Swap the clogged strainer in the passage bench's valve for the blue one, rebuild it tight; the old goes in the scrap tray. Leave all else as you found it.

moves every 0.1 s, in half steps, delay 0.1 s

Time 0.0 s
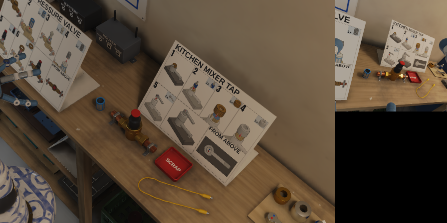C553 R439757461588514546546506411142t500418647i571541647m429541647e424695385

hold
Rt500506500i495497500m505497500
R500500500504500502500t500512500i490494500m510494500
Rt500511500i490494500m510494500
Rt500509499i491495499m509495499
Rt500506500i491495500m509495500
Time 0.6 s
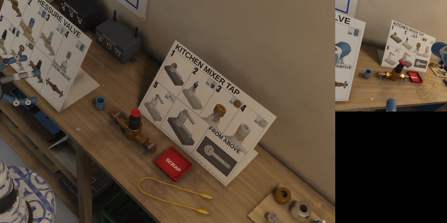C553 R439757461588513546546508411120t500431647i559534647m441534647e424695385

Rt500505500i491495500m509495500
Rt500506500i496498500m504498500
Rt500507500i497498500m503498500
Rt500501500i493496500m507496500
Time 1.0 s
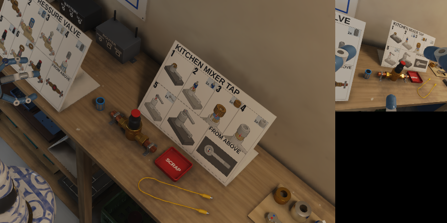C553 R439757461588513546546508411104t500439647i552530647m448530647e424695385

Rt500496500i500500499m500500499
Rt500501500i501500500m499500500
R504500500502502504500t500504500i502501500m498501500
R512504497507508509500
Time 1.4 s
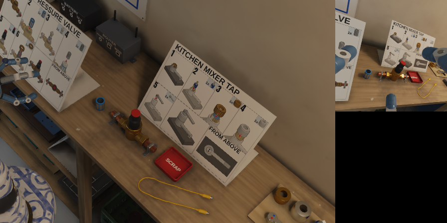C553 R440757461588514546545508411102t500440647i550529647m450529647e424695385

R521508494514514517500
R531514491520520522500
R539518488527526529500
R545522485534532535500
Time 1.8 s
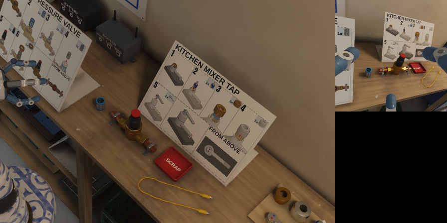C553 R446760459591522536530527409100t500442647i550529647m450529647e425695384

R550524481541540540500
R554528476549550543500
R551528472559558544500
R553530470567566545500
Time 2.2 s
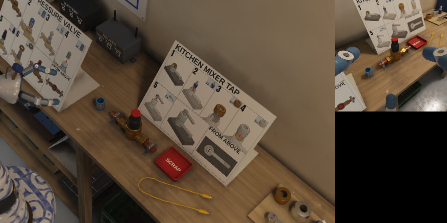C553 R457766453590541515485562423100t500442647i550529647m450529647e427695382

R551532468573574544500e502500480
R547530471579584544500e498500478
R545528473587596543500e498500478
R544522477593604538500e498500478
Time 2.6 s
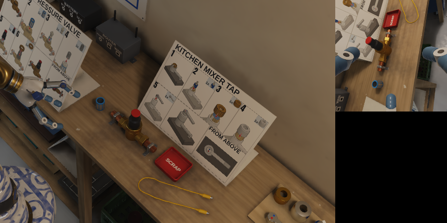C553 R466774446576565495435575492100t500442647i550529647m450529647e427695378

R542516481594614534500e496500478
R541508490594618530500e492502479
R542502497593622526500e490502481
R542496501591624522500e488502483
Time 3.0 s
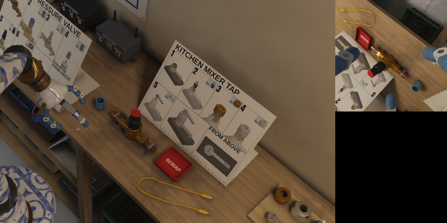C553 R474777443552585493459532585100t500442647i550529647m450529647e426695374

R545490505587626521500e487502487
R545486509581622519500
R544484513576620518500
R540486516570614519500
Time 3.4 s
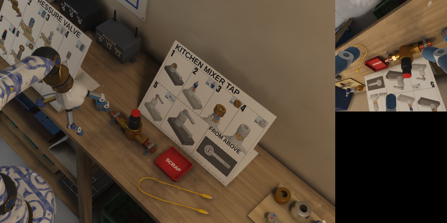C553 R483775446538592507546475585100t500442647i550529647m450529647e423696372

R536488516564608519500
R534488518560604520500
R532488517556598520500
R534488514555594522500
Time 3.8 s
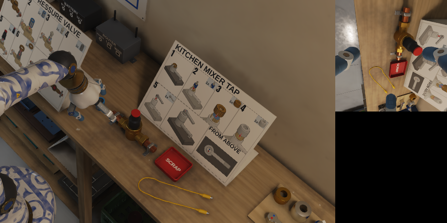C553 R490772450535591520592462512100t500442647i550529647m450529647e423696374

R534486512553588522500
R536484512551586521500
R533484509547578521500
R533486507543572522500
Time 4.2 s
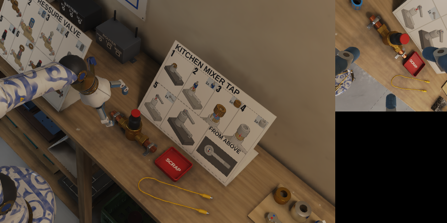C553 R498769453537588530581485444100t500442647i550529647m450529647e422695375

R531486505538564520500
R529486505536556516500
R526488501532548515500
R522488500528542513500
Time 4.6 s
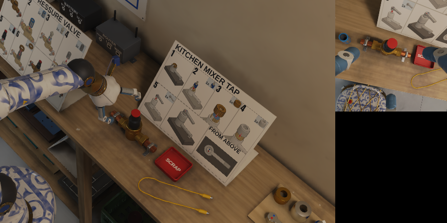C553 R504766454540584537550513415100t500442647i550529647m450529647e422695376

R518490500521534512500
R514492500517526508500
R510496499511518505500
R506498499506510503500
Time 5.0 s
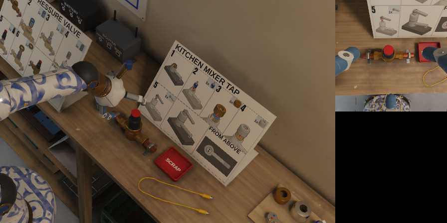C553 R507765454542582539531528409100t500442647i550529647m450529647e422695377

R502498500
hold
hold
R500502502498500500500
R507514507495504507500t500506500i495497500m505497500
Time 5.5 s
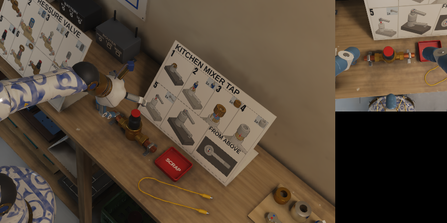C553 R508764454542582539529529409100t500442647i550529647m450529647e423695377

R516530516490508517500t500512500i490494500m510494500
R525550529483510528500i490494500m510494500
R532566539476514535500t500507500i496498500m504498500
R535574543472516539500t500504500i496498500m504498500
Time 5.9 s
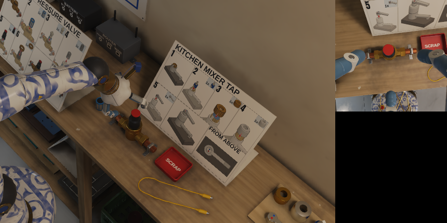C553 R511772458531591528519523405079t500453647i541524647m459524647e438696389

R535578541474518537500t500503499i494497499m506497499e609538599
R528578533477516531500t500511498i484491497m516491497
R519576524480512522500t500503500i497498500m503498500
R511576511486510516500t500498501i504502501m496502501
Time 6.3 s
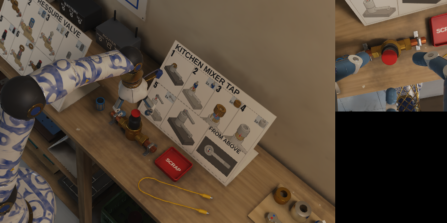C553 R517789465509599508503507400059t500461646i531518645m469518645e458705407

R507572505491508511500
R502560502495506509500t500497500
R500544502496504504500
R500522500498502502500
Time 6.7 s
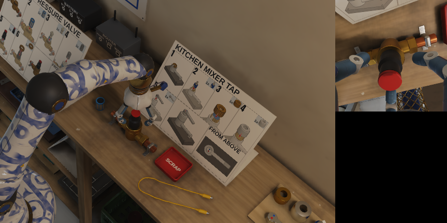C553 R518803466501600500498500400071t500457647i538522647m462522647e464710413

hold
hold
hold
R500514500
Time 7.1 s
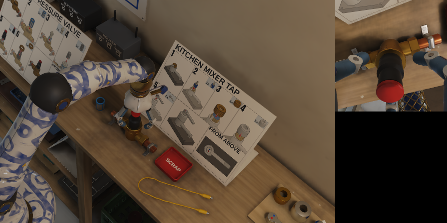C553 R518805466500600500497500400072t500456646i538522647m462522647e465711414

R500528500
R500532500
R498530500t500503500i498499500m502499500
R500526500t500508500i493496500m507496500
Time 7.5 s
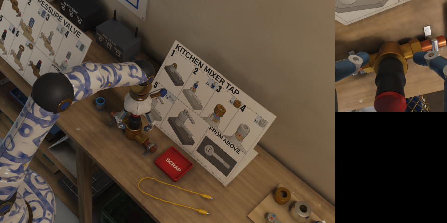C553 R518810466500600500497500400072t500456646i538522647m462522647e466712415

R500520500t500512500i490494500m510494500
Rt500511500i489494500m511494500
Rt500504499i495497499m505497499
R500500498t500512496i485491494m517490494
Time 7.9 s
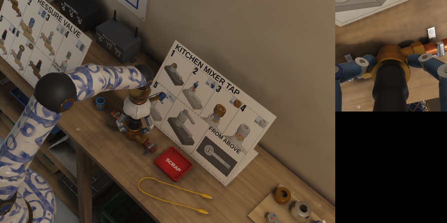C553 R518813466500600500497500400052t500467647i529517647m470518647e467713416

Rt500523491i473485486m528483486
Rt500527489i469483483m533481482
Rm532481482
Rt500526489
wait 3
R500498500500476500500
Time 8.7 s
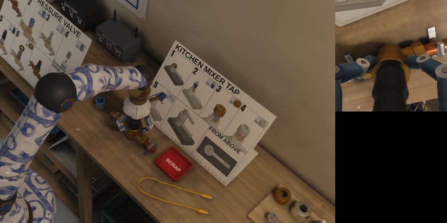C553 R518814466500600500497500400049t500468646i527515646m471517646e467713416

R500498500500450498500
R500498498500420498500i472482484
R498498498498398500500i475480485m534484483
R500498498498386500500e522504480
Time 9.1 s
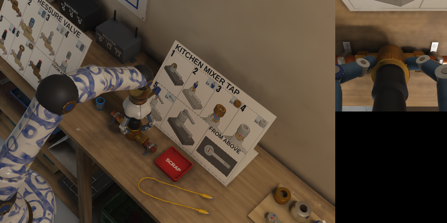C553 R518814466500600500548500412049t500468646i526516646m470516646e469713414

R500498498500384498500
R500498498500386498500i472483484m532481482
R502498498500384500500t500524490i473485486m528482485
R502498498500384500500t500520492i477488489m523484488
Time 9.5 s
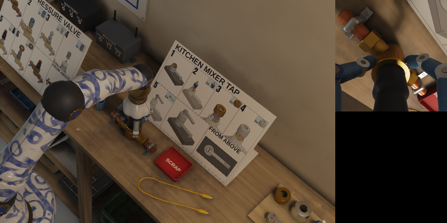C553 R517814466500600499597500477049t500467646i528515646m472517646e473714410

R502498498500384498500t500517494i481490492m520486491e524506477
R502498498500388498500t500516495i483491493m518488492
R504498496500386500500t500515495i484491494m517489493
R504498496500384500500m516489493
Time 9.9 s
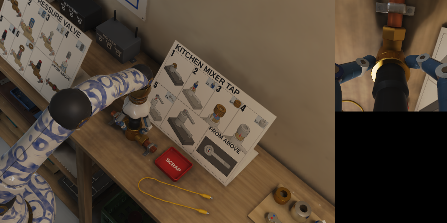C553 R517814466500600499582500557050t500467646i528515646m472517646e477715405

R504498498500386498500t500514495
R504498498500386498500m515488493
R504498498500384500500i483492494e525514475
R504498498500386500500
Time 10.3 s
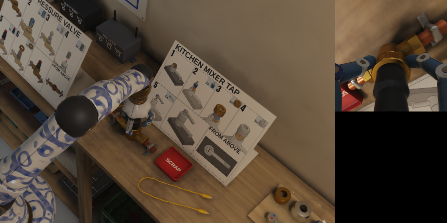C553 R517814466500600499512501599050t500467646i529516646m472517646e482717401

R504498498500388498500
R504498498500388498500i482490493m516486493
R506498497500384498500e527520475
R506498497500384500500
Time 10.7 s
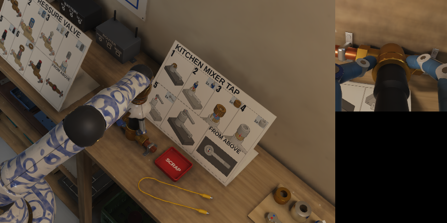C553 R517814466500600499434501576050t500468646i528517646m471517646e487721397

R506498497500386500500
R504498498502384498500
R504498498502390498500t500510497i488491495m514489495
R504498498500410498500t500503499i496497499m505496499
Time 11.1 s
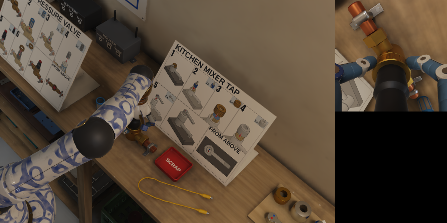C553 R517814466500600500400500503050t500468646i526517646m469517647e492725393

R504498500500434498500t500499500i501500500m501501500e519518488
R502498500500464500500t500499500i502500500m500501500
R502498500500494500500t500498500i503500500
R500500500500524500500t500497500i503501500m500501499
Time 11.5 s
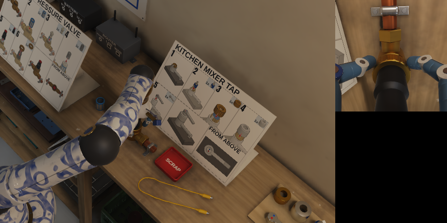C553 R518813466500600500403500474055t500467646i529518646m467519647e495728391

R500500500500550500500t500496500i504502500m499502499
R500500500500578500500
R500498500500600500500t500499500
R498498500500612500500t500499500i502500500
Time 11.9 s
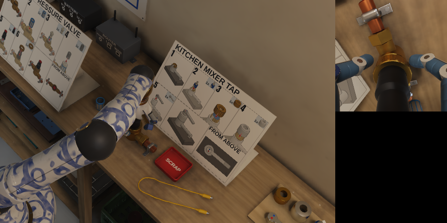C553 R518813466500600500403501526061t500463646i532520646m466520646e491724394

R500500500500614500500t500498500m500499500
R500500502500614502500e480484516
R500498502500612502500
R500498500500614500500t500499501
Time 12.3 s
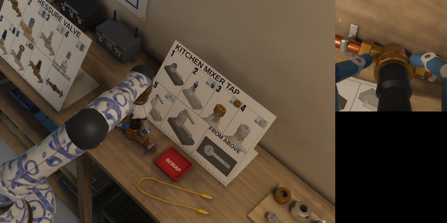C553 R518813466500600499455500589062t500461646i534520646m466520646e486720398

R498498500500614500500
R500500500500612500500
R500500500500612500500e482490516
R500500500500612500500
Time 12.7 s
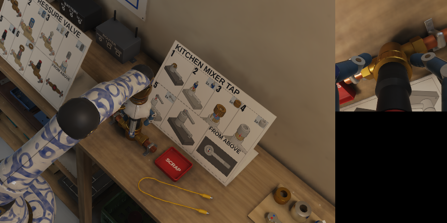C553 R518813466501600499536501593063t500460647i534520646m466520646e481716402

R500500500502614502500
R500500500502612500500
R498500500500614500500
R498500500500614502500
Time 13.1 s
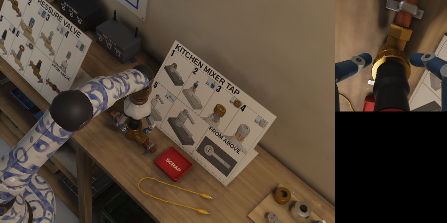C553 R518814466501600500593500536063t500460647i534520646m466520646e476714407

R500498500500614502500
R500498500500612500500
R500500500500614500500e484496516
R500500500500612500500
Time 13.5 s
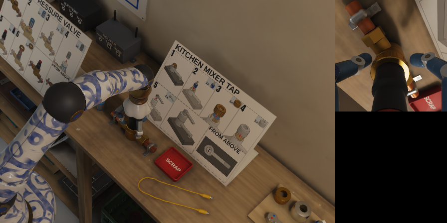C553 R518813466500600500589500455063t500460647i534520646m466520646e472713411

R500500500500614500500
R498500502500614500500
R500500500500610500500t500503500i498499500m502499500
R500500500500590500500t500505500i496498500m504498500
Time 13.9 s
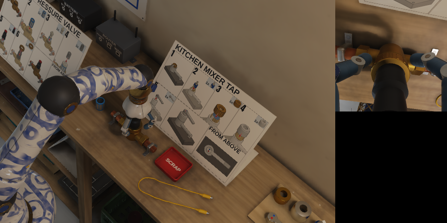C553 R518813466500600500528500404062t500461647i533520646m466519646e468713415

R500500500500566500500t500505500
R500500500500536500500t500505500i496498500m504498500
Rt500501500i500499500m501499500
Rt500510497i489493496m512493496
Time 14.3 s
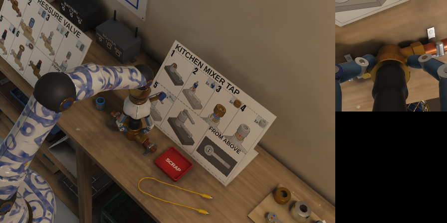C553 R518813466500600500497500400054t500466647i530517646m469518647e466713416

Rt500520493i477486490m524486490
R500498500500496500500t500524490i472484486m529483486
R500498500500476500500t500522491i475486488m527484487e507500491
R500498498500452500500t500520492i477487489m524486489
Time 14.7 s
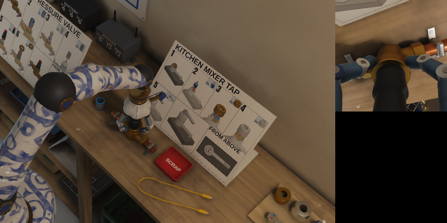C553 R518814466500600500504500400049t500468646i527516645m471517646e467713416

R500498498500422500500t500518493i479488490m523486490
R500498498500400498500t500517494i479488491m522487491
R500496498500388498500i480488492
R500496498500386500500m522488491
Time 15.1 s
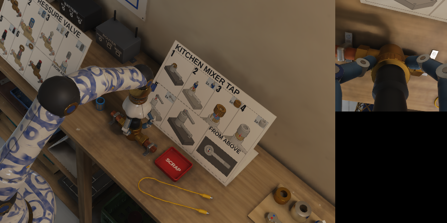C553 R518813466501600500565499424050t500467646i528516646m471516646e470713413

R502498498500384500500e524504477
R502498496500386500500
R502496496500386500500t500517494i480490492m521488492
R502498498500386498500
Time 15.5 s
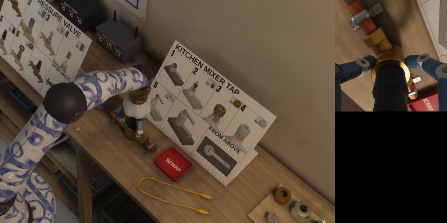C553 R517813466500600500600500498050t500467646i528515646m471517646e474714409

R504498498500386498500t500516494i480490492m519489492
R504496496500386500500i481490492e526510477
R504496496500386500500t500516495
R504498496500386498500
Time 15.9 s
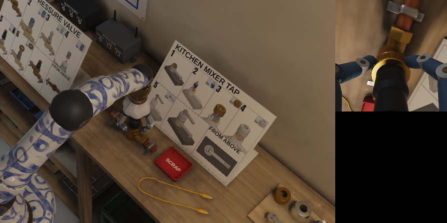C553 R517813466500600500568500574050t500467646i529516646m472517646e478715404

R504496498500388498500
R504496498500386498500e528514477
R506496497500384498500
R506496497500386498500
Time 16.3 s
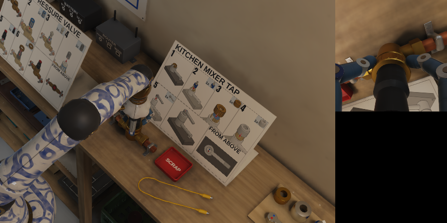C553 R517813466500600500492500600050t500468646i529516646m472518646e483718400

R506496497500384498500t500515495i480491492m517487492
R504496498500386500500
R504496498500386500500
R504496500500386498500t500513496m517487493e528522479
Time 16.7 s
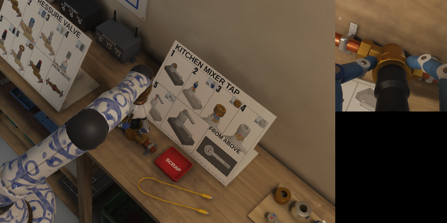C553 R517813466500600499420500560050t500469646i528518646m471518646e488722396

R504496500500388498500i482489493m518488493
R504496500500392498500t500509497i487491495m514491495
R502496498502410498500t500503499i496497499m505497499
R502496498502434500500t500499500i501500500m500501500
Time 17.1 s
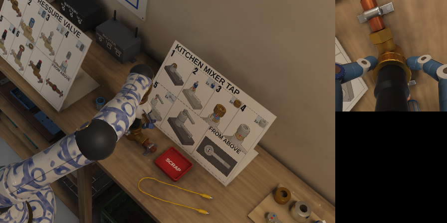C553 R518813466501600500401501488051t500468646i527518646m469518646e493726392

R502498498500466500500t500499500i502501500m500501500
R502498500500496500500t500499500i502501500m500501499
R500498500500524500500t500498500i503501500m500501499
R500500500500550500500t500496500i503502500m499501499e492494505
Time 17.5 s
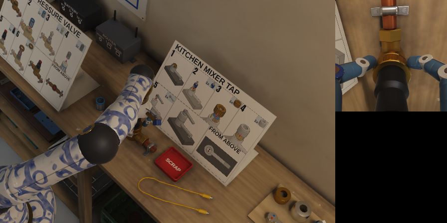C553 R518813466500600500402500480056t500467646i530519646m467520646e494726392

R498500500500578500500m498501500
R498500500500600502500
R498498500500612500500t500498500i501500500m499500500
R500500500500612500500t500498500i502499500m501499500
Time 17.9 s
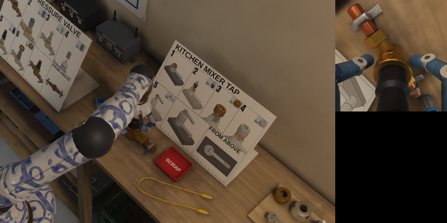C553 R518813466501600500411501546061t500463646i532520646m465521646e489722395

R500500500500614502500t500498500
R500498500500612502500e480486518
R500498502500614500500
R500500500500612500500
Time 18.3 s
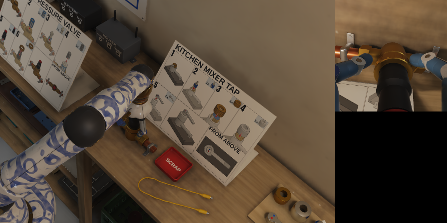C553 R518813466500600499474501597062t500461646i533519646m466520646e484719399

R500500500500614500500
R500500500500614502500m499500500
R500498502500612502500e482490516
R500500500500614500500
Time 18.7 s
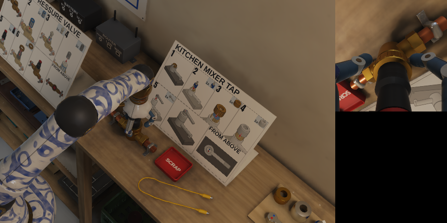C553 R518813466500600499555501584062t500461646i534519646m466520646e479716404

R500500500500612500500
R498500500500612500500
R500500500500614500500
R500498500500612500500e483494514
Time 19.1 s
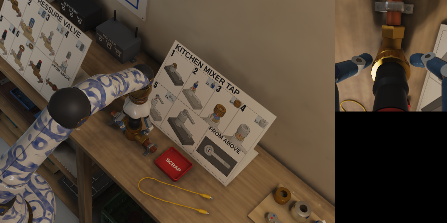C553 R518813466500600499599500516062t500461646i534519646m466520646e475714408

R500498500500614500500
R500500500500614500500
R498500500500614500500
R498500500500614500500
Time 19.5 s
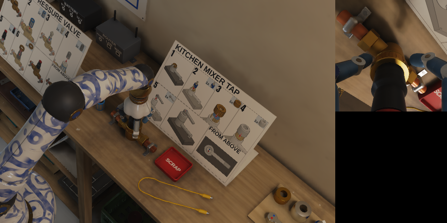C553 R518813466500600499578499437062t500461646i534519646m466520646e471713412

R500500500500612500500
R500500500500608500500t500502500i499499500m502499500
R500500500500590500500t500504500i497498500m504498500e489498509
R500500500500566500500t500504500
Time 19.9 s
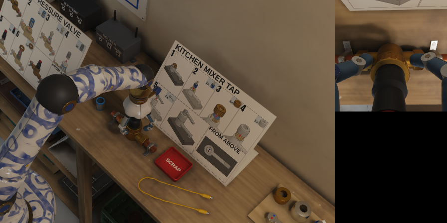C553 R518813466500600499513499401059t500463646i533519646m467519646e467713415

R500500500500536500500t500504500i497498500m504498500
Rt500504500i497498500m504498500
Rt500504499i496498499m505497499
Rt500514496i484491495m517489494
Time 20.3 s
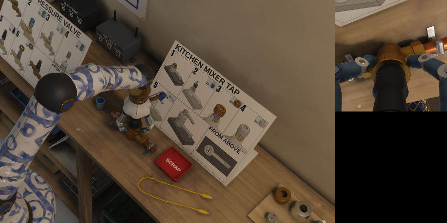C553 R518813466500600499497499400053t500466647i529517646m470518646e467713416

R500500500500496498500t500523491i473485487m528483486
R500498500500476498500t500524490i472484486m529482485
R500498500500452500500t500521492i476486489m527484487
R500498498500422500500t500519493i478487490m524485489
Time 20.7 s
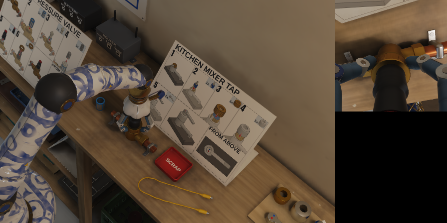C553 R518813466500600499514499401049t500468646i527516645m471517646e467713415

R500498498500398500500t500518494i480488491m523486490
R500498498500390500500t500517494i481489492m522486491
R500498498500388500500i482489492m521487491
R502498498500386500500t500516494e522504478
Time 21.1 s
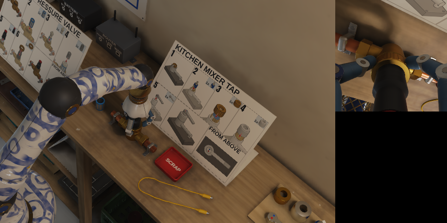C553 R518813466500600500579500439049t500467646i527516645m471517646e471713412

R502498498500384500500i482490493m520487492
R502498498500386498500
R502498498500386498500
R502498496500386500500t500518494i481490492m521487491
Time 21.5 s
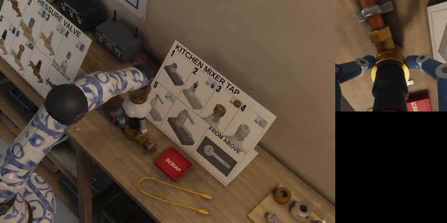C553 R517813466501600500598499519049t500467646i528515646m471516646e475714408

R502498496500386500500e525510475
R502498496500386500500
R504496496500386498500
R504496498500388498500t500517494m519486491
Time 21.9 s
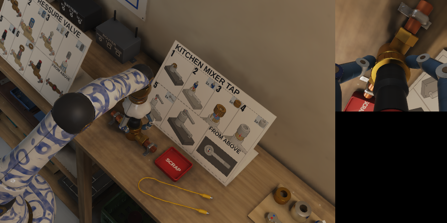C553 R517813466500600500551500586049t500467646i528515646m472517646e479716403

R504498496500388498500
R504498496500388500500e528514477
R506496497500386498500
R506496497500386498500
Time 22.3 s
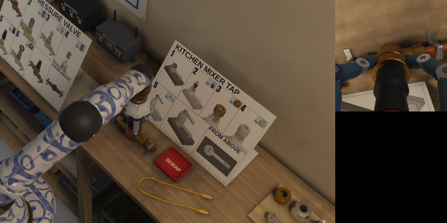C553 R517813466500600500471500596049t500468646i528516646m472518646e484719399

R506496497500386498500
R506496497500388498500e528522479
R504496498500386498500t500515495m518484491
R504496498500386498500
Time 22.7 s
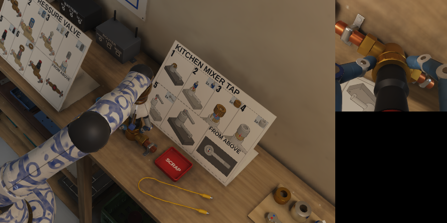C553 R517813466500600499410500543049t500468646i527517646m471518646e490723395

R504496498500388498500t500511496i486491494m514488494
R504496498500410500500t500504499i496496499m506496499
R504496498500434500500t500499500i501500500m501501500
R504498500500466498500t500499500i502500500m501501500
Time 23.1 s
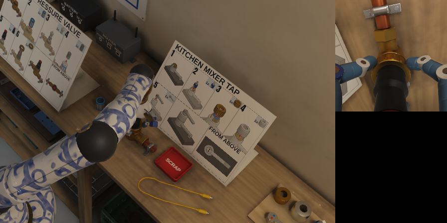C553 R518813466500600499403500477052t500467646i527518646m468518647e494727392

R502498500t500498500i503500500m501501499
R500500500500498500500t500497500i503500500m501501499
R500500498t500496500i504501500m499501499
Rm499501500
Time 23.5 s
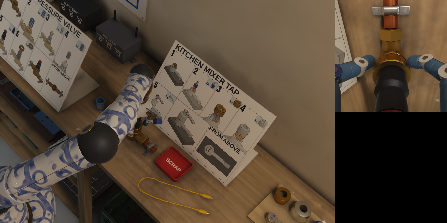C553 R518813466500600499404500472058t500464646i531518646m467520646e494727392

R500498500500504500500i501501500
R500498500500524500500e500500500
R500500500500548500500i501500500
R500500500500578500500t500499500i501500500
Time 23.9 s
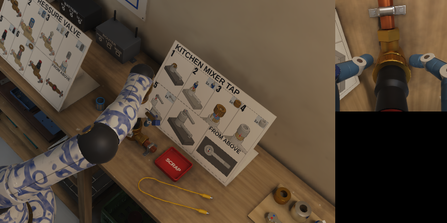C553 R518813466500600499401500489060t500463646i532519646m466521646e493726392

R498500502500602500500m500499500
R498500500500612500500i501501500
R500500500500612502500t500499500
R500498500502614502500e478482516
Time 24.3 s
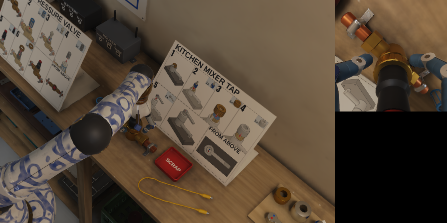C553 R518813466500600499422501562062t500462646i533520646m466520646e488721396

R500498500500612500500
R500500500500612500500t500499501i501500501
R498500502500614500500
R500498500500614500500e480488516
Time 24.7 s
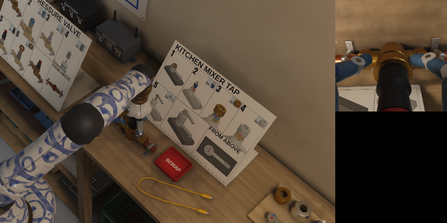C553 R518813466501600500493500600063t500460647i534520647m466520646e482718400

R500498500500616502500
R500500500500614502500
R500500500500614500500
R500500500500614500500
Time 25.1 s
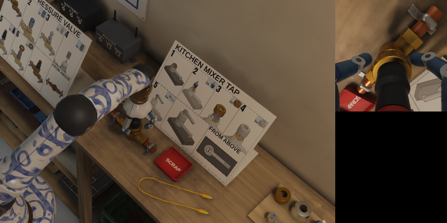C553 R518813466500600499571500571063t500460647i534520647m466520646e478715404

R498500500500612500500
R500500502500612500500
R500498500500614500500
R500500500500612500500e485494512
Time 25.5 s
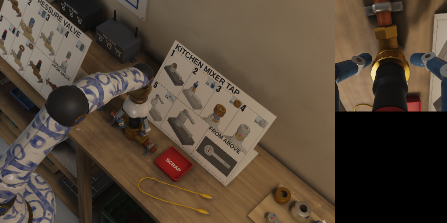C553 R518813466500600499600500496063t500460647i534520647m466520646e473714409

R500500500500614500500
R500500500500612500500
R498498500500614500500
R498498500500614500500
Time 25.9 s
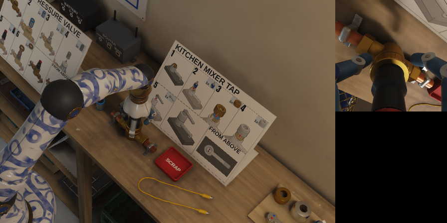C553 R518813466500600499564499423063t500460647i534520647m466520646e470713412

R500500500500610500500t500503500i497498500m502499500
R500500500500590500500t500506500i495497500m504497500
R500500500500566500500
R500500500500536500500t500505500i496497500m504497500
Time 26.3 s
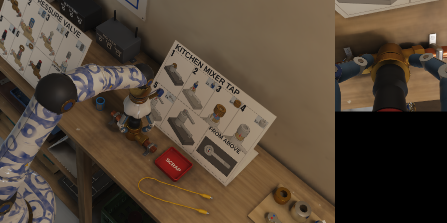C553 R518813466500600499503499400055t500465647i530518647m469518646e467713416

Rt500505499i494497499m505497499
Rt500514495i483490493m516491494
R500500498500496498500t500522491i474485487m526485488
R500500498500476498500t500518493i478488490m522487491
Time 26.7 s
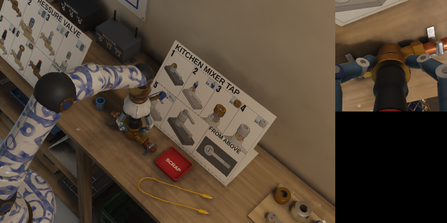C553 R518813466500600499498499400050t500467646i528516646m471517646e466713416

R500498500500452500500t500516495i481489492m519489493
R500498500500422500500t500515495i482489492m518490493e518502482
R500498498500398500500t500514495i483489493
R500498498500388500500i484489493m517491493
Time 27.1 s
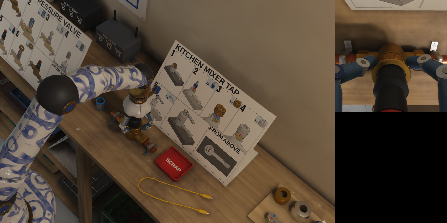C553 R518813466500600500549499413050t500467646i528516646m471516646e469713413

R500498498500388500500m517491494
R500498498500386500500t500515495i483490493m518491494
R500498498500386500500t500516495i482489492m518490493
R500498498500386500500
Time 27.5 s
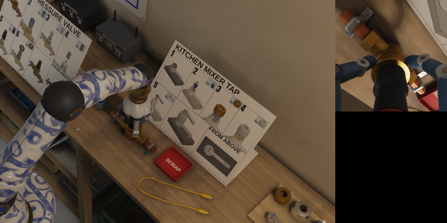C553 R517813466500600499597500477050t500467646i528516646m471516646e473713409

R500498498500386498500e522506478
R502498498500386498500
R502498498500386500500
R502498500500386500500
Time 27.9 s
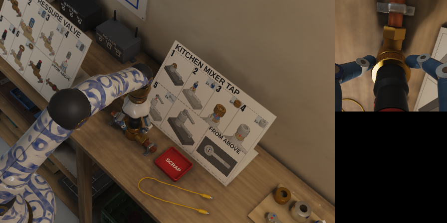C553 R517813466500600499582500557050t500467646i529516646m472517646e477715405

R502498498500386500500
R502498498500388500500
R502498500500386500500e526512477
R502498500500386498500
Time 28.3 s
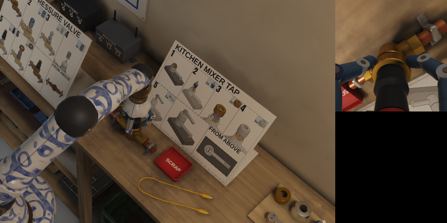C553 R517813466500600499512501599050t500467646i529516646m472517646e482717401

R502498500500386498500t500515495i481490492m516489493
R500498500500386500500
R500498500500386500500e528520477
R502498500500388500500
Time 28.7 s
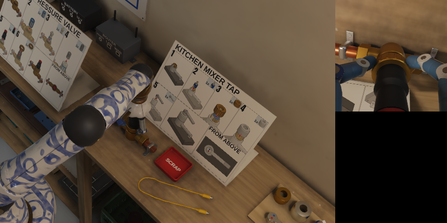C553 R517813466500600499434501575050t500468646i528517646m471517646e487720397

R502498500500386500500
R500498500500386500500
R500500500500392500500
R500500500502408500500e522522482
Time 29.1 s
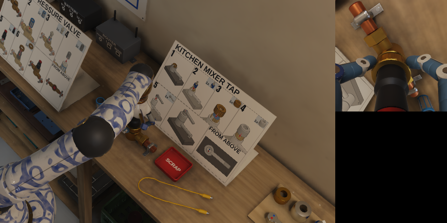C553 R517813466500600499400500503050t500468646i528517646m471517646e492725394

R500500498502434500500i481488493m519489493
R500496498500464500500
R500494500
R498492500
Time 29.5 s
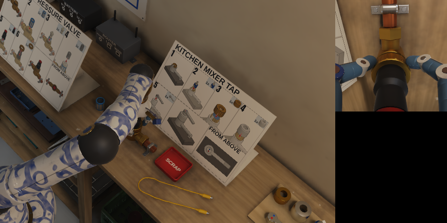C553 R517812466500600499404500472050t500467646i528517646m471517646e494727392

R498492500i482489492m518489493
R500494500
Rt500514496i483489493m517490494
hold
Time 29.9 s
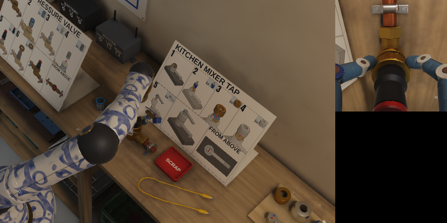C553 R517811466500600499404500472050t500467646i528517646m471517646e494727392

hold
R500502500t500507498i491495497m509495497
R500504500t500501500i499500500m500500501
R500506500t500499500i501501500m499500500
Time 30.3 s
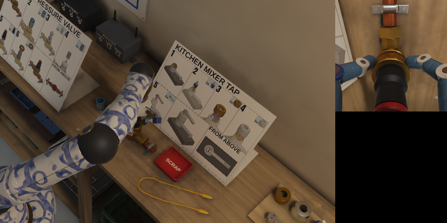C553 R517812466500600499404500472052t500467647i529517646m470517646e494727392

Rt500499500i501501500m499501500
R500498500t500498499i501501499m499501499
R500492500t500498500i502501500m498501500
R500488498t500496500i504502500m496502500
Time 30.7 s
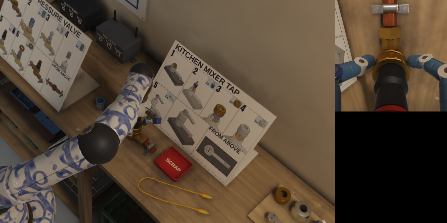C553 R517812467500600499404500472056t500464646i530518646m468518646e494727392

R500484498t500502500i499498500m502499500
R500482500t500509500i493495500m508496500
R498480502t500512500i490494500m510494500
R498482500t500512500i490495500m510494500
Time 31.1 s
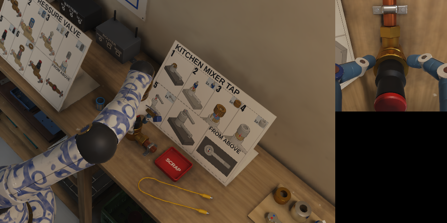C553 R517808467500600500404500472044t500471647i526515646m473516646e493725391

R500488500t500504499i495497499m505497499
Rt500506498i492495497m508495497
R500498500t500509497i490494496m511494496
Rt500510497i489494496m511494496
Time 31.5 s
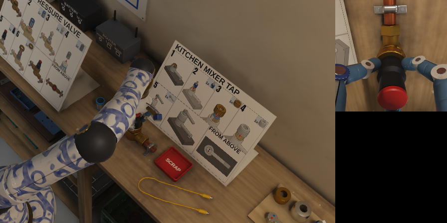C553 R517807467500600499404500472035t500475646i522512646m477513646e492725391

Ri488494496m512493496
Rt500510496i487493495m513492495
Rt500511496i486492494m514492494
Rt500512495i485492493m515491493
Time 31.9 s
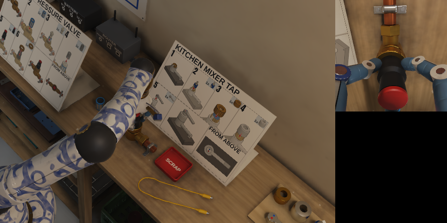C553 R517806466500600499404500472034t500476646i522512646m478513646e492725391

Rt500513495i484491493m516491493
Ri483490492m517490492
R500494500t500514494i482490491m518489491
R500488500t500515494i481489491m519489491
R500486500t500516493i480489490m520488490
R500488500t500517492i479489489m521488489
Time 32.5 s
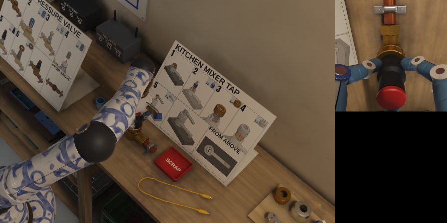C553 R517805467500600499404500472033t500476646i521512646m478513646e492725391

R498484500t500518492i478488488m522487488
R498478500m523487487
R500466498t500519491i477486487m524486486
R500448500i476486486m525486486
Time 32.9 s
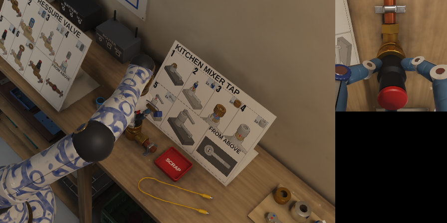C553 R517801467500600499404500472033t500477646i521512646m478513646e491723391

R498426500t500520490i474486485m526485485e485484496
R500414498e483482496
R501418488500510500500t500521490i473485484m527484484e477478492
R501432472500526500500
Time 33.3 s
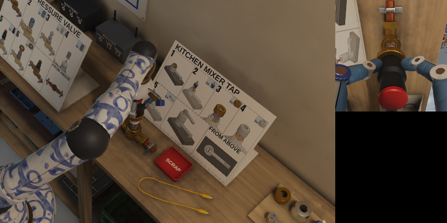C553 R517785466501600500403501475033t500477646i521512646m478513646e487719390

R504458443500558500500
R507484417500586502500
R508504403500600502500
R510518402498608502500
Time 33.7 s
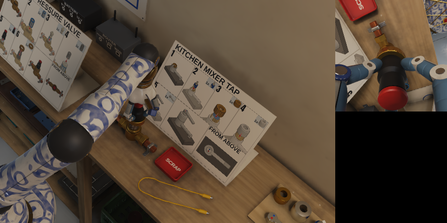C553 R518780450501600500405500530033t500477646i521512646m478513646e476709380

R509542415498610502500
R509566431500610502500e466480486
R505592455500602500500e494496499
R503612475498594500500e519510512
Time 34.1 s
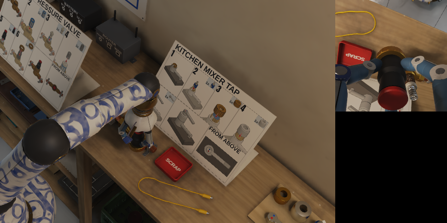C553 R520794435500600500455500589033t500477646i521512646m478513646e469705377

R501612492498578500500
R500598498500564500500
R500572500500544500500
R500552500500526500500t500516493i479488489m521488489
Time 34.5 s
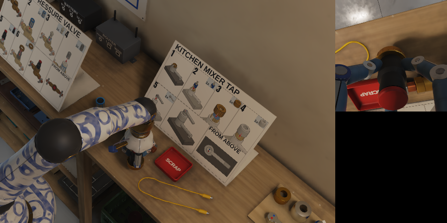C553 R520815434500600499501501600033t500477646i521512646m478513646e475709381

R500536500500512498500t500506498i492496497m508496497
R498526500t500499500i501500500m499500500
R500514502t500499500i501501500m499500500
Rt500499500i501501500m499501500
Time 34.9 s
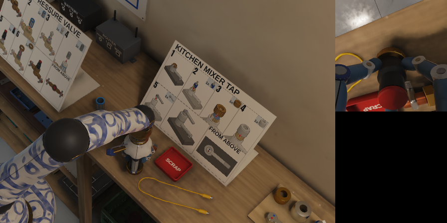C553 R520821434500600499507501600037t500475646i523513646m476514646e478711383

R500500500t500498500i501501500m499501500
Rt500494500i504503500m496503500
Rt500488500i509505500m491505500
Rt500488500i510506500m491505500
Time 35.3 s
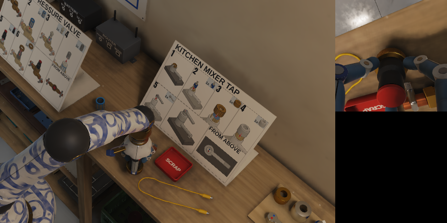C553 R520821434501600499506501600048t500468647i527516647m472516647e478711383

hold
hold
R500484500502518500500
R500466500502540500500
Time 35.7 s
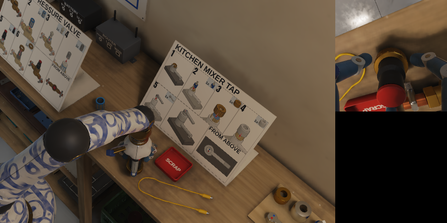C553 R520820434501600500511500599063t500460647i534520647m466520647e477710383

R500446500500564500500
R498432500500584502500
R498424502500596502500
R500424502500598502500e459480508
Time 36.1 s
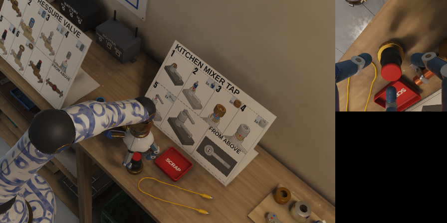C553 R520806434501600500563500577064t500460647i535520647m466520647e468705385

R499430510500598502500e467484508
R498438516500598502500t500503500i498498500m502499500e475490513
R497454528500598500500t500505500i496497500m504498500e486496518
R498466540500600500500t500505500
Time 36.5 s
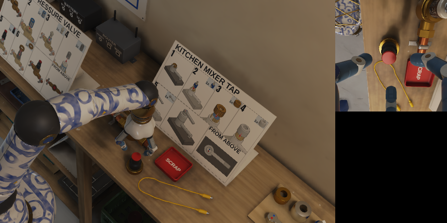C553 R520793438501600500599500515059t500463647i533519647m467519647e462702388

R498480553500598502500t500505500i496498500m504497500
R495494565502598502500t500504500i496498500m504497500
R494504573500600500500t500503499i496498499m504498499
R492508577500600500500t500510497i487493496m513493496
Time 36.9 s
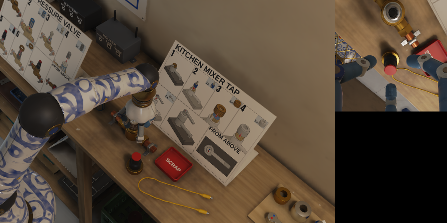C553 R519791451500600499584500446048t500468646i528516646m472516646e464705396

R494508573502590500500t500502500i498499500m502499500
R495508565502580500500t500507498i491495497m509495497
R497506547500558500500t500496502i505503502m495503502
R497504532500540500500
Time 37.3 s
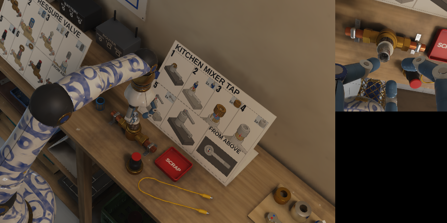C553 R518793464500600499541499409033t500474645i521512644m479512644e467709405

R500502516502520498500
R498500504
Rt500499500
hold
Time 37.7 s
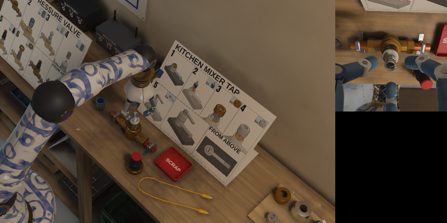C553 R518793466501600500533499405045t500470647i527516646m474515646e467709406

R500502500
R500518500
R500538500e514508500
R500548500
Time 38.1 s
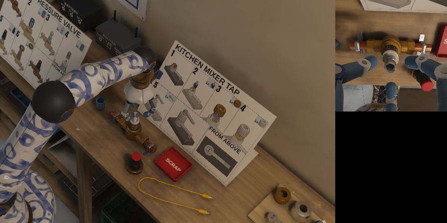C553 R518797466501600500533499406046t500469647i527516646m474515646e468710406

R500548500t500503500i498499500m502499500
R498536502t500509500i493496500m507496500
R500528500t500507500i495497500m505497500
R500514500t500505498i494496498m506496498
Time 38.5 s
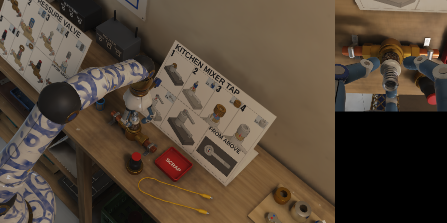C553 R518805466500600500533499406034t500476647i522513647m478513647e471711408

R500504500t500502500i499499500m501499500
Rt500504500i497498500m499500500
Rt500498501
Ri496498500
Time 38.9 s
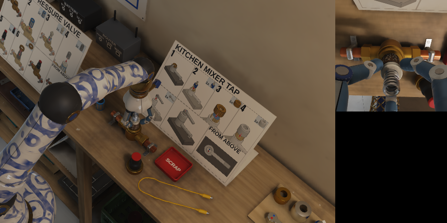C553 R518806466501600500533500406030t500478647i520511646m478512646e471712408

Rt500504499i496498499m505497499
Rt500511497i491495496m511494496
Rt500515494i486492492m517491492
Rt500514494i484491491m517490491
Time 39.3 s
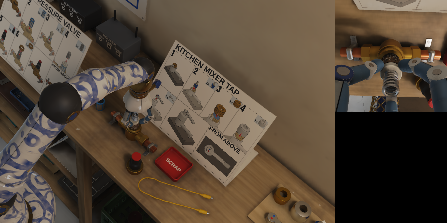C553 R518806466501600500533500406026t500480646i517510646m480512646e471712408

hold
R500494500
R500482500i485491492
R500464500
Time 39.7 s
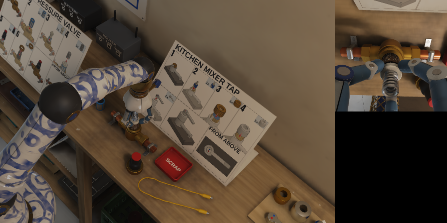C553 R518804466501600500533499406026t500480646i517510645m481512646e470711407

R500442500
R492434505
R478444516
R459464533m514492493
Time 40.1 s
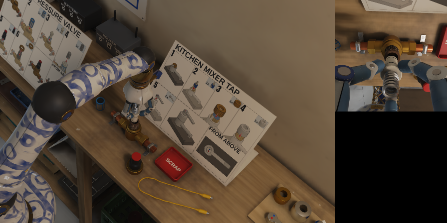C553 R516792468501600500533500406024t500480646i516510645m482510645e466709406

R441484551
R426498562
R420504565
R422506563500500502500e491506529
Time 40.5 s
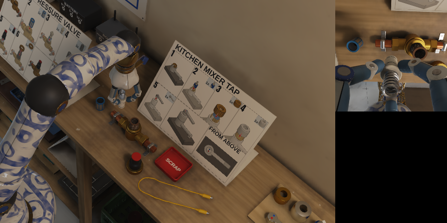C553 R501791480501600500533499406025t500480646i517510645m481511645e462708411

R428506560
R437504553
R454504539
R472502523m516491492
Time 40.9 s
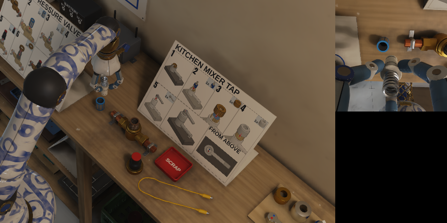C553 R488792491501600499533499406025t500480646i517510645m481511646e460710417

hold
R496498502
hold
hold
R500516500502500498500
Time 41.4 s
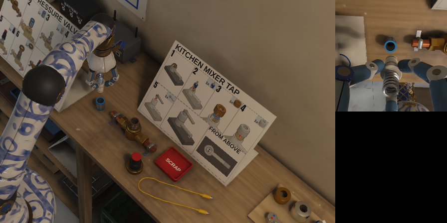C553 R487792492500600500533500406025t500480646i517510645m481512646e460710418

R500532502504500496500
R500550502506500495500
R500558504507500493500
R500554502507500493500
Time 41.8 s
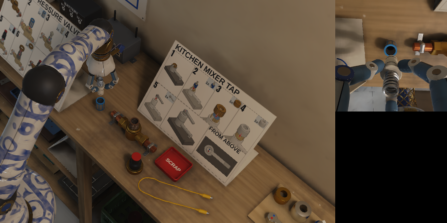C553 R487800492503600503533501406025t500480646i517510645m481512646e460711419

R498542502507500493500
R496528498511500491500
R493518495513500487500
R493508493509500489500
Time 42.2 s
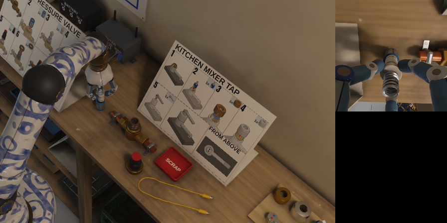C553 R487808493509599509533506406025t500480646i517510645m481512646e457709418

R495504494
R500502498496500504500i485493492m517491492
R500500498493500509500
R502500504487500513500
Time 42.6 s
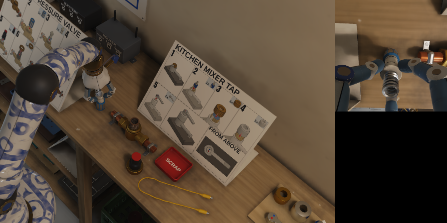C553 R486809492511599510533506406025t500480646i517510645m481512646e458709418

R507502507486500516500
R509506507487500513500e532528521
R506508503493500509500
R504510504496500504500
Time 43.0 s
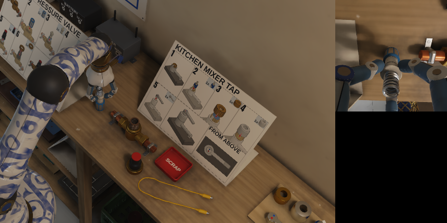C553 R487810493501600501533501406025t500480646i517510645m481512646e463714422

R502514502
R502520502
R500522500
R500520500
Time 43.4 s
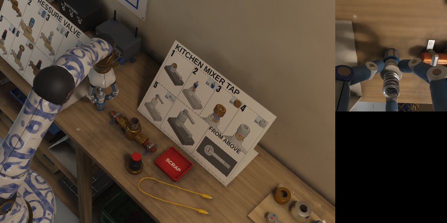C553 R487814493500600500533500406025t500480646i517510645m481512646e465716424

R500518500
R500514500
R500508500
hold
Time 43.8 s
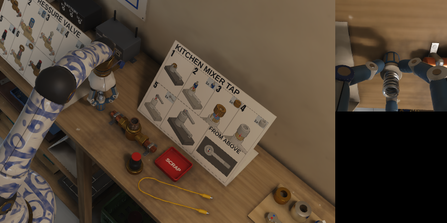C553 R487817493500600500533500406025t500480646i517510645m481512646e465717424

hold
R500502500500498500500t500506497i492496496m509495496
R500502500500496500500t500499500i499500500m501500500
Ri501500500m499500500
Rt500499500i501501500m499501500
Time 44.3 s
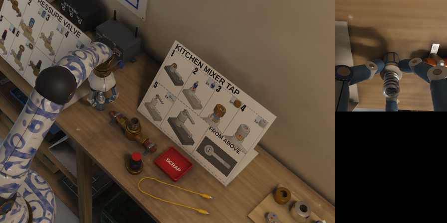C553 R487817493500600500535500406028t500479646i518511646m480513646e465717424

Rt500498500i502501500m499501500
R500496498t500497500i502501500m498501500
R500476498t500490500i508504500m492504500
R500450500t500486500i512507500m488506500
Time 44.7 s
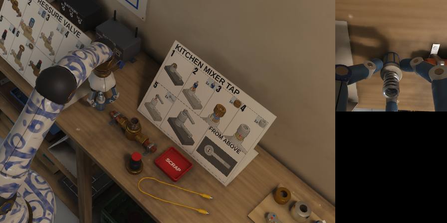C553 R487817493500600500535500406033t500476646i520512646m478514646e465717424

R500424498t500489500m491504500
R505412493502500498500t500499500i502501500m500499500
R527426473509500491500
R549446452514500482500
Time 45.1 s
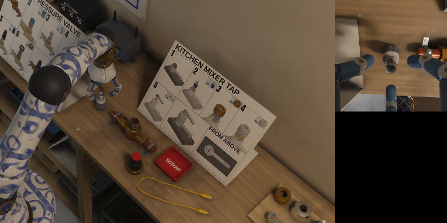C553 R488801492502600502535501406053t500466647i529517646m470517646e460710417

R565470435522502478500i499499501
R573488428525502473500
R578498421525502473500
R578502423525502473500
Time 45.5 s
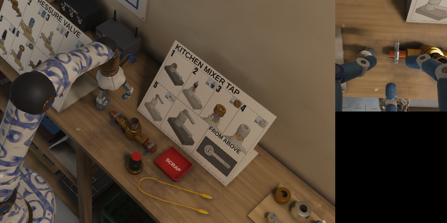C553 R503796479519597518535511407048t500468646i528516647m473516646e453701402

R567516434522502476500
R553532448516500480500
R531548471511500489500
R515554486t500502500i497498500m502499500e525510505
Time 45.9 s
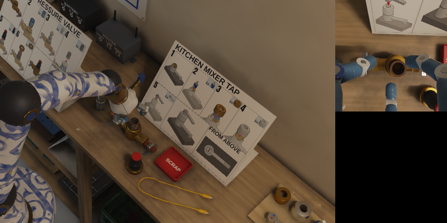C553 R516800466533589532536519409048t500468646i528516647m473516646e452700396

R504546498t500508500i492496500m506496500e523510512
R500532498t500504500i498499499m502499500e515508510
R498516500t500505499i494496498m506497499e507504507
Rt500502500i498499500m501500500e502502504
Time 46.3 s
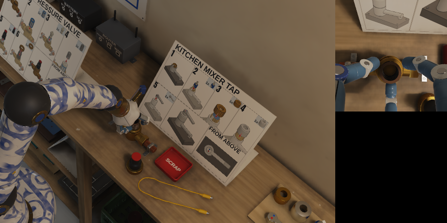C553 R517809466533589532537520409038t500473646i523513646m476513646e455701398

Rt500504501i497498501m503498501
Rt500504501i497499501m503498501
Rt500502500i499500500m499500500
Rt500505497i493496497m506497497
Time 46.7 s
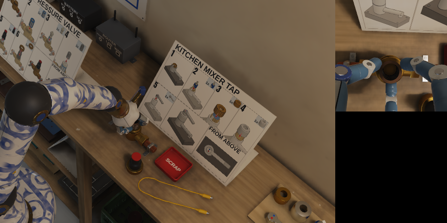C553 R517809466533588532536520409032t500476647i520512647m479512647e455701398

R500498500t500510495i488493494m512493494
R500488500t500512494i485491491m516491492
R502472500t500507497i491493495m510494496
R508450497500502500500
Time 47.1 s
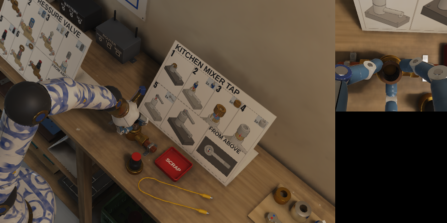C553 R517807466533589532536520409029t500478646i518511645m480512646e454701397

R515436490500504502500t500508497i490493496m512493495
R535444474498510504500t500508497i492494496m509495496
R560464459497518508500t500509496i491493495m510494495
R577488451497524510500t500508497i492494496m508495496
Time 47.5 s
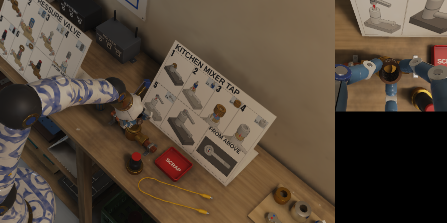C553 R522796462533589530531520407028t500477646i518511645m481511645e453700393

R585502445497526510500
R584508443495526509500i492493496m509495496
R586510442495526509500i493493497m508495496e554522500
R581510447495526509500t500509497i492493496m509495496
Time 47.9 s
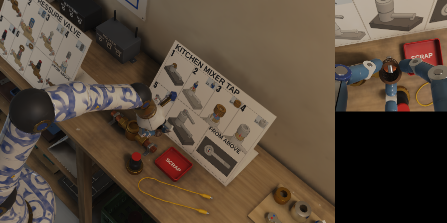C553 R540797450531593521512519402028t500477646i518511645m481511645e463703394

R571508450497524506500t500508497i493494496m508495496
R552504464496518502500t500509497i491493496m509494496
R536502476498512500500t500508497i492493497m508495497
R517502488
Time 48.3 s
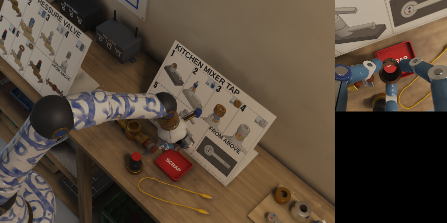C553 R553798441529595514496516401028t500477646i518511646m481511645e470707395

R506500495500502500500m508495496
hold
hold
R500520498
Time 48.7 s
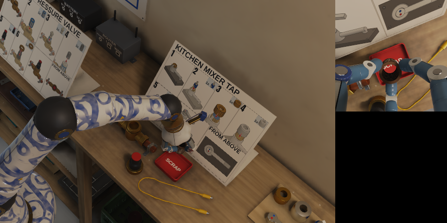C553 R555798440529595514494516402028t500477646i519510646m481511645e471708395

R500544498
R502566498
R502572498
R498566498t500509496i491493495m508494496
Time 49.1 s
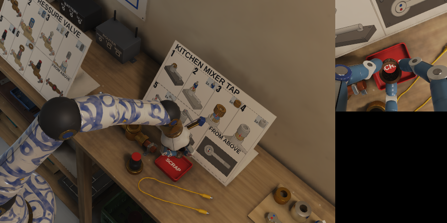C553 R555808440529595514494516401028t500477646i519510646m481511645e475711396

R500548498t500507497i493494496m507495497
R500534498t500502499i498498499m502498499
R500524500t500499500i501500500m500501500
R498514500t500499500i501501500m499501500
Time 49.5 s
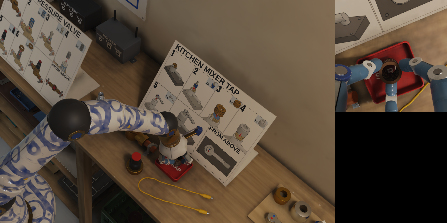C553 R555818439529595514494516401029t500476646i519511646m481511645e478713398

Rt500499500i502501500m498501500
Rt500498500i502501500m498501500
Rt500494500i506504500m495503500
Rt500492500i508505500m492504501
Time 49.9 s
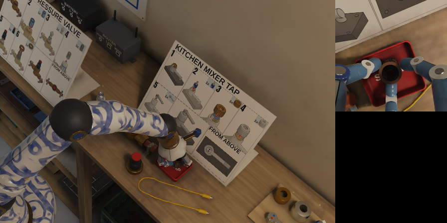C553 R555819439530595514494516401034t500474646i521512646m479513645e478713398

hold
hold
R500480500i502501500m498501500e497496490
R500458502t500499500
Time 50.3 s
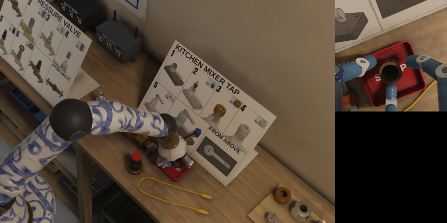C553 R554819439529595514494516401050t500467646i529516646m472516646e478713397

R498432502
R491414509
R468416524498500504500
R446432542499498508500
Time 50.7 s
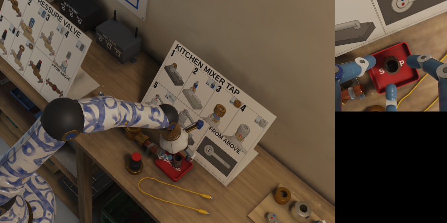C553 R553804441530594514494516402051t500466646i529517646m471517646e471708396

R426460560499498510500
R413484570499500512500
R406498577499500512500
R404504577500498514500e482496520
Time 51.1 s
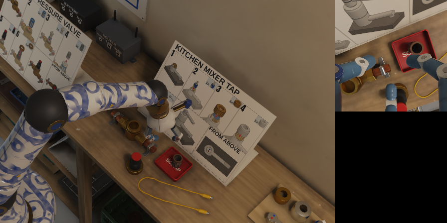C553 R537797453523596513494515401051t500466646i529517646m471517646e463705399

R404506577500498514500e486498520
R406504577499498512500e488502523
R404506577499498512500
R404506577497492512500t500502500i498499500m502499500
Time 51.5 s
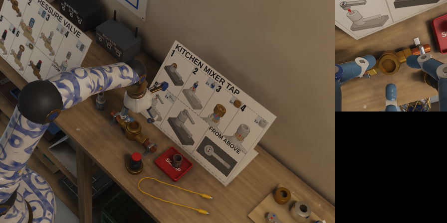C553 R516798470515598513494514401051t500466646i529517646m471517646e460705404

R406512577491480513500i497498499m503498499
R409518574487468511500t500507499i491495498m508495498
R417520567485460510500t500501500i499500500m501500500
R431520554485456508500m498501501
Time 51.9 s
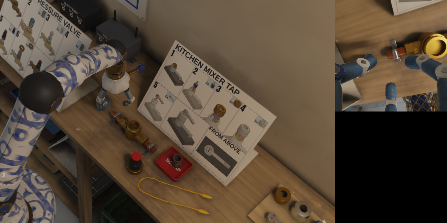C553 R497801485505600507509507401041t500470646i524514645m476514645e460709415

R452516539488464505500
R471512525492474505500i502501501
R487504511
hold
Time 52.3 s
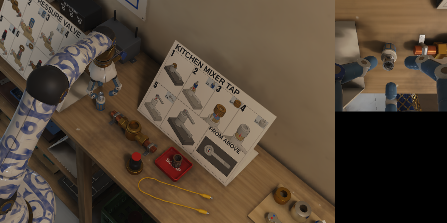C553 R487804493500600499532499405046t500469646i527516646m473515646e462713421

hold
R500500498
R500500500500498500500
hold
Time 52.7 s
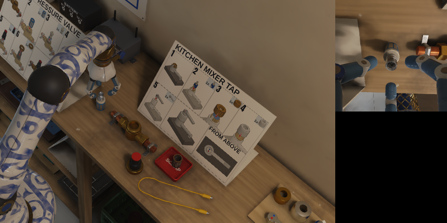C553 R487804493500600500533500406047t500469646i527516647m473515646e462713421

hold
R500516500
R500534500
R502552500e515514510
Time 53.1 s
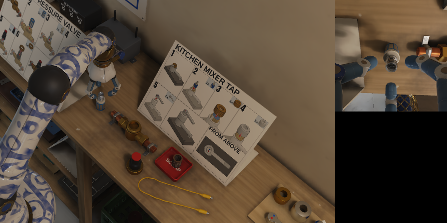C553 R487807493500600500533500406047t500469646i527516647m473515646e462714422

R502560498e517516512
R502554500e513516513
R500540500t500502500i497498500m502499500e509512511
R500528500t500508500i492496500m507496500e507508507
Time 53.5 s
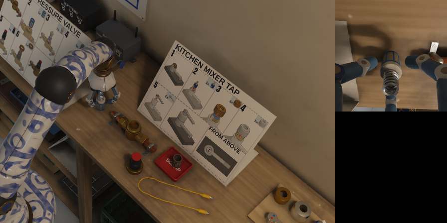C553 R487818493500600499533499406046t500469646i527515647m473515646e466718425

R500522500t500511500i490494500m510495500e505506506
R500512500t500501500i497498499m502499500e502504502
Rt500505498i491495496m508496497
Rt500509496i488493494m512493494
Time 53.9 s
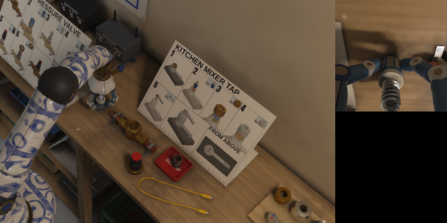C553 R487821493500600500533500406030t500476646i519511646m480512646e466719426

Rt500510496i488493494m513493494
hold
Rt500509497i489494495m512493495
R500496500m512493494
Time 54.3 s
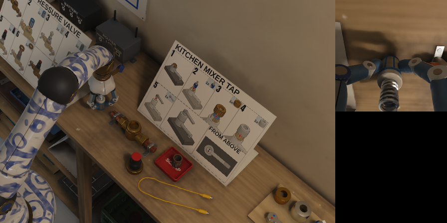C553 R487821493500600500533500406027t500478645i517510645m481511645e466719426

R500478500t500510496i488493494m513493494
R500454498
R500426498m513492494
R504408496t500511495i486492493m514492493
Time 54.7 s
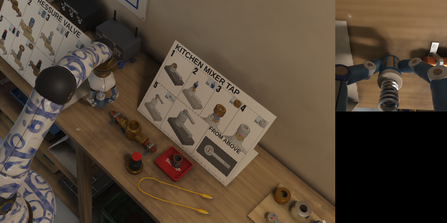C553 R487812493500600500533500406027t500478646i517510645m481511645e464715423

R515412486t500512495i485491493m515491492
R531430472
R553458454i486491493
R568486440
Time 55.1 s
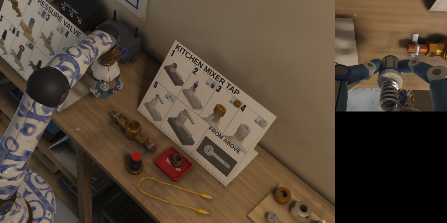C553 R494798487500600500533500406026t500478646i517510645m481511645e462711416

R577502433e524496463
R577506433
R576508436
R568508440
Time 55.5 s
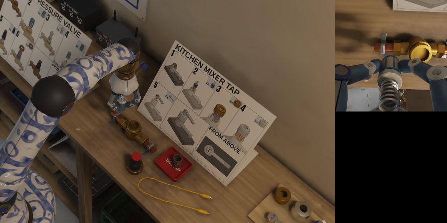C553 R509799473500600500533500406026t500478646i517510645m481511645e467710409

R551506454500500498500
R535504468
R516500484
R506500495
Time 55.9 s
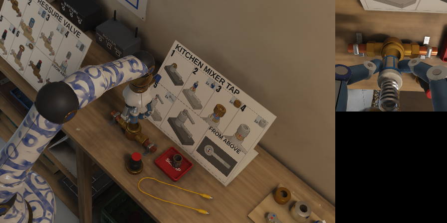C553 R518800466500600500533500406026t500478646i517510645m481511645e469710407

hold
hold
R500510500504500496500
R500522500509500491500
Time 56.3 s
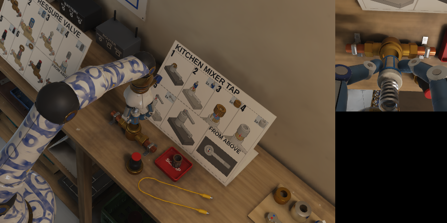C553 R518801466501600501533500406026t500478646i517510645m481511645e469710406

R500528498511500489500
R500526498511500489500
R498522496515500486500
R493516495516500484500
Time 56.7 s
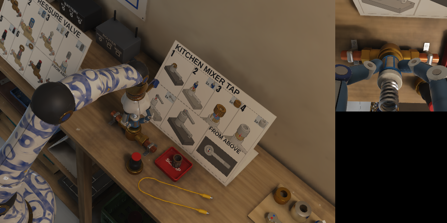C553 R518806466510599509534506406026t500478646i517510645m481511645e466708404

R493510493511500489500
R495504494
R498500496496500502500
R496500498491500509500
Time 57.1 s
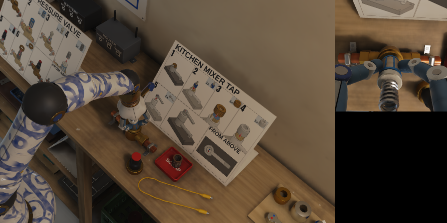C553 R517808465514598513534508406026t500478646i517510645m481511645e463706402

R500502502486500516500
R504502504484500518500i486491492m516492492
R507504505484500516500
R505506506487500511500
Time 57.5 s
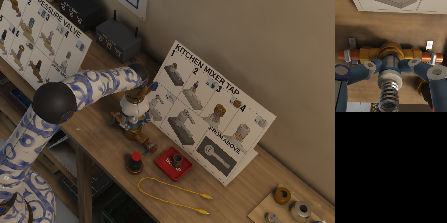C553 R517808466503600503533501406026t500478646i517509645m482511645e469710407

R504508504
R504508502498502502500e514510500
R502506502
hold
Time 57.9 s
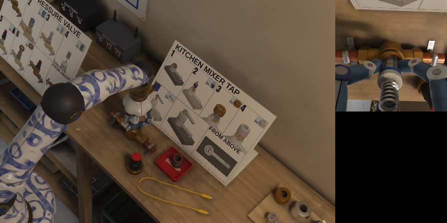C553 R518810466500600499532499405026t500478646i517509645m482511645e473713408

hold
R500500500
hold
hold
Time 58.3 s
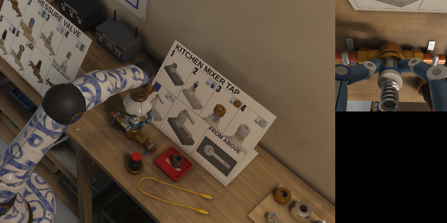C553 R518810466500600500533500405026t500478646i517510645m482511645e473713408

R500500500500496500500t500509496i489494494m511494495
Rt500503499i496498499m504498499
R500500500500496500500t500499500i501500500m499500500
Rt500499500i501500500m499501500
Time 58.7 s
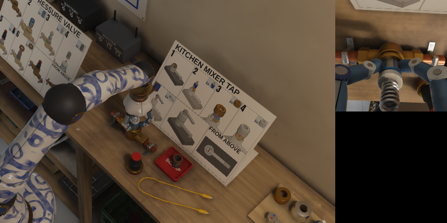C553 R518810466500600500535500406028t500477646i518511646m480511646e473713408

Rt500498500i501500500m499501500
R500496500t500498500i502501500m499501500
R500478498t500494500i507504500m495503500
R500458498500494500500t500488500i512507500m490506500
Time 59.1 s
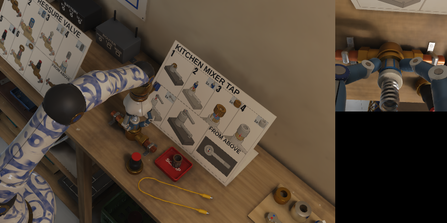C553 R518809466500600500535499406035t500474646i521512646m478513646e472713408

R500442500500462500500t500489501i512507501m490506501
R500434500500428500500m492504501
R499430494500404500500
R501436488500396500500t500503500i498499500m501499500
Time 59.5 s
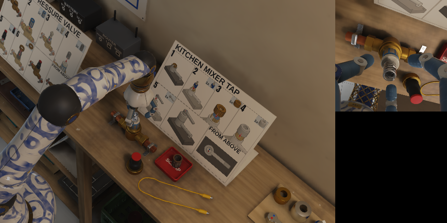C553 R518795466500600500572500431058t500463647i532518647m468518647e470710404

R501454474500394500500t500504499i494497499m506496499
R504472459500396500500t500502500i498499500m502499500e501488458
R504486447500394500500t500504499i495497499m505497499
R506498441500394500500t500500501i501500500m499501500
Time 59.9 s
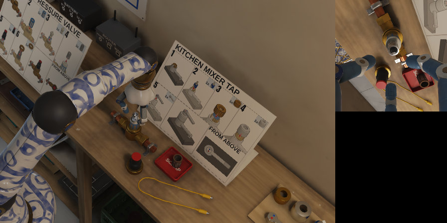C553 R518788458500600500600500501050t500467646i528516646m472516646e469707396

R503504437498392498500t500499500
R503504437498394498500
R504510439498394500500e495494456
R506516441498394500500e501498458
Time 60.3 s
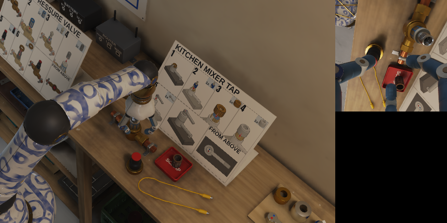C553 R519790445501600500570499572052t500466646i529516646m471517646e467704387

R504522447500394500500e504500461
R503530457500396500500e508502465
R503540468498400500500e519510470
R501548476498408498500e527516473
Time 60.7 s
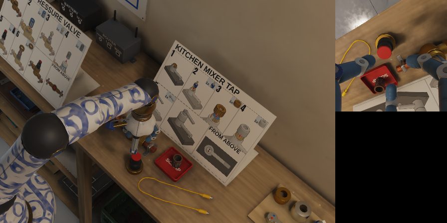C553 R520796436500600500501500600052t500466646i529516646m471517646e469705379

R501542488500432498500
R500532496500456500500
R500516500500480500500
R500506500500494500500
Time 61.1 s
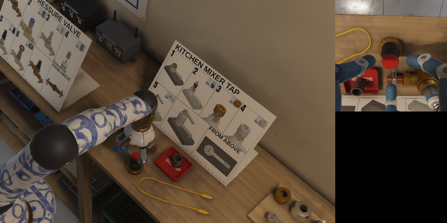C553 R520803434500600500465500594052t500466646i529516646m471517646e473708376

hold
hold
R500514500
R500532500
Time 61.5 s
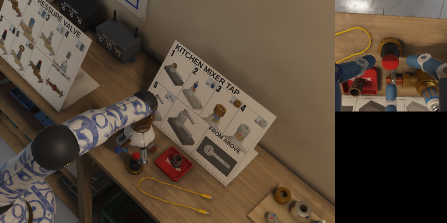C553 R520804434500600500465500594052t500466646i529516646m471517646e474708376

R502550500
R502558500
R502554498
R500542498t500502500i498499500m502499500
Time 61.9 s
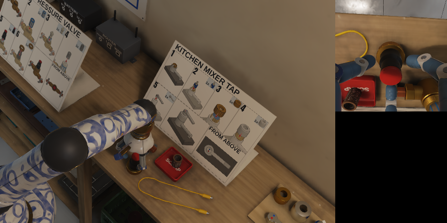C553 R520816434500600500465500594052t500466646i529517646m471517646e479712377

R500528500t500508500i493496500m507496500
R500522500t500511500i490495500m510494500
Rt500502499i497499499m503498499
Rt500508497i490494496m511494496
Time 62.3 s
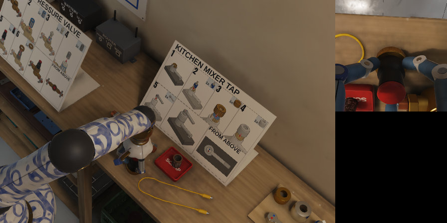C553 R520820434500600500465500594037t500474646i523513646m477513647e481713378

R500500500t500514494i482489491m518489491
Rt500519493i477487488m523487488
Rt500517493i477488488
hold
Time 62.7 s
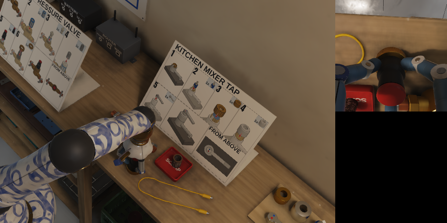C553 R520820434500600500465500594033t500476645i522512645m479512645e481713378

R500496500
R500484500
R500470500500494500500
R500452500500472500500
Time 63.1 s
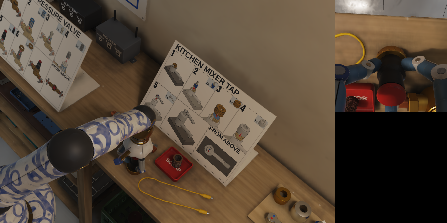C553 R520817434500600500464500593033t500476645i522512645m479512645e479712377

R500434500500448500500
R500412498500424498500e481488470
R498396500498408498500e484492465
R499394506498400500500e493498473
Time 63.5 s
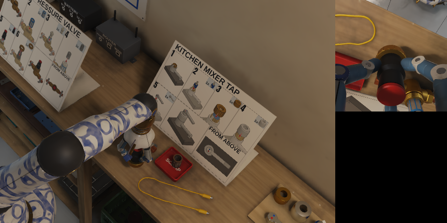C553 R520800434501600500422501563033t500476645i521512645m478512645e475709371

R498402516500400500500e504506483
R497418532500400500500
R495434549500398500500
R494456573498398500500
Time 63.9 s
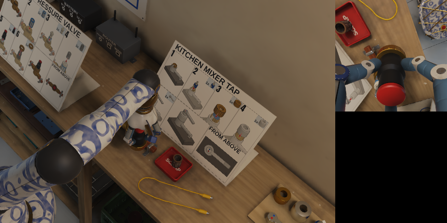C553 R519782441501600500400501494033t500476645i521512645m478512645e478712370

R492478589498404500500
R491494600500408500500
R492506593502418500500
R492522573502438500500
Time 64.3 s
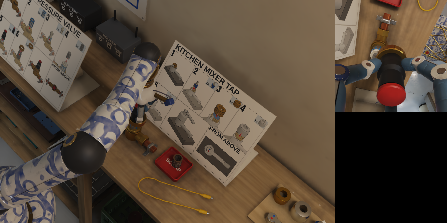C553 R518779460500600500426500433033t500476645i521512645m478512645e489721384

R493538551500458500500
R499550524500480498500i477489488m523489488
R501556508502494498500e520522498
R500550500
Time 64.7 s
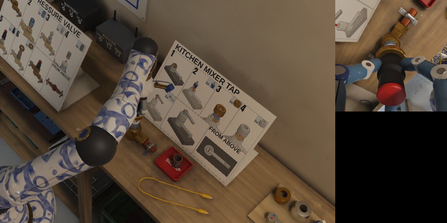C553 R517789467500600499440499420033t500476645i521512645m479512645e494727389

R500538500
R500520500
hold
hold
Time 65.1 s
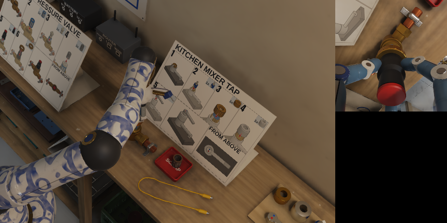C553 R517795467500600500440500420033t500476645i521512645m479512645e496728388

hold
R500500500
R498502496506500495500
R493504495509500491500
R491504493511500489500
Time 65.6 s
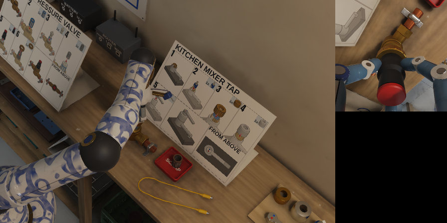C553 R517795466503600503440504420033t500476645i521512645m479512645e495727385

R493506495509500489500
R497508494509500491500
R500506500
R502502504
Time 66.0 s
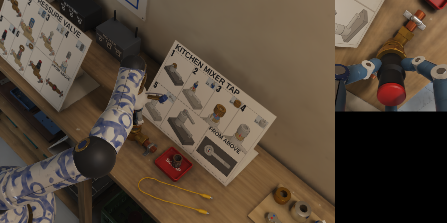C553 R516797466510599509441513420033t500476645i521512645m479512645e493725381

R505502506498500502500
R507500505495500507500
R505502506491500509500
R503504506489500511500
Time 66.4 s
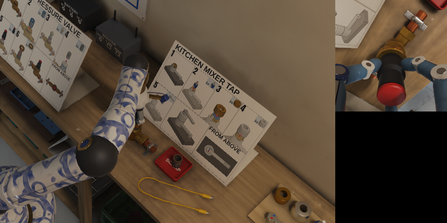C553 R517798467506600505440508420033t500476645i521512645m479512645e495727384

R498504504491500511500
R498502502493500507500
R498502498
R499500494
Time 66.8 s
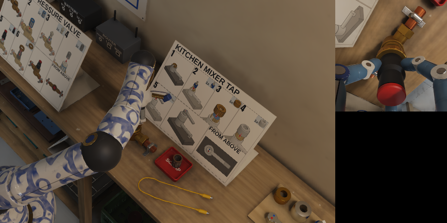C553 R517798467500600500440500420033t500476645i521512645m479512645e496729388

R503500494
R506500497
R504500504
R501500506
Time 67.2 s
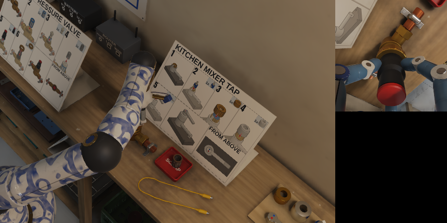C553 R518799467500600500440500420033t500476645i521512645m479512645e496729388

hold
R498500498i477490489m523489488
R498504496
R498508498
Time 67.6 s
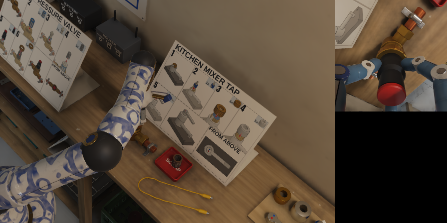C553 R517799467500600500440500420033t500476645i521513645m479512646e496729388

R500512500
R500512500
R500510500
R500510500
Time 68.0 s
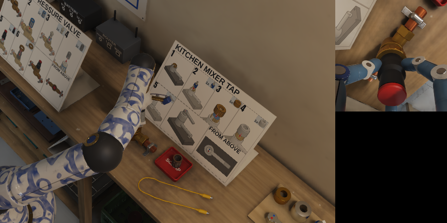C553 R517802467500600500440500420033t500476645i521513646m479513646e497730388

R500510500
R500510500
R500510500
R500510500
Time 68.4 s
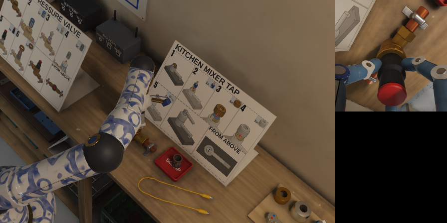C553 R517804467500600500440500420033t500476645i521513646m479513645e497731388

R500510500
R500510498i476489488m523489488
R500508498
R500504500
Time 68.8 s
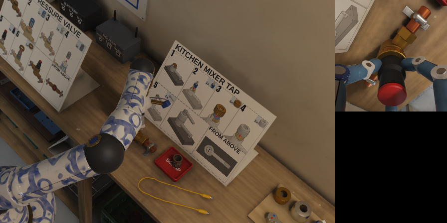C553 R517806467500600500440500420033t500476645i521513645m479513645e498731388

hold
hold
R500498500
hold
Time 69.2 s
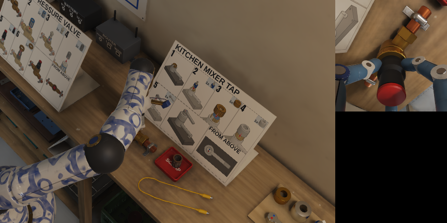C553 R517806467500600500440500420033t500476645i521513646m479513645e498731388

R500500500
hold
hold
R500498500
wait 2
R500500500
R500502500t500510496i485494494m515494494
R500502500500504500500t500502499i497499499m503499499
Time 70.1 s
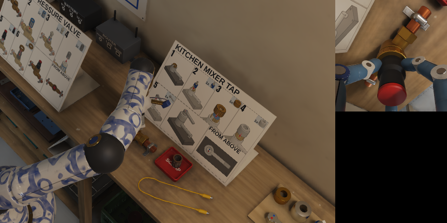C553 R517806467500600500440500420033t500476645i521513646m479513646e498731388

R500502498t500499500i501500500m499500500
Rt500499500i501501500m499500500
Rt500498500i501501500m499501500
R500502500t500498500i502501500m499501500
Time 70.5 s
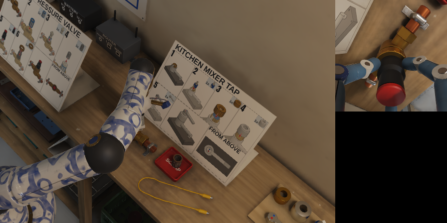C553 R517806467500600500439500421038t500473646i523514646m476514646e498731388

Rt500492500i506504500m493504500
Rt500488500i510506500m490506500
R498502500t500490501i509505501
R498512498500494500500
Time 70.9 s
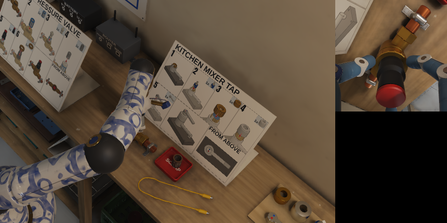C553 R517807467500600500439500421058t500462646i532519646m468519646e498731388

R500522498500488500500m497501500
R502524500500486500500t500499500
R500520500500486500500
R498516500500486500500
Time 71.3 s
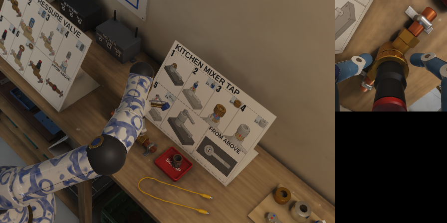C553 R517812467500600500447500415063t500460647i534520647m465520646e499734388

R500508500500488500500t500505500i496497500m503498501
R500502500500490500500i495497500m504498501
R500500500500494500500t500505500m504498500
Rt500504500i497498500m505497500
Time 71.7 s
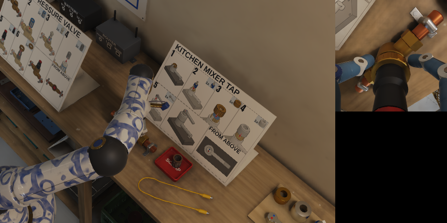C553 R517813467500600500453500412055t500465647i530517647m469518647e500735388

Rt500505499i493496498m507496498
Rt500515495i482489492m518490493
Rt500522491i473484486m527485487
R500498500500508500500t500519493i477487490m522487490
R500498500500528500500t500517494i479488491m521487491
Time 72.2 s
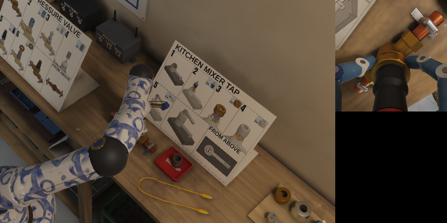C553 R517813467500600500451500413049t500467646i528516646m472517646e500735388

R500498500500556500500m520487491
R500498500500586500500i480488491e485480508
R500498500500606502500t500516495m519487492
R500498500500612502500
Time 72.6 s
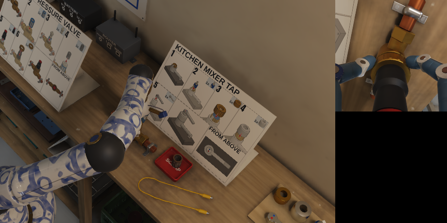C553 R517813467500600500411500453050t500467646i528516646m471517646e497731390

R500498500500614500500
R500498500498616500500e478474516
R502498500500614502500i481489492
R502498500500614502500
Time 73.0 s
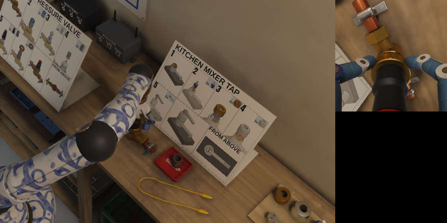C553 R517813466500600500406500535050t500467646i528516646m471517646e492725393

R500498500500614502500
R500498500500612502500t500514495m518487492
R502498500500614502500
R502498500500614502500i482489492e480486518
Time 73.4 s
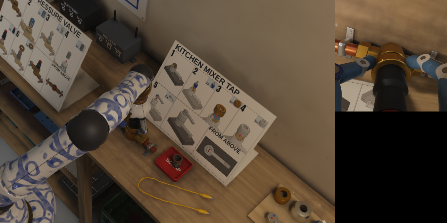C553 R517813466500600500463500593050t500467646i528516646m471517646e486720398

R502498500500614500500i481489492
R500498500500612500500
R500498500500612502500t500516495i479489492m518487492
R502498498500614502500
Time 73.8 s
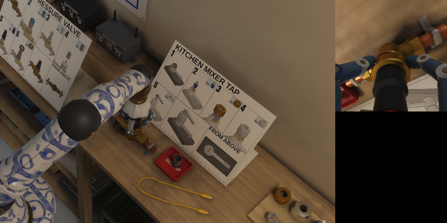C553 R517813466500600500544500590050t500467646i528516646m472517646e481717402

R500498498500614502500e482490516
R500498500500614500500
R500500498500612500500
R500500498500612500500
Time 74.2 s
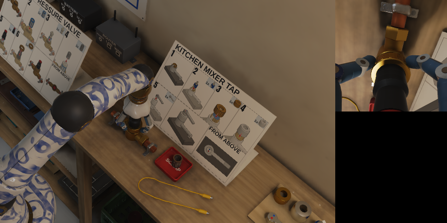C553 R517813466500600500596500527050t500467646i528516646m471517646e476715406

R500500498500614502500t500515495i481490492m517487493
R500500500500612502500e483496514
R500500500500614500500
R500500498500616500500
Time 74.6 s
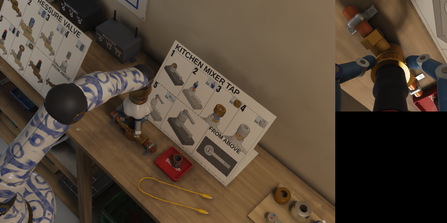C553 R518813466500600500584500446050t500467646i527516646m471516646e472714410

R500500500500604500500t500509497i489494496m511493496
R500500500500584500500t500502500i498499500m502499500
R500498500500554500500t500499500i501500500m499500500
R500500500500524500500t500499500i501501500m499500500
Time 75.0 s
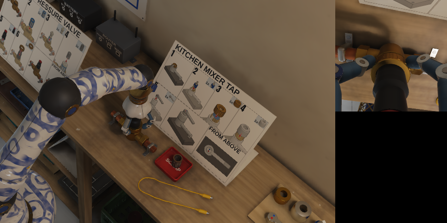C553 R518813466500600500538500408053t500465647i529517647m470517646e469713413

R500500500500496500500t500498500i501501500m499500500
R500500500500468500500t500498500i502501500m498501500
R500500500500442500500t500497500i503502500m497502500e515502486
R500500500500414500500i504502500
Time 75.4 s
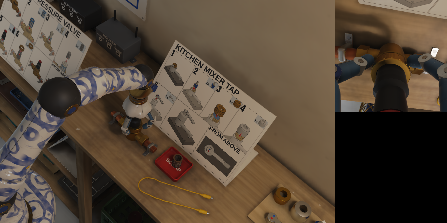C553 R517813466500600500555500417058t500463646i531518647m468518646e470713412

R500500500500394498500
R498500500500388498500t500499500
R500498500500386500500
R500498500500386500500
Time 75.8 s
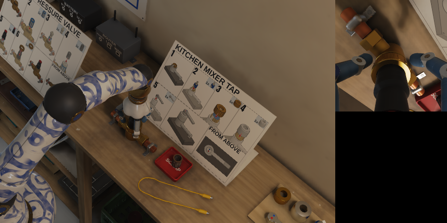C553 R517813466500600500598500482062t500461646i534519647m466519646e474714408

R500500498500386500500e526508477
R500500498500386500500
R502500500500386500500
R500500502500388500500
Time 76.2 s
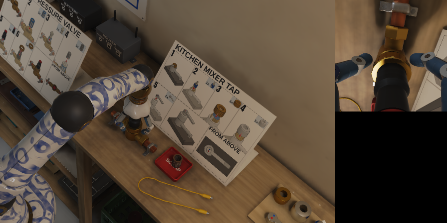C553 R517813466500600500579500561062t500461646i534519647m466519646e479715404

R498500500500386500500
R500500498500388500500e526514477
R500500500500386500500
R500500500502386500500
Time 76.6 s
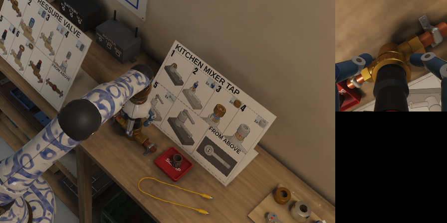C553 R517813466500600500507500600062t500461646i534519647m466519646e484718400

R500500500502388498500
R500500498500386498500e526520479
R500500500500386498500
R500500500500386500500
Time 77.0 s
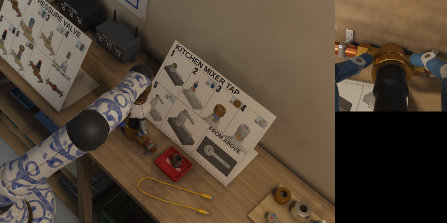C553 R517813466500600500431500572062t500461646i534519647m466519646e489722395

R500500500500386500500
R500500500500386498500e526526481
R500500500500386498500
R500500500500386500500
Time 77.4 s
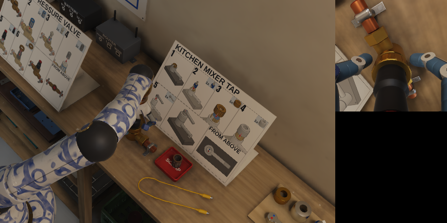C553 R517813467500600500400500497062t500461646i534519647m466519646e494727392

R500500500500388500500
R500500498502388498500e524530483
R500500498502394498500t500504500i496498500m504498500
R500502500500416500500t500505500
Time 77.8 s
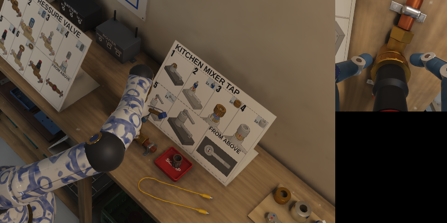C553 R517813466500600500434500425061t500462646i533519647m467519646e499733388

R498500500500444500500i496498500m504498500
R500500500500472500500t500504500i496498500m504498500
Rt500505499i493496498m507496498
Rt500516494i481489492m519489492
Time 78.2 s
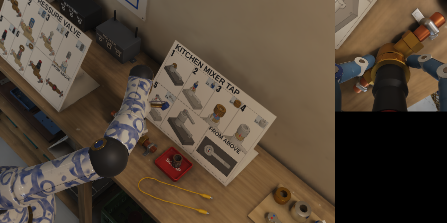C553 R517813467500600500455500410052t500466647i529517647m470517646e500735388

Rt500524490i471483485m530483485
R500498500500510500500t500521492i475485488m526485488
R500498498500530500500t500519493i476486489m525486489
R500498498500558500500i477487489m524487489
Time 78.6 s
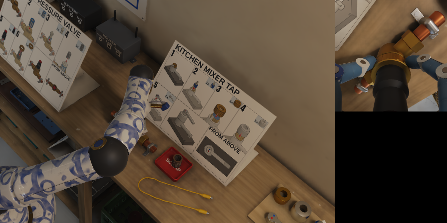C553 R517814467500600500447500415049t500467646i528516646m471516646e500734388

R500498500500588500500t500518494i477488490m523487490e485480508
R500498500500606500500i478488490
R500498500500614502500m522487490
R500498500500614502500t500517494
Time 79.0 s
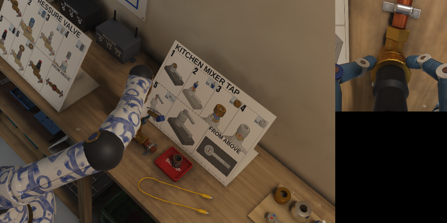C553 R517814467500600500404500471049t500467646i528516646m471517646e496729391

R500498500500614502500i478488491m522487491e478474516
R500498500498616500500
R500498500498614502500
R500498500500612502500
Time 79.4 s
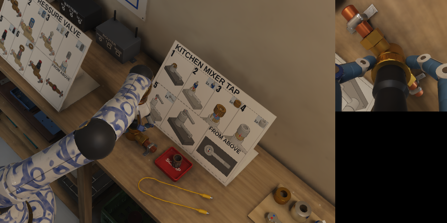C553 R517814466500600500414500551049t500468646i528516646m471517646e490724395

R500498500500616500500t500516494i479489491m521487491e478480516
R500498500500614500500
R502498500500614502500
R500498500500614502500
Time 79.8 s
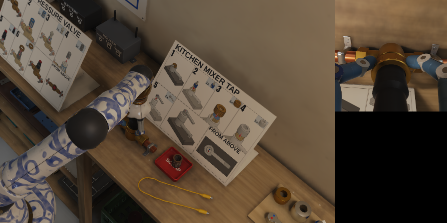C553 R517814466500600500481500598050t500468646i528516646m472517646e485719398

R500498500500614500500
R500498500500612500500
R502498500500614502500e482490516
R502498500500614502500
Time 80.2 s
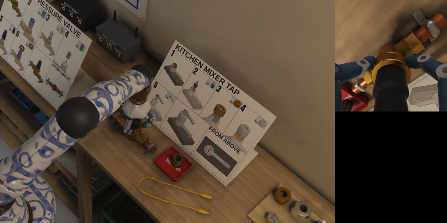C553 R517814466500600500561500580050t500467646i528516646m472517646e480716403

R502498500500614500500
R500498500500612500500i477489490
R500498500500612500500
R500498500500614502500e483494514
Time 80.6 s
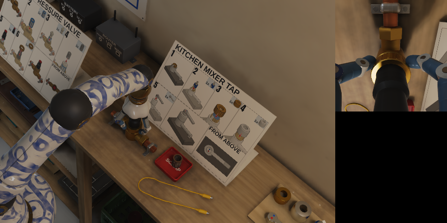C553 R517814466500600500600500508050t500467646i528516646m472516646e475714407

R500498500500614502500
R500498498500614500500t500517494i477489490m521486490
R500498500500612500500
R500498500500606500500t500511497i485493495m513492495
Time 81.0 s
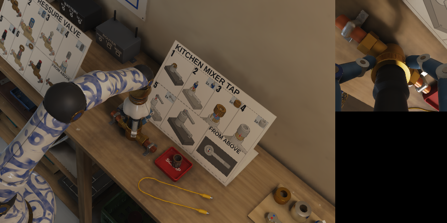C553 R517814466500600500573500431049t500467646i528516646m471516646e472713411

R500498500500582500500t500502500i498498500m503499500
R500498500500554500500t500499500i501500500m500501500
R500498500500526500500t500499500i501500500m499500500
R500498500500496500500t500498500i501501500m499500500
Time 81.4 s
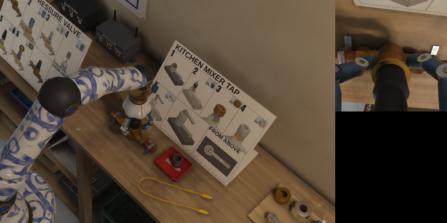C553 R518813466500600500537500407054t500465646i530517647m470518646e469713413

R500500500500468500500t500498500i502501500m498500500
R500500500500442500500t500497500i502502500m498501500e512502485
R500500500500414498500t500499500
R500500498500394498500t500499500i502501500
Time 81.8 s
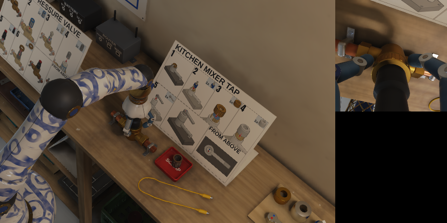C553 R518814466500600500570500429058t500463646i532518647m468518646e471713411

R500500498500388500500t500499500i502501500m499501500
R500500500500388500500t500498500m499501500
R500498500500386500500m499501500e524506477
R500500500500388500500
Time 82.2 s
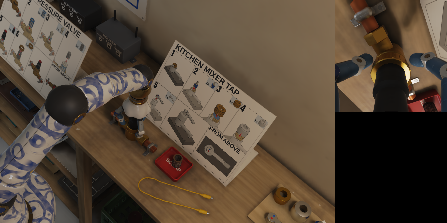C553 R517813466500600500600500504062t500461646i534519647m467519646e475714407

R500500500500386500500
R500500500500386500500
R500500500500386500500
R500500500500386500500e526514477
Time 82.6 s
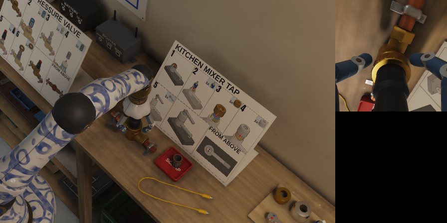C553 R517814466500600500564500577062t500461646i534519647m466520646e480716403

R500500500500388500500
R500500498500386500500
R500500500500386498500
R500500500500386498500
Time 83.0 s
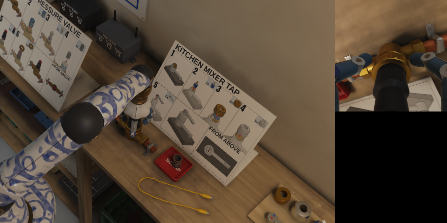C553 R517814466500600500485500599062t500461646i534519647m466520646e485719399

R500500500500388500500e528520477
R500500498500388500500
R500500498500390500500
R498500500500388500500
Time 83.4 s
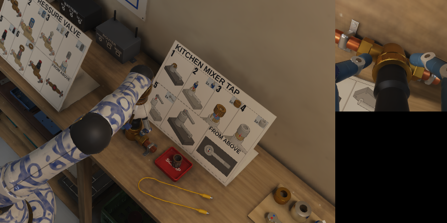C553 R517814466500600500418500557062t500461646i534519647m466520646e490723395

R500500500502386500500e528528481
R500500500502388498500
R500500500500388498500
R500500500500388498500
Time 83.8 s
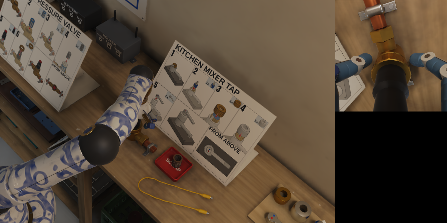C553 R517814467500600500403500477062t500461646i534519647m466520646e495729391

R500500500500386500500e526534483
R500500498500394500500t500504500i496498500m503498500
R500500500500418500500m504498500
R498500500500444500500t500504500i496498500m504498500
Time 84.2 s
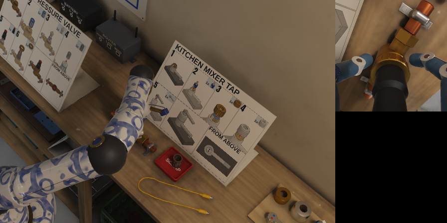C553 R517814467500600500444499417057t500464646i531518647m468518646e500735389

R500500500500474500500t500504500i496498500m504498500
R500500500500492500500t500505499i494496498m506496498
Rt500515495i481489492m518489493
Rt500524490i471483484m529483485
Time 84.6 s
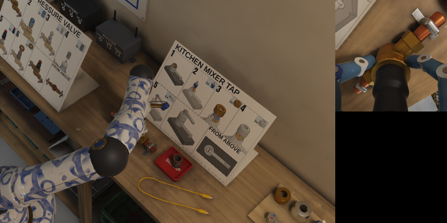C553 R517814467500600499455499411051t500466646i528517646m471517646e500735388

R500500500500510500500t500523491i472483485
R500498500500530500500t500522492i473484487m527485487
R500498500500558500500t500521492i474484487m526485487
R500498500500586500500e487480505
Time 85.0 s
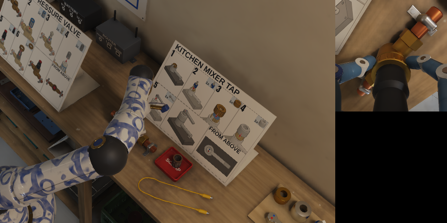C553 R517814467500600500436500423049t500467646i527516646m472517646e499734389

R500498500500606500500i475484488m525485488
R500498500500612500500t500520493
R500498500500614500500
R502498500500614502500
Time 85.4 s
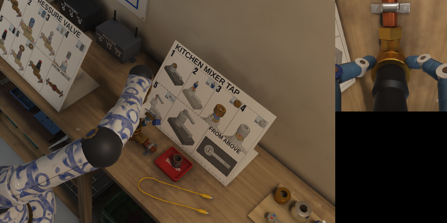C553 R517814467500600500400500492049t500467646i528516646m472517646e494728392

R502498500500614502500e479478514
R502498500500614500500
R500498500500612500500
R500498500500614502500t500519493i475485488m523484489
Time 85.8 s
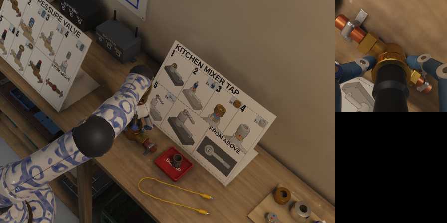C553 R517814467500600500428500569049t500467646i528516646m473517646e489722395

R500498498500614502500e478484516
R500498498500614502500
R500498500500612502500
R500498500500612500500
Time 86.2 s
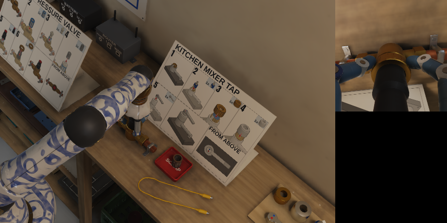C553 R517814466500600500503500600049t500467646i528516646m472517646e484719399

R500498500500614500500
R500498500500616502500
R500498500500614502500e484490516
R500498500500612500500
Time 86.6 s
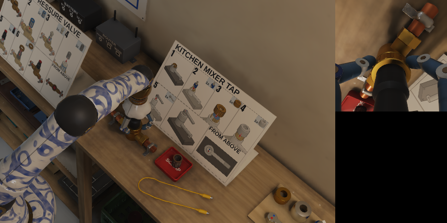C553 R517814466500600500576500564049t500467646i528516646m472517646e479716404

R500498498500612500500
R500498500500614502500
R500498500500614502500
R500498500500614500500
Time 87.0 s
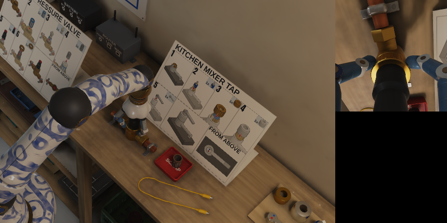C553 R517814466499600500599501487049t500467646i528516646m472516646e475714408

R500498500500614500500e481494514
R500498500500614500500
R500498500500604500500t500512497i485491495m514491495
R500498500500586500500t500502499i497498499m503498499
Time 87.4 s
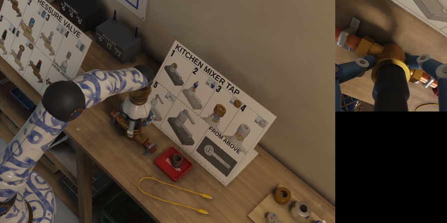C553 R517814466500600500558500419049t500467646i528516646m472517646e471713412

R500498500500556500500t500499500i501500500m499500500
Rt500499500i501501500m499500500
R500498500500494500500t500499500i501501500m499501500
R500500500500468500500t500498500i502501500m498501500
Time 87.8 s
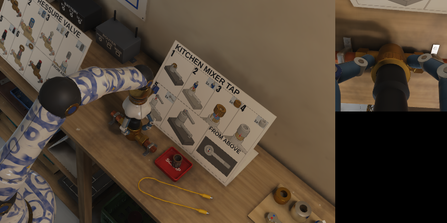C553 R517814466500600500539500408054t500464646i530518646m470518646e470713413

R500500500500442500500t500497500i502501500m498501500
R500500500500414498500t500499500
R500500500502394498500t500499500i502501500m498501500e522504478
R500500500500388500500t500499500i502501500
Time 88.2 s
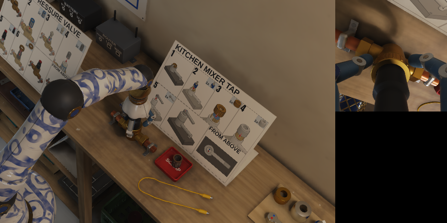C553 R517814466501600500583499444059t500462646i532519646m468519646e472713410

R500500498500386500500i502501500m498501500
R500500500500388500500
R500500500500386500500
R500498500500386500500
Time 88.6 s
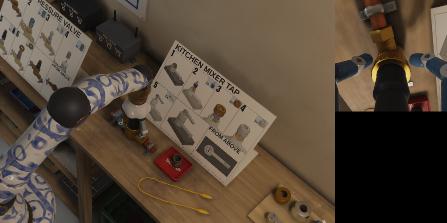C553 R517814466500600500597500525062t500461646i534519646m466520646e477715406

R500498500500388500500t500499500e526510477
R500500500500386500500
R500500500500386500500
R498500500500388500500
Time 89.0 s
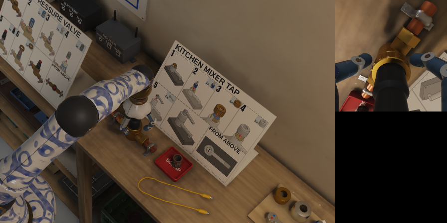C553 R517814466500600500547500588062t500461646i534519646m466520646e482717402

R500500498500386498500
R502500498502388498500e526518477
R500500500500388500500
R500500500500386500500
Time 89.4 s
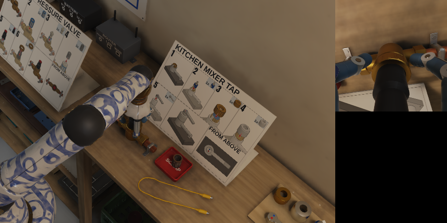C553 R517814466500600500466500594063t500460646i534519646m466520646e487720397

R500500500500388500500
R500500500500388498500e528522479
R500500500500386498500
R500500500500386500500
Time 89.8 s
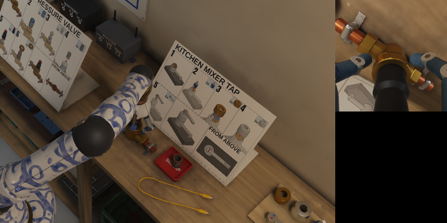C553 R517814467500600500408500538063t500460646i534519646m466520646e492725394

R500500498500386500500
R500500498502388500500
R500500500502388498500e524530483
R500500500500386498500
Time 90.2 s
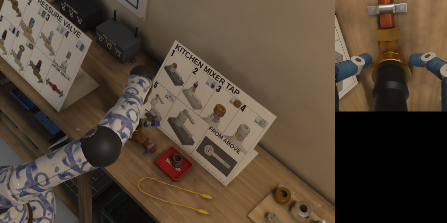C553 R517814467500600500409500458063t500460646i534519646m466520646e497731390

R500502500500394498500t500504500i497498500m503498500
R498500500500416500500i496498500
R498500500500444500500t500504500i496498500m503498500
R500500500500472500500t500504500i496498500m503498500
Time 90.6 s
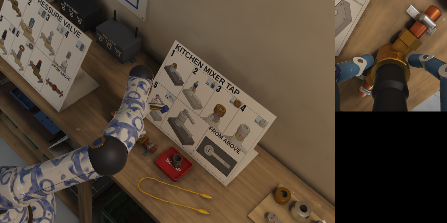C553 R517814467500600500452500413056t500464646i530518646m469518646e500735388

Rt500504500i496498500m503498500
Rt500499500m503498500
Rt500507498i491495497m509495497
R500500500500508500500t500518494i479487490m521488491
R500500500500528500500t500527489i469482482m531482483e498498500
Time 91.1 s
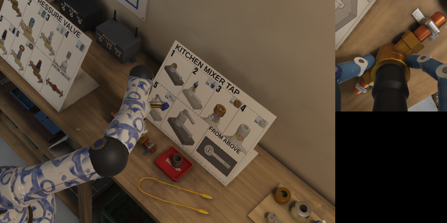C553 R517814467500600500454500411051t500466646i528516646m471517646e500735388

R500500500500554500500t500527489i468482482m531481483
R500498500500582500500
R500498500500600500500
R500498500500606502500i469482483e481476512
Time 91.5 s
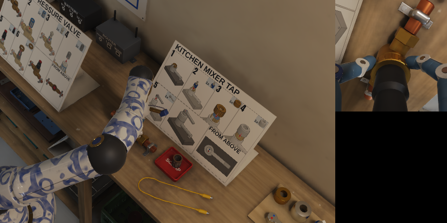C553 R517814467500600500419500441049t500467646i527516645m472517645e497731390

R500498500500608502500
R500498500500610502500
R500498500498606500500
R502498500498608500500e480478516
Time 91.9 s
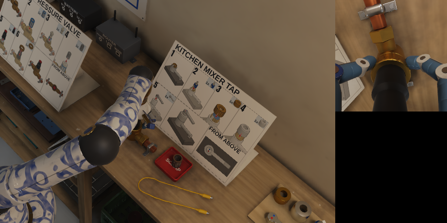C553 R517814466500600500401500516049t500468646i527516645m472517645e492726393

R502498500500608502500
R502498500500608502500
R500498500500608500500t500525490m529479484
R500498500500608500500
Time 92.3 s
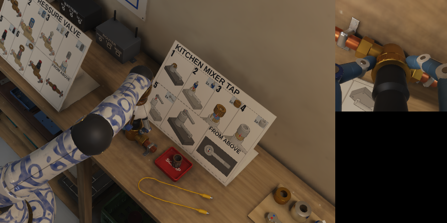C553 R517814466500600500442500581049t500468645i528516646m473518645e488721397

R502498500500608502500
R502498500500608502500e481488514
R502498500500608500500
R502498500500608500500
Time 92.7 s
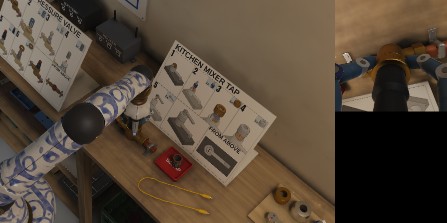C553 R517814466500600500518500598049t500468646i528516646m472517645e483718401

R502498500500596500500
R502498500502572500500i468483482m529478483
R502498498502548500500
R502498498500538502500
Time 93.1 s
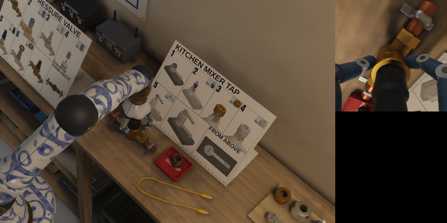C553 R517814466500600500571500570049t500467646i527516646m472517645e479716404

R502498498500536500500
R500498498500536500500
R500498498500536500500
R500498498500538500500e498498500
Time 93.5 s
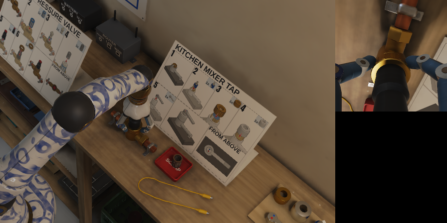C553 R517814466500600500588500548049t500467646i527516646m472517645e478715406

R500498498500538500500
R500498498502536500500
R500498498502538500500
R500498498500538500500
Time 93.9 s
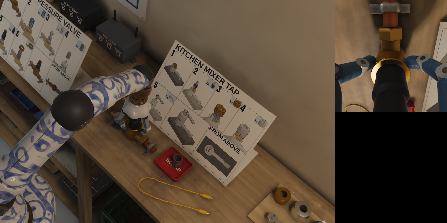C553 R517814466500600500598500522049t500467646i527516646m472517645e477715406

R500498498500538500500
R500498498500538500500i467484482m528478483
R500498498500538500500
R500498500500538500500t500526489i466486482m526476484
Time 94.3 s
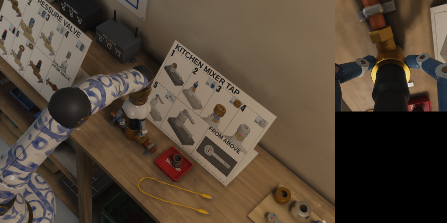C553 R517814466500600500600500495048t500467646i528514646m473518645e475714408

R500498500500536500500
R500498500500526500500
R500498500500518500500i465489482m525473483
R500498500502516500500
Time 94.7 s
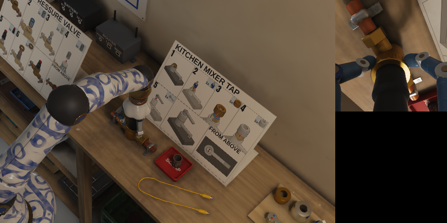C553 R517814466500600499597500475049t500467646i529512646m475520645e474714409

R500500500500500500500i464491482m523471483
hold
hold
Ri464491483m524470483
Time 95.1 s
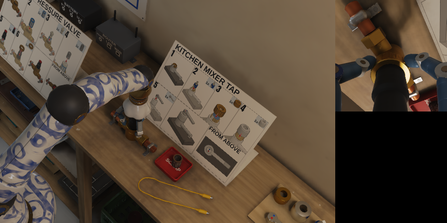C553 R518814466500600499597500475048t500467646i528513646m473519645e475714409

hold
Rt500525490i465490483m524472483
R500500498500502500500t500512496i483494494m514488494
R500500498500500500500t500499500i500500501m501500500
Ri501501500m499500500
Rt500499500m498500500
R500500500t500499500i500501499m498500500
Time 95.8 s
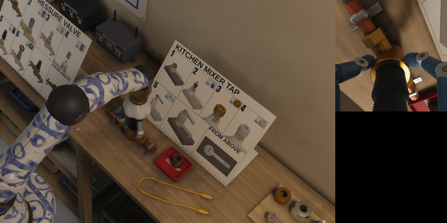C553 R517814466500600499597500476053t500465646i531513646m473521646e475714409

R500498500500500500500t500497500i501502500m497501500
R500488500t500490500i508508500m491503500
R500468500t500485500i514512500m486505500
R498452500500504500500t500483501i516512501m483507501
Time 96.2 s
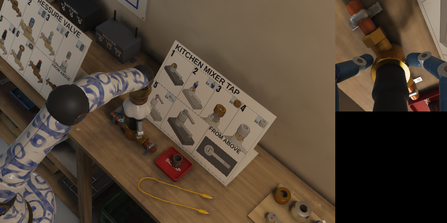C553 R517813466499600499597500476065t500458646i535518646m467522646e474714408

R500440500500508500500t500487501i513508501m486506501
R500426500500524500500i507504500
R500410500500544500500t500497500
R491400493506558497500
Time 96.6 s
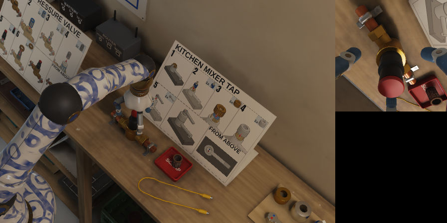C553 R517799466500600500593500463098t500443647i550528647m451529647e468709406

R482396484513566491500i500501500
R471408471522564484500
R462430466530554479500
R459448460536546476500
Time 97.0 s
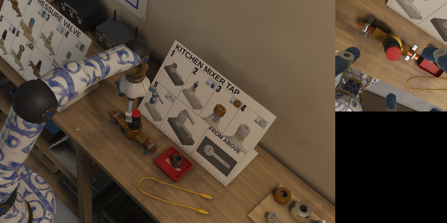C553 R513779463511599511567500426099t500442647i550529647m450529647e450699395

R457460458538540478500
R459468460536532480500
R462472464534528482500
R469478471529524485500
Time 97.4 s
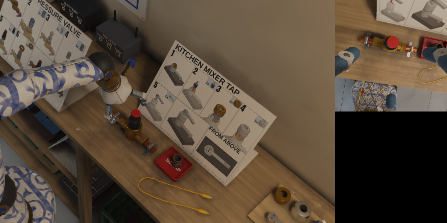C553 R505770455532589531545514412100t500442647i550529647m450529647e424695381

R480486480521516490500
R489492489513508495500
R495496494
hold
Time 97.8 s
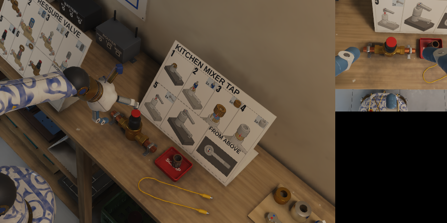C553 R502768451542582539537524410100t500442647i550529647m450529647e415696376

hold
hold
hold
hold
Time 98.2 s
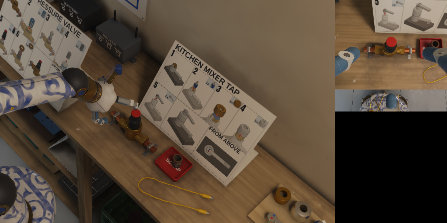C553 R501767451542582539537524410100t500442647i550529647m450529647e415696376

hold
hold
hold
hold
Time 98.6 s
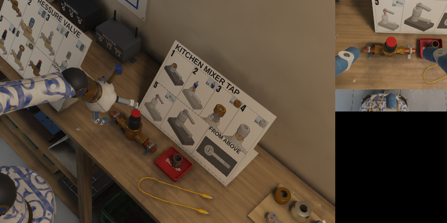C553 R501767451542582539537524410100t500442647i550529647m450529647e415696376

hold
hold
hold
hold
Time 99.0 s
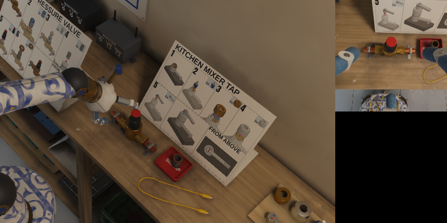C553 R501767451542582539537524410100t500442647i550529647m450529647e415696376

done
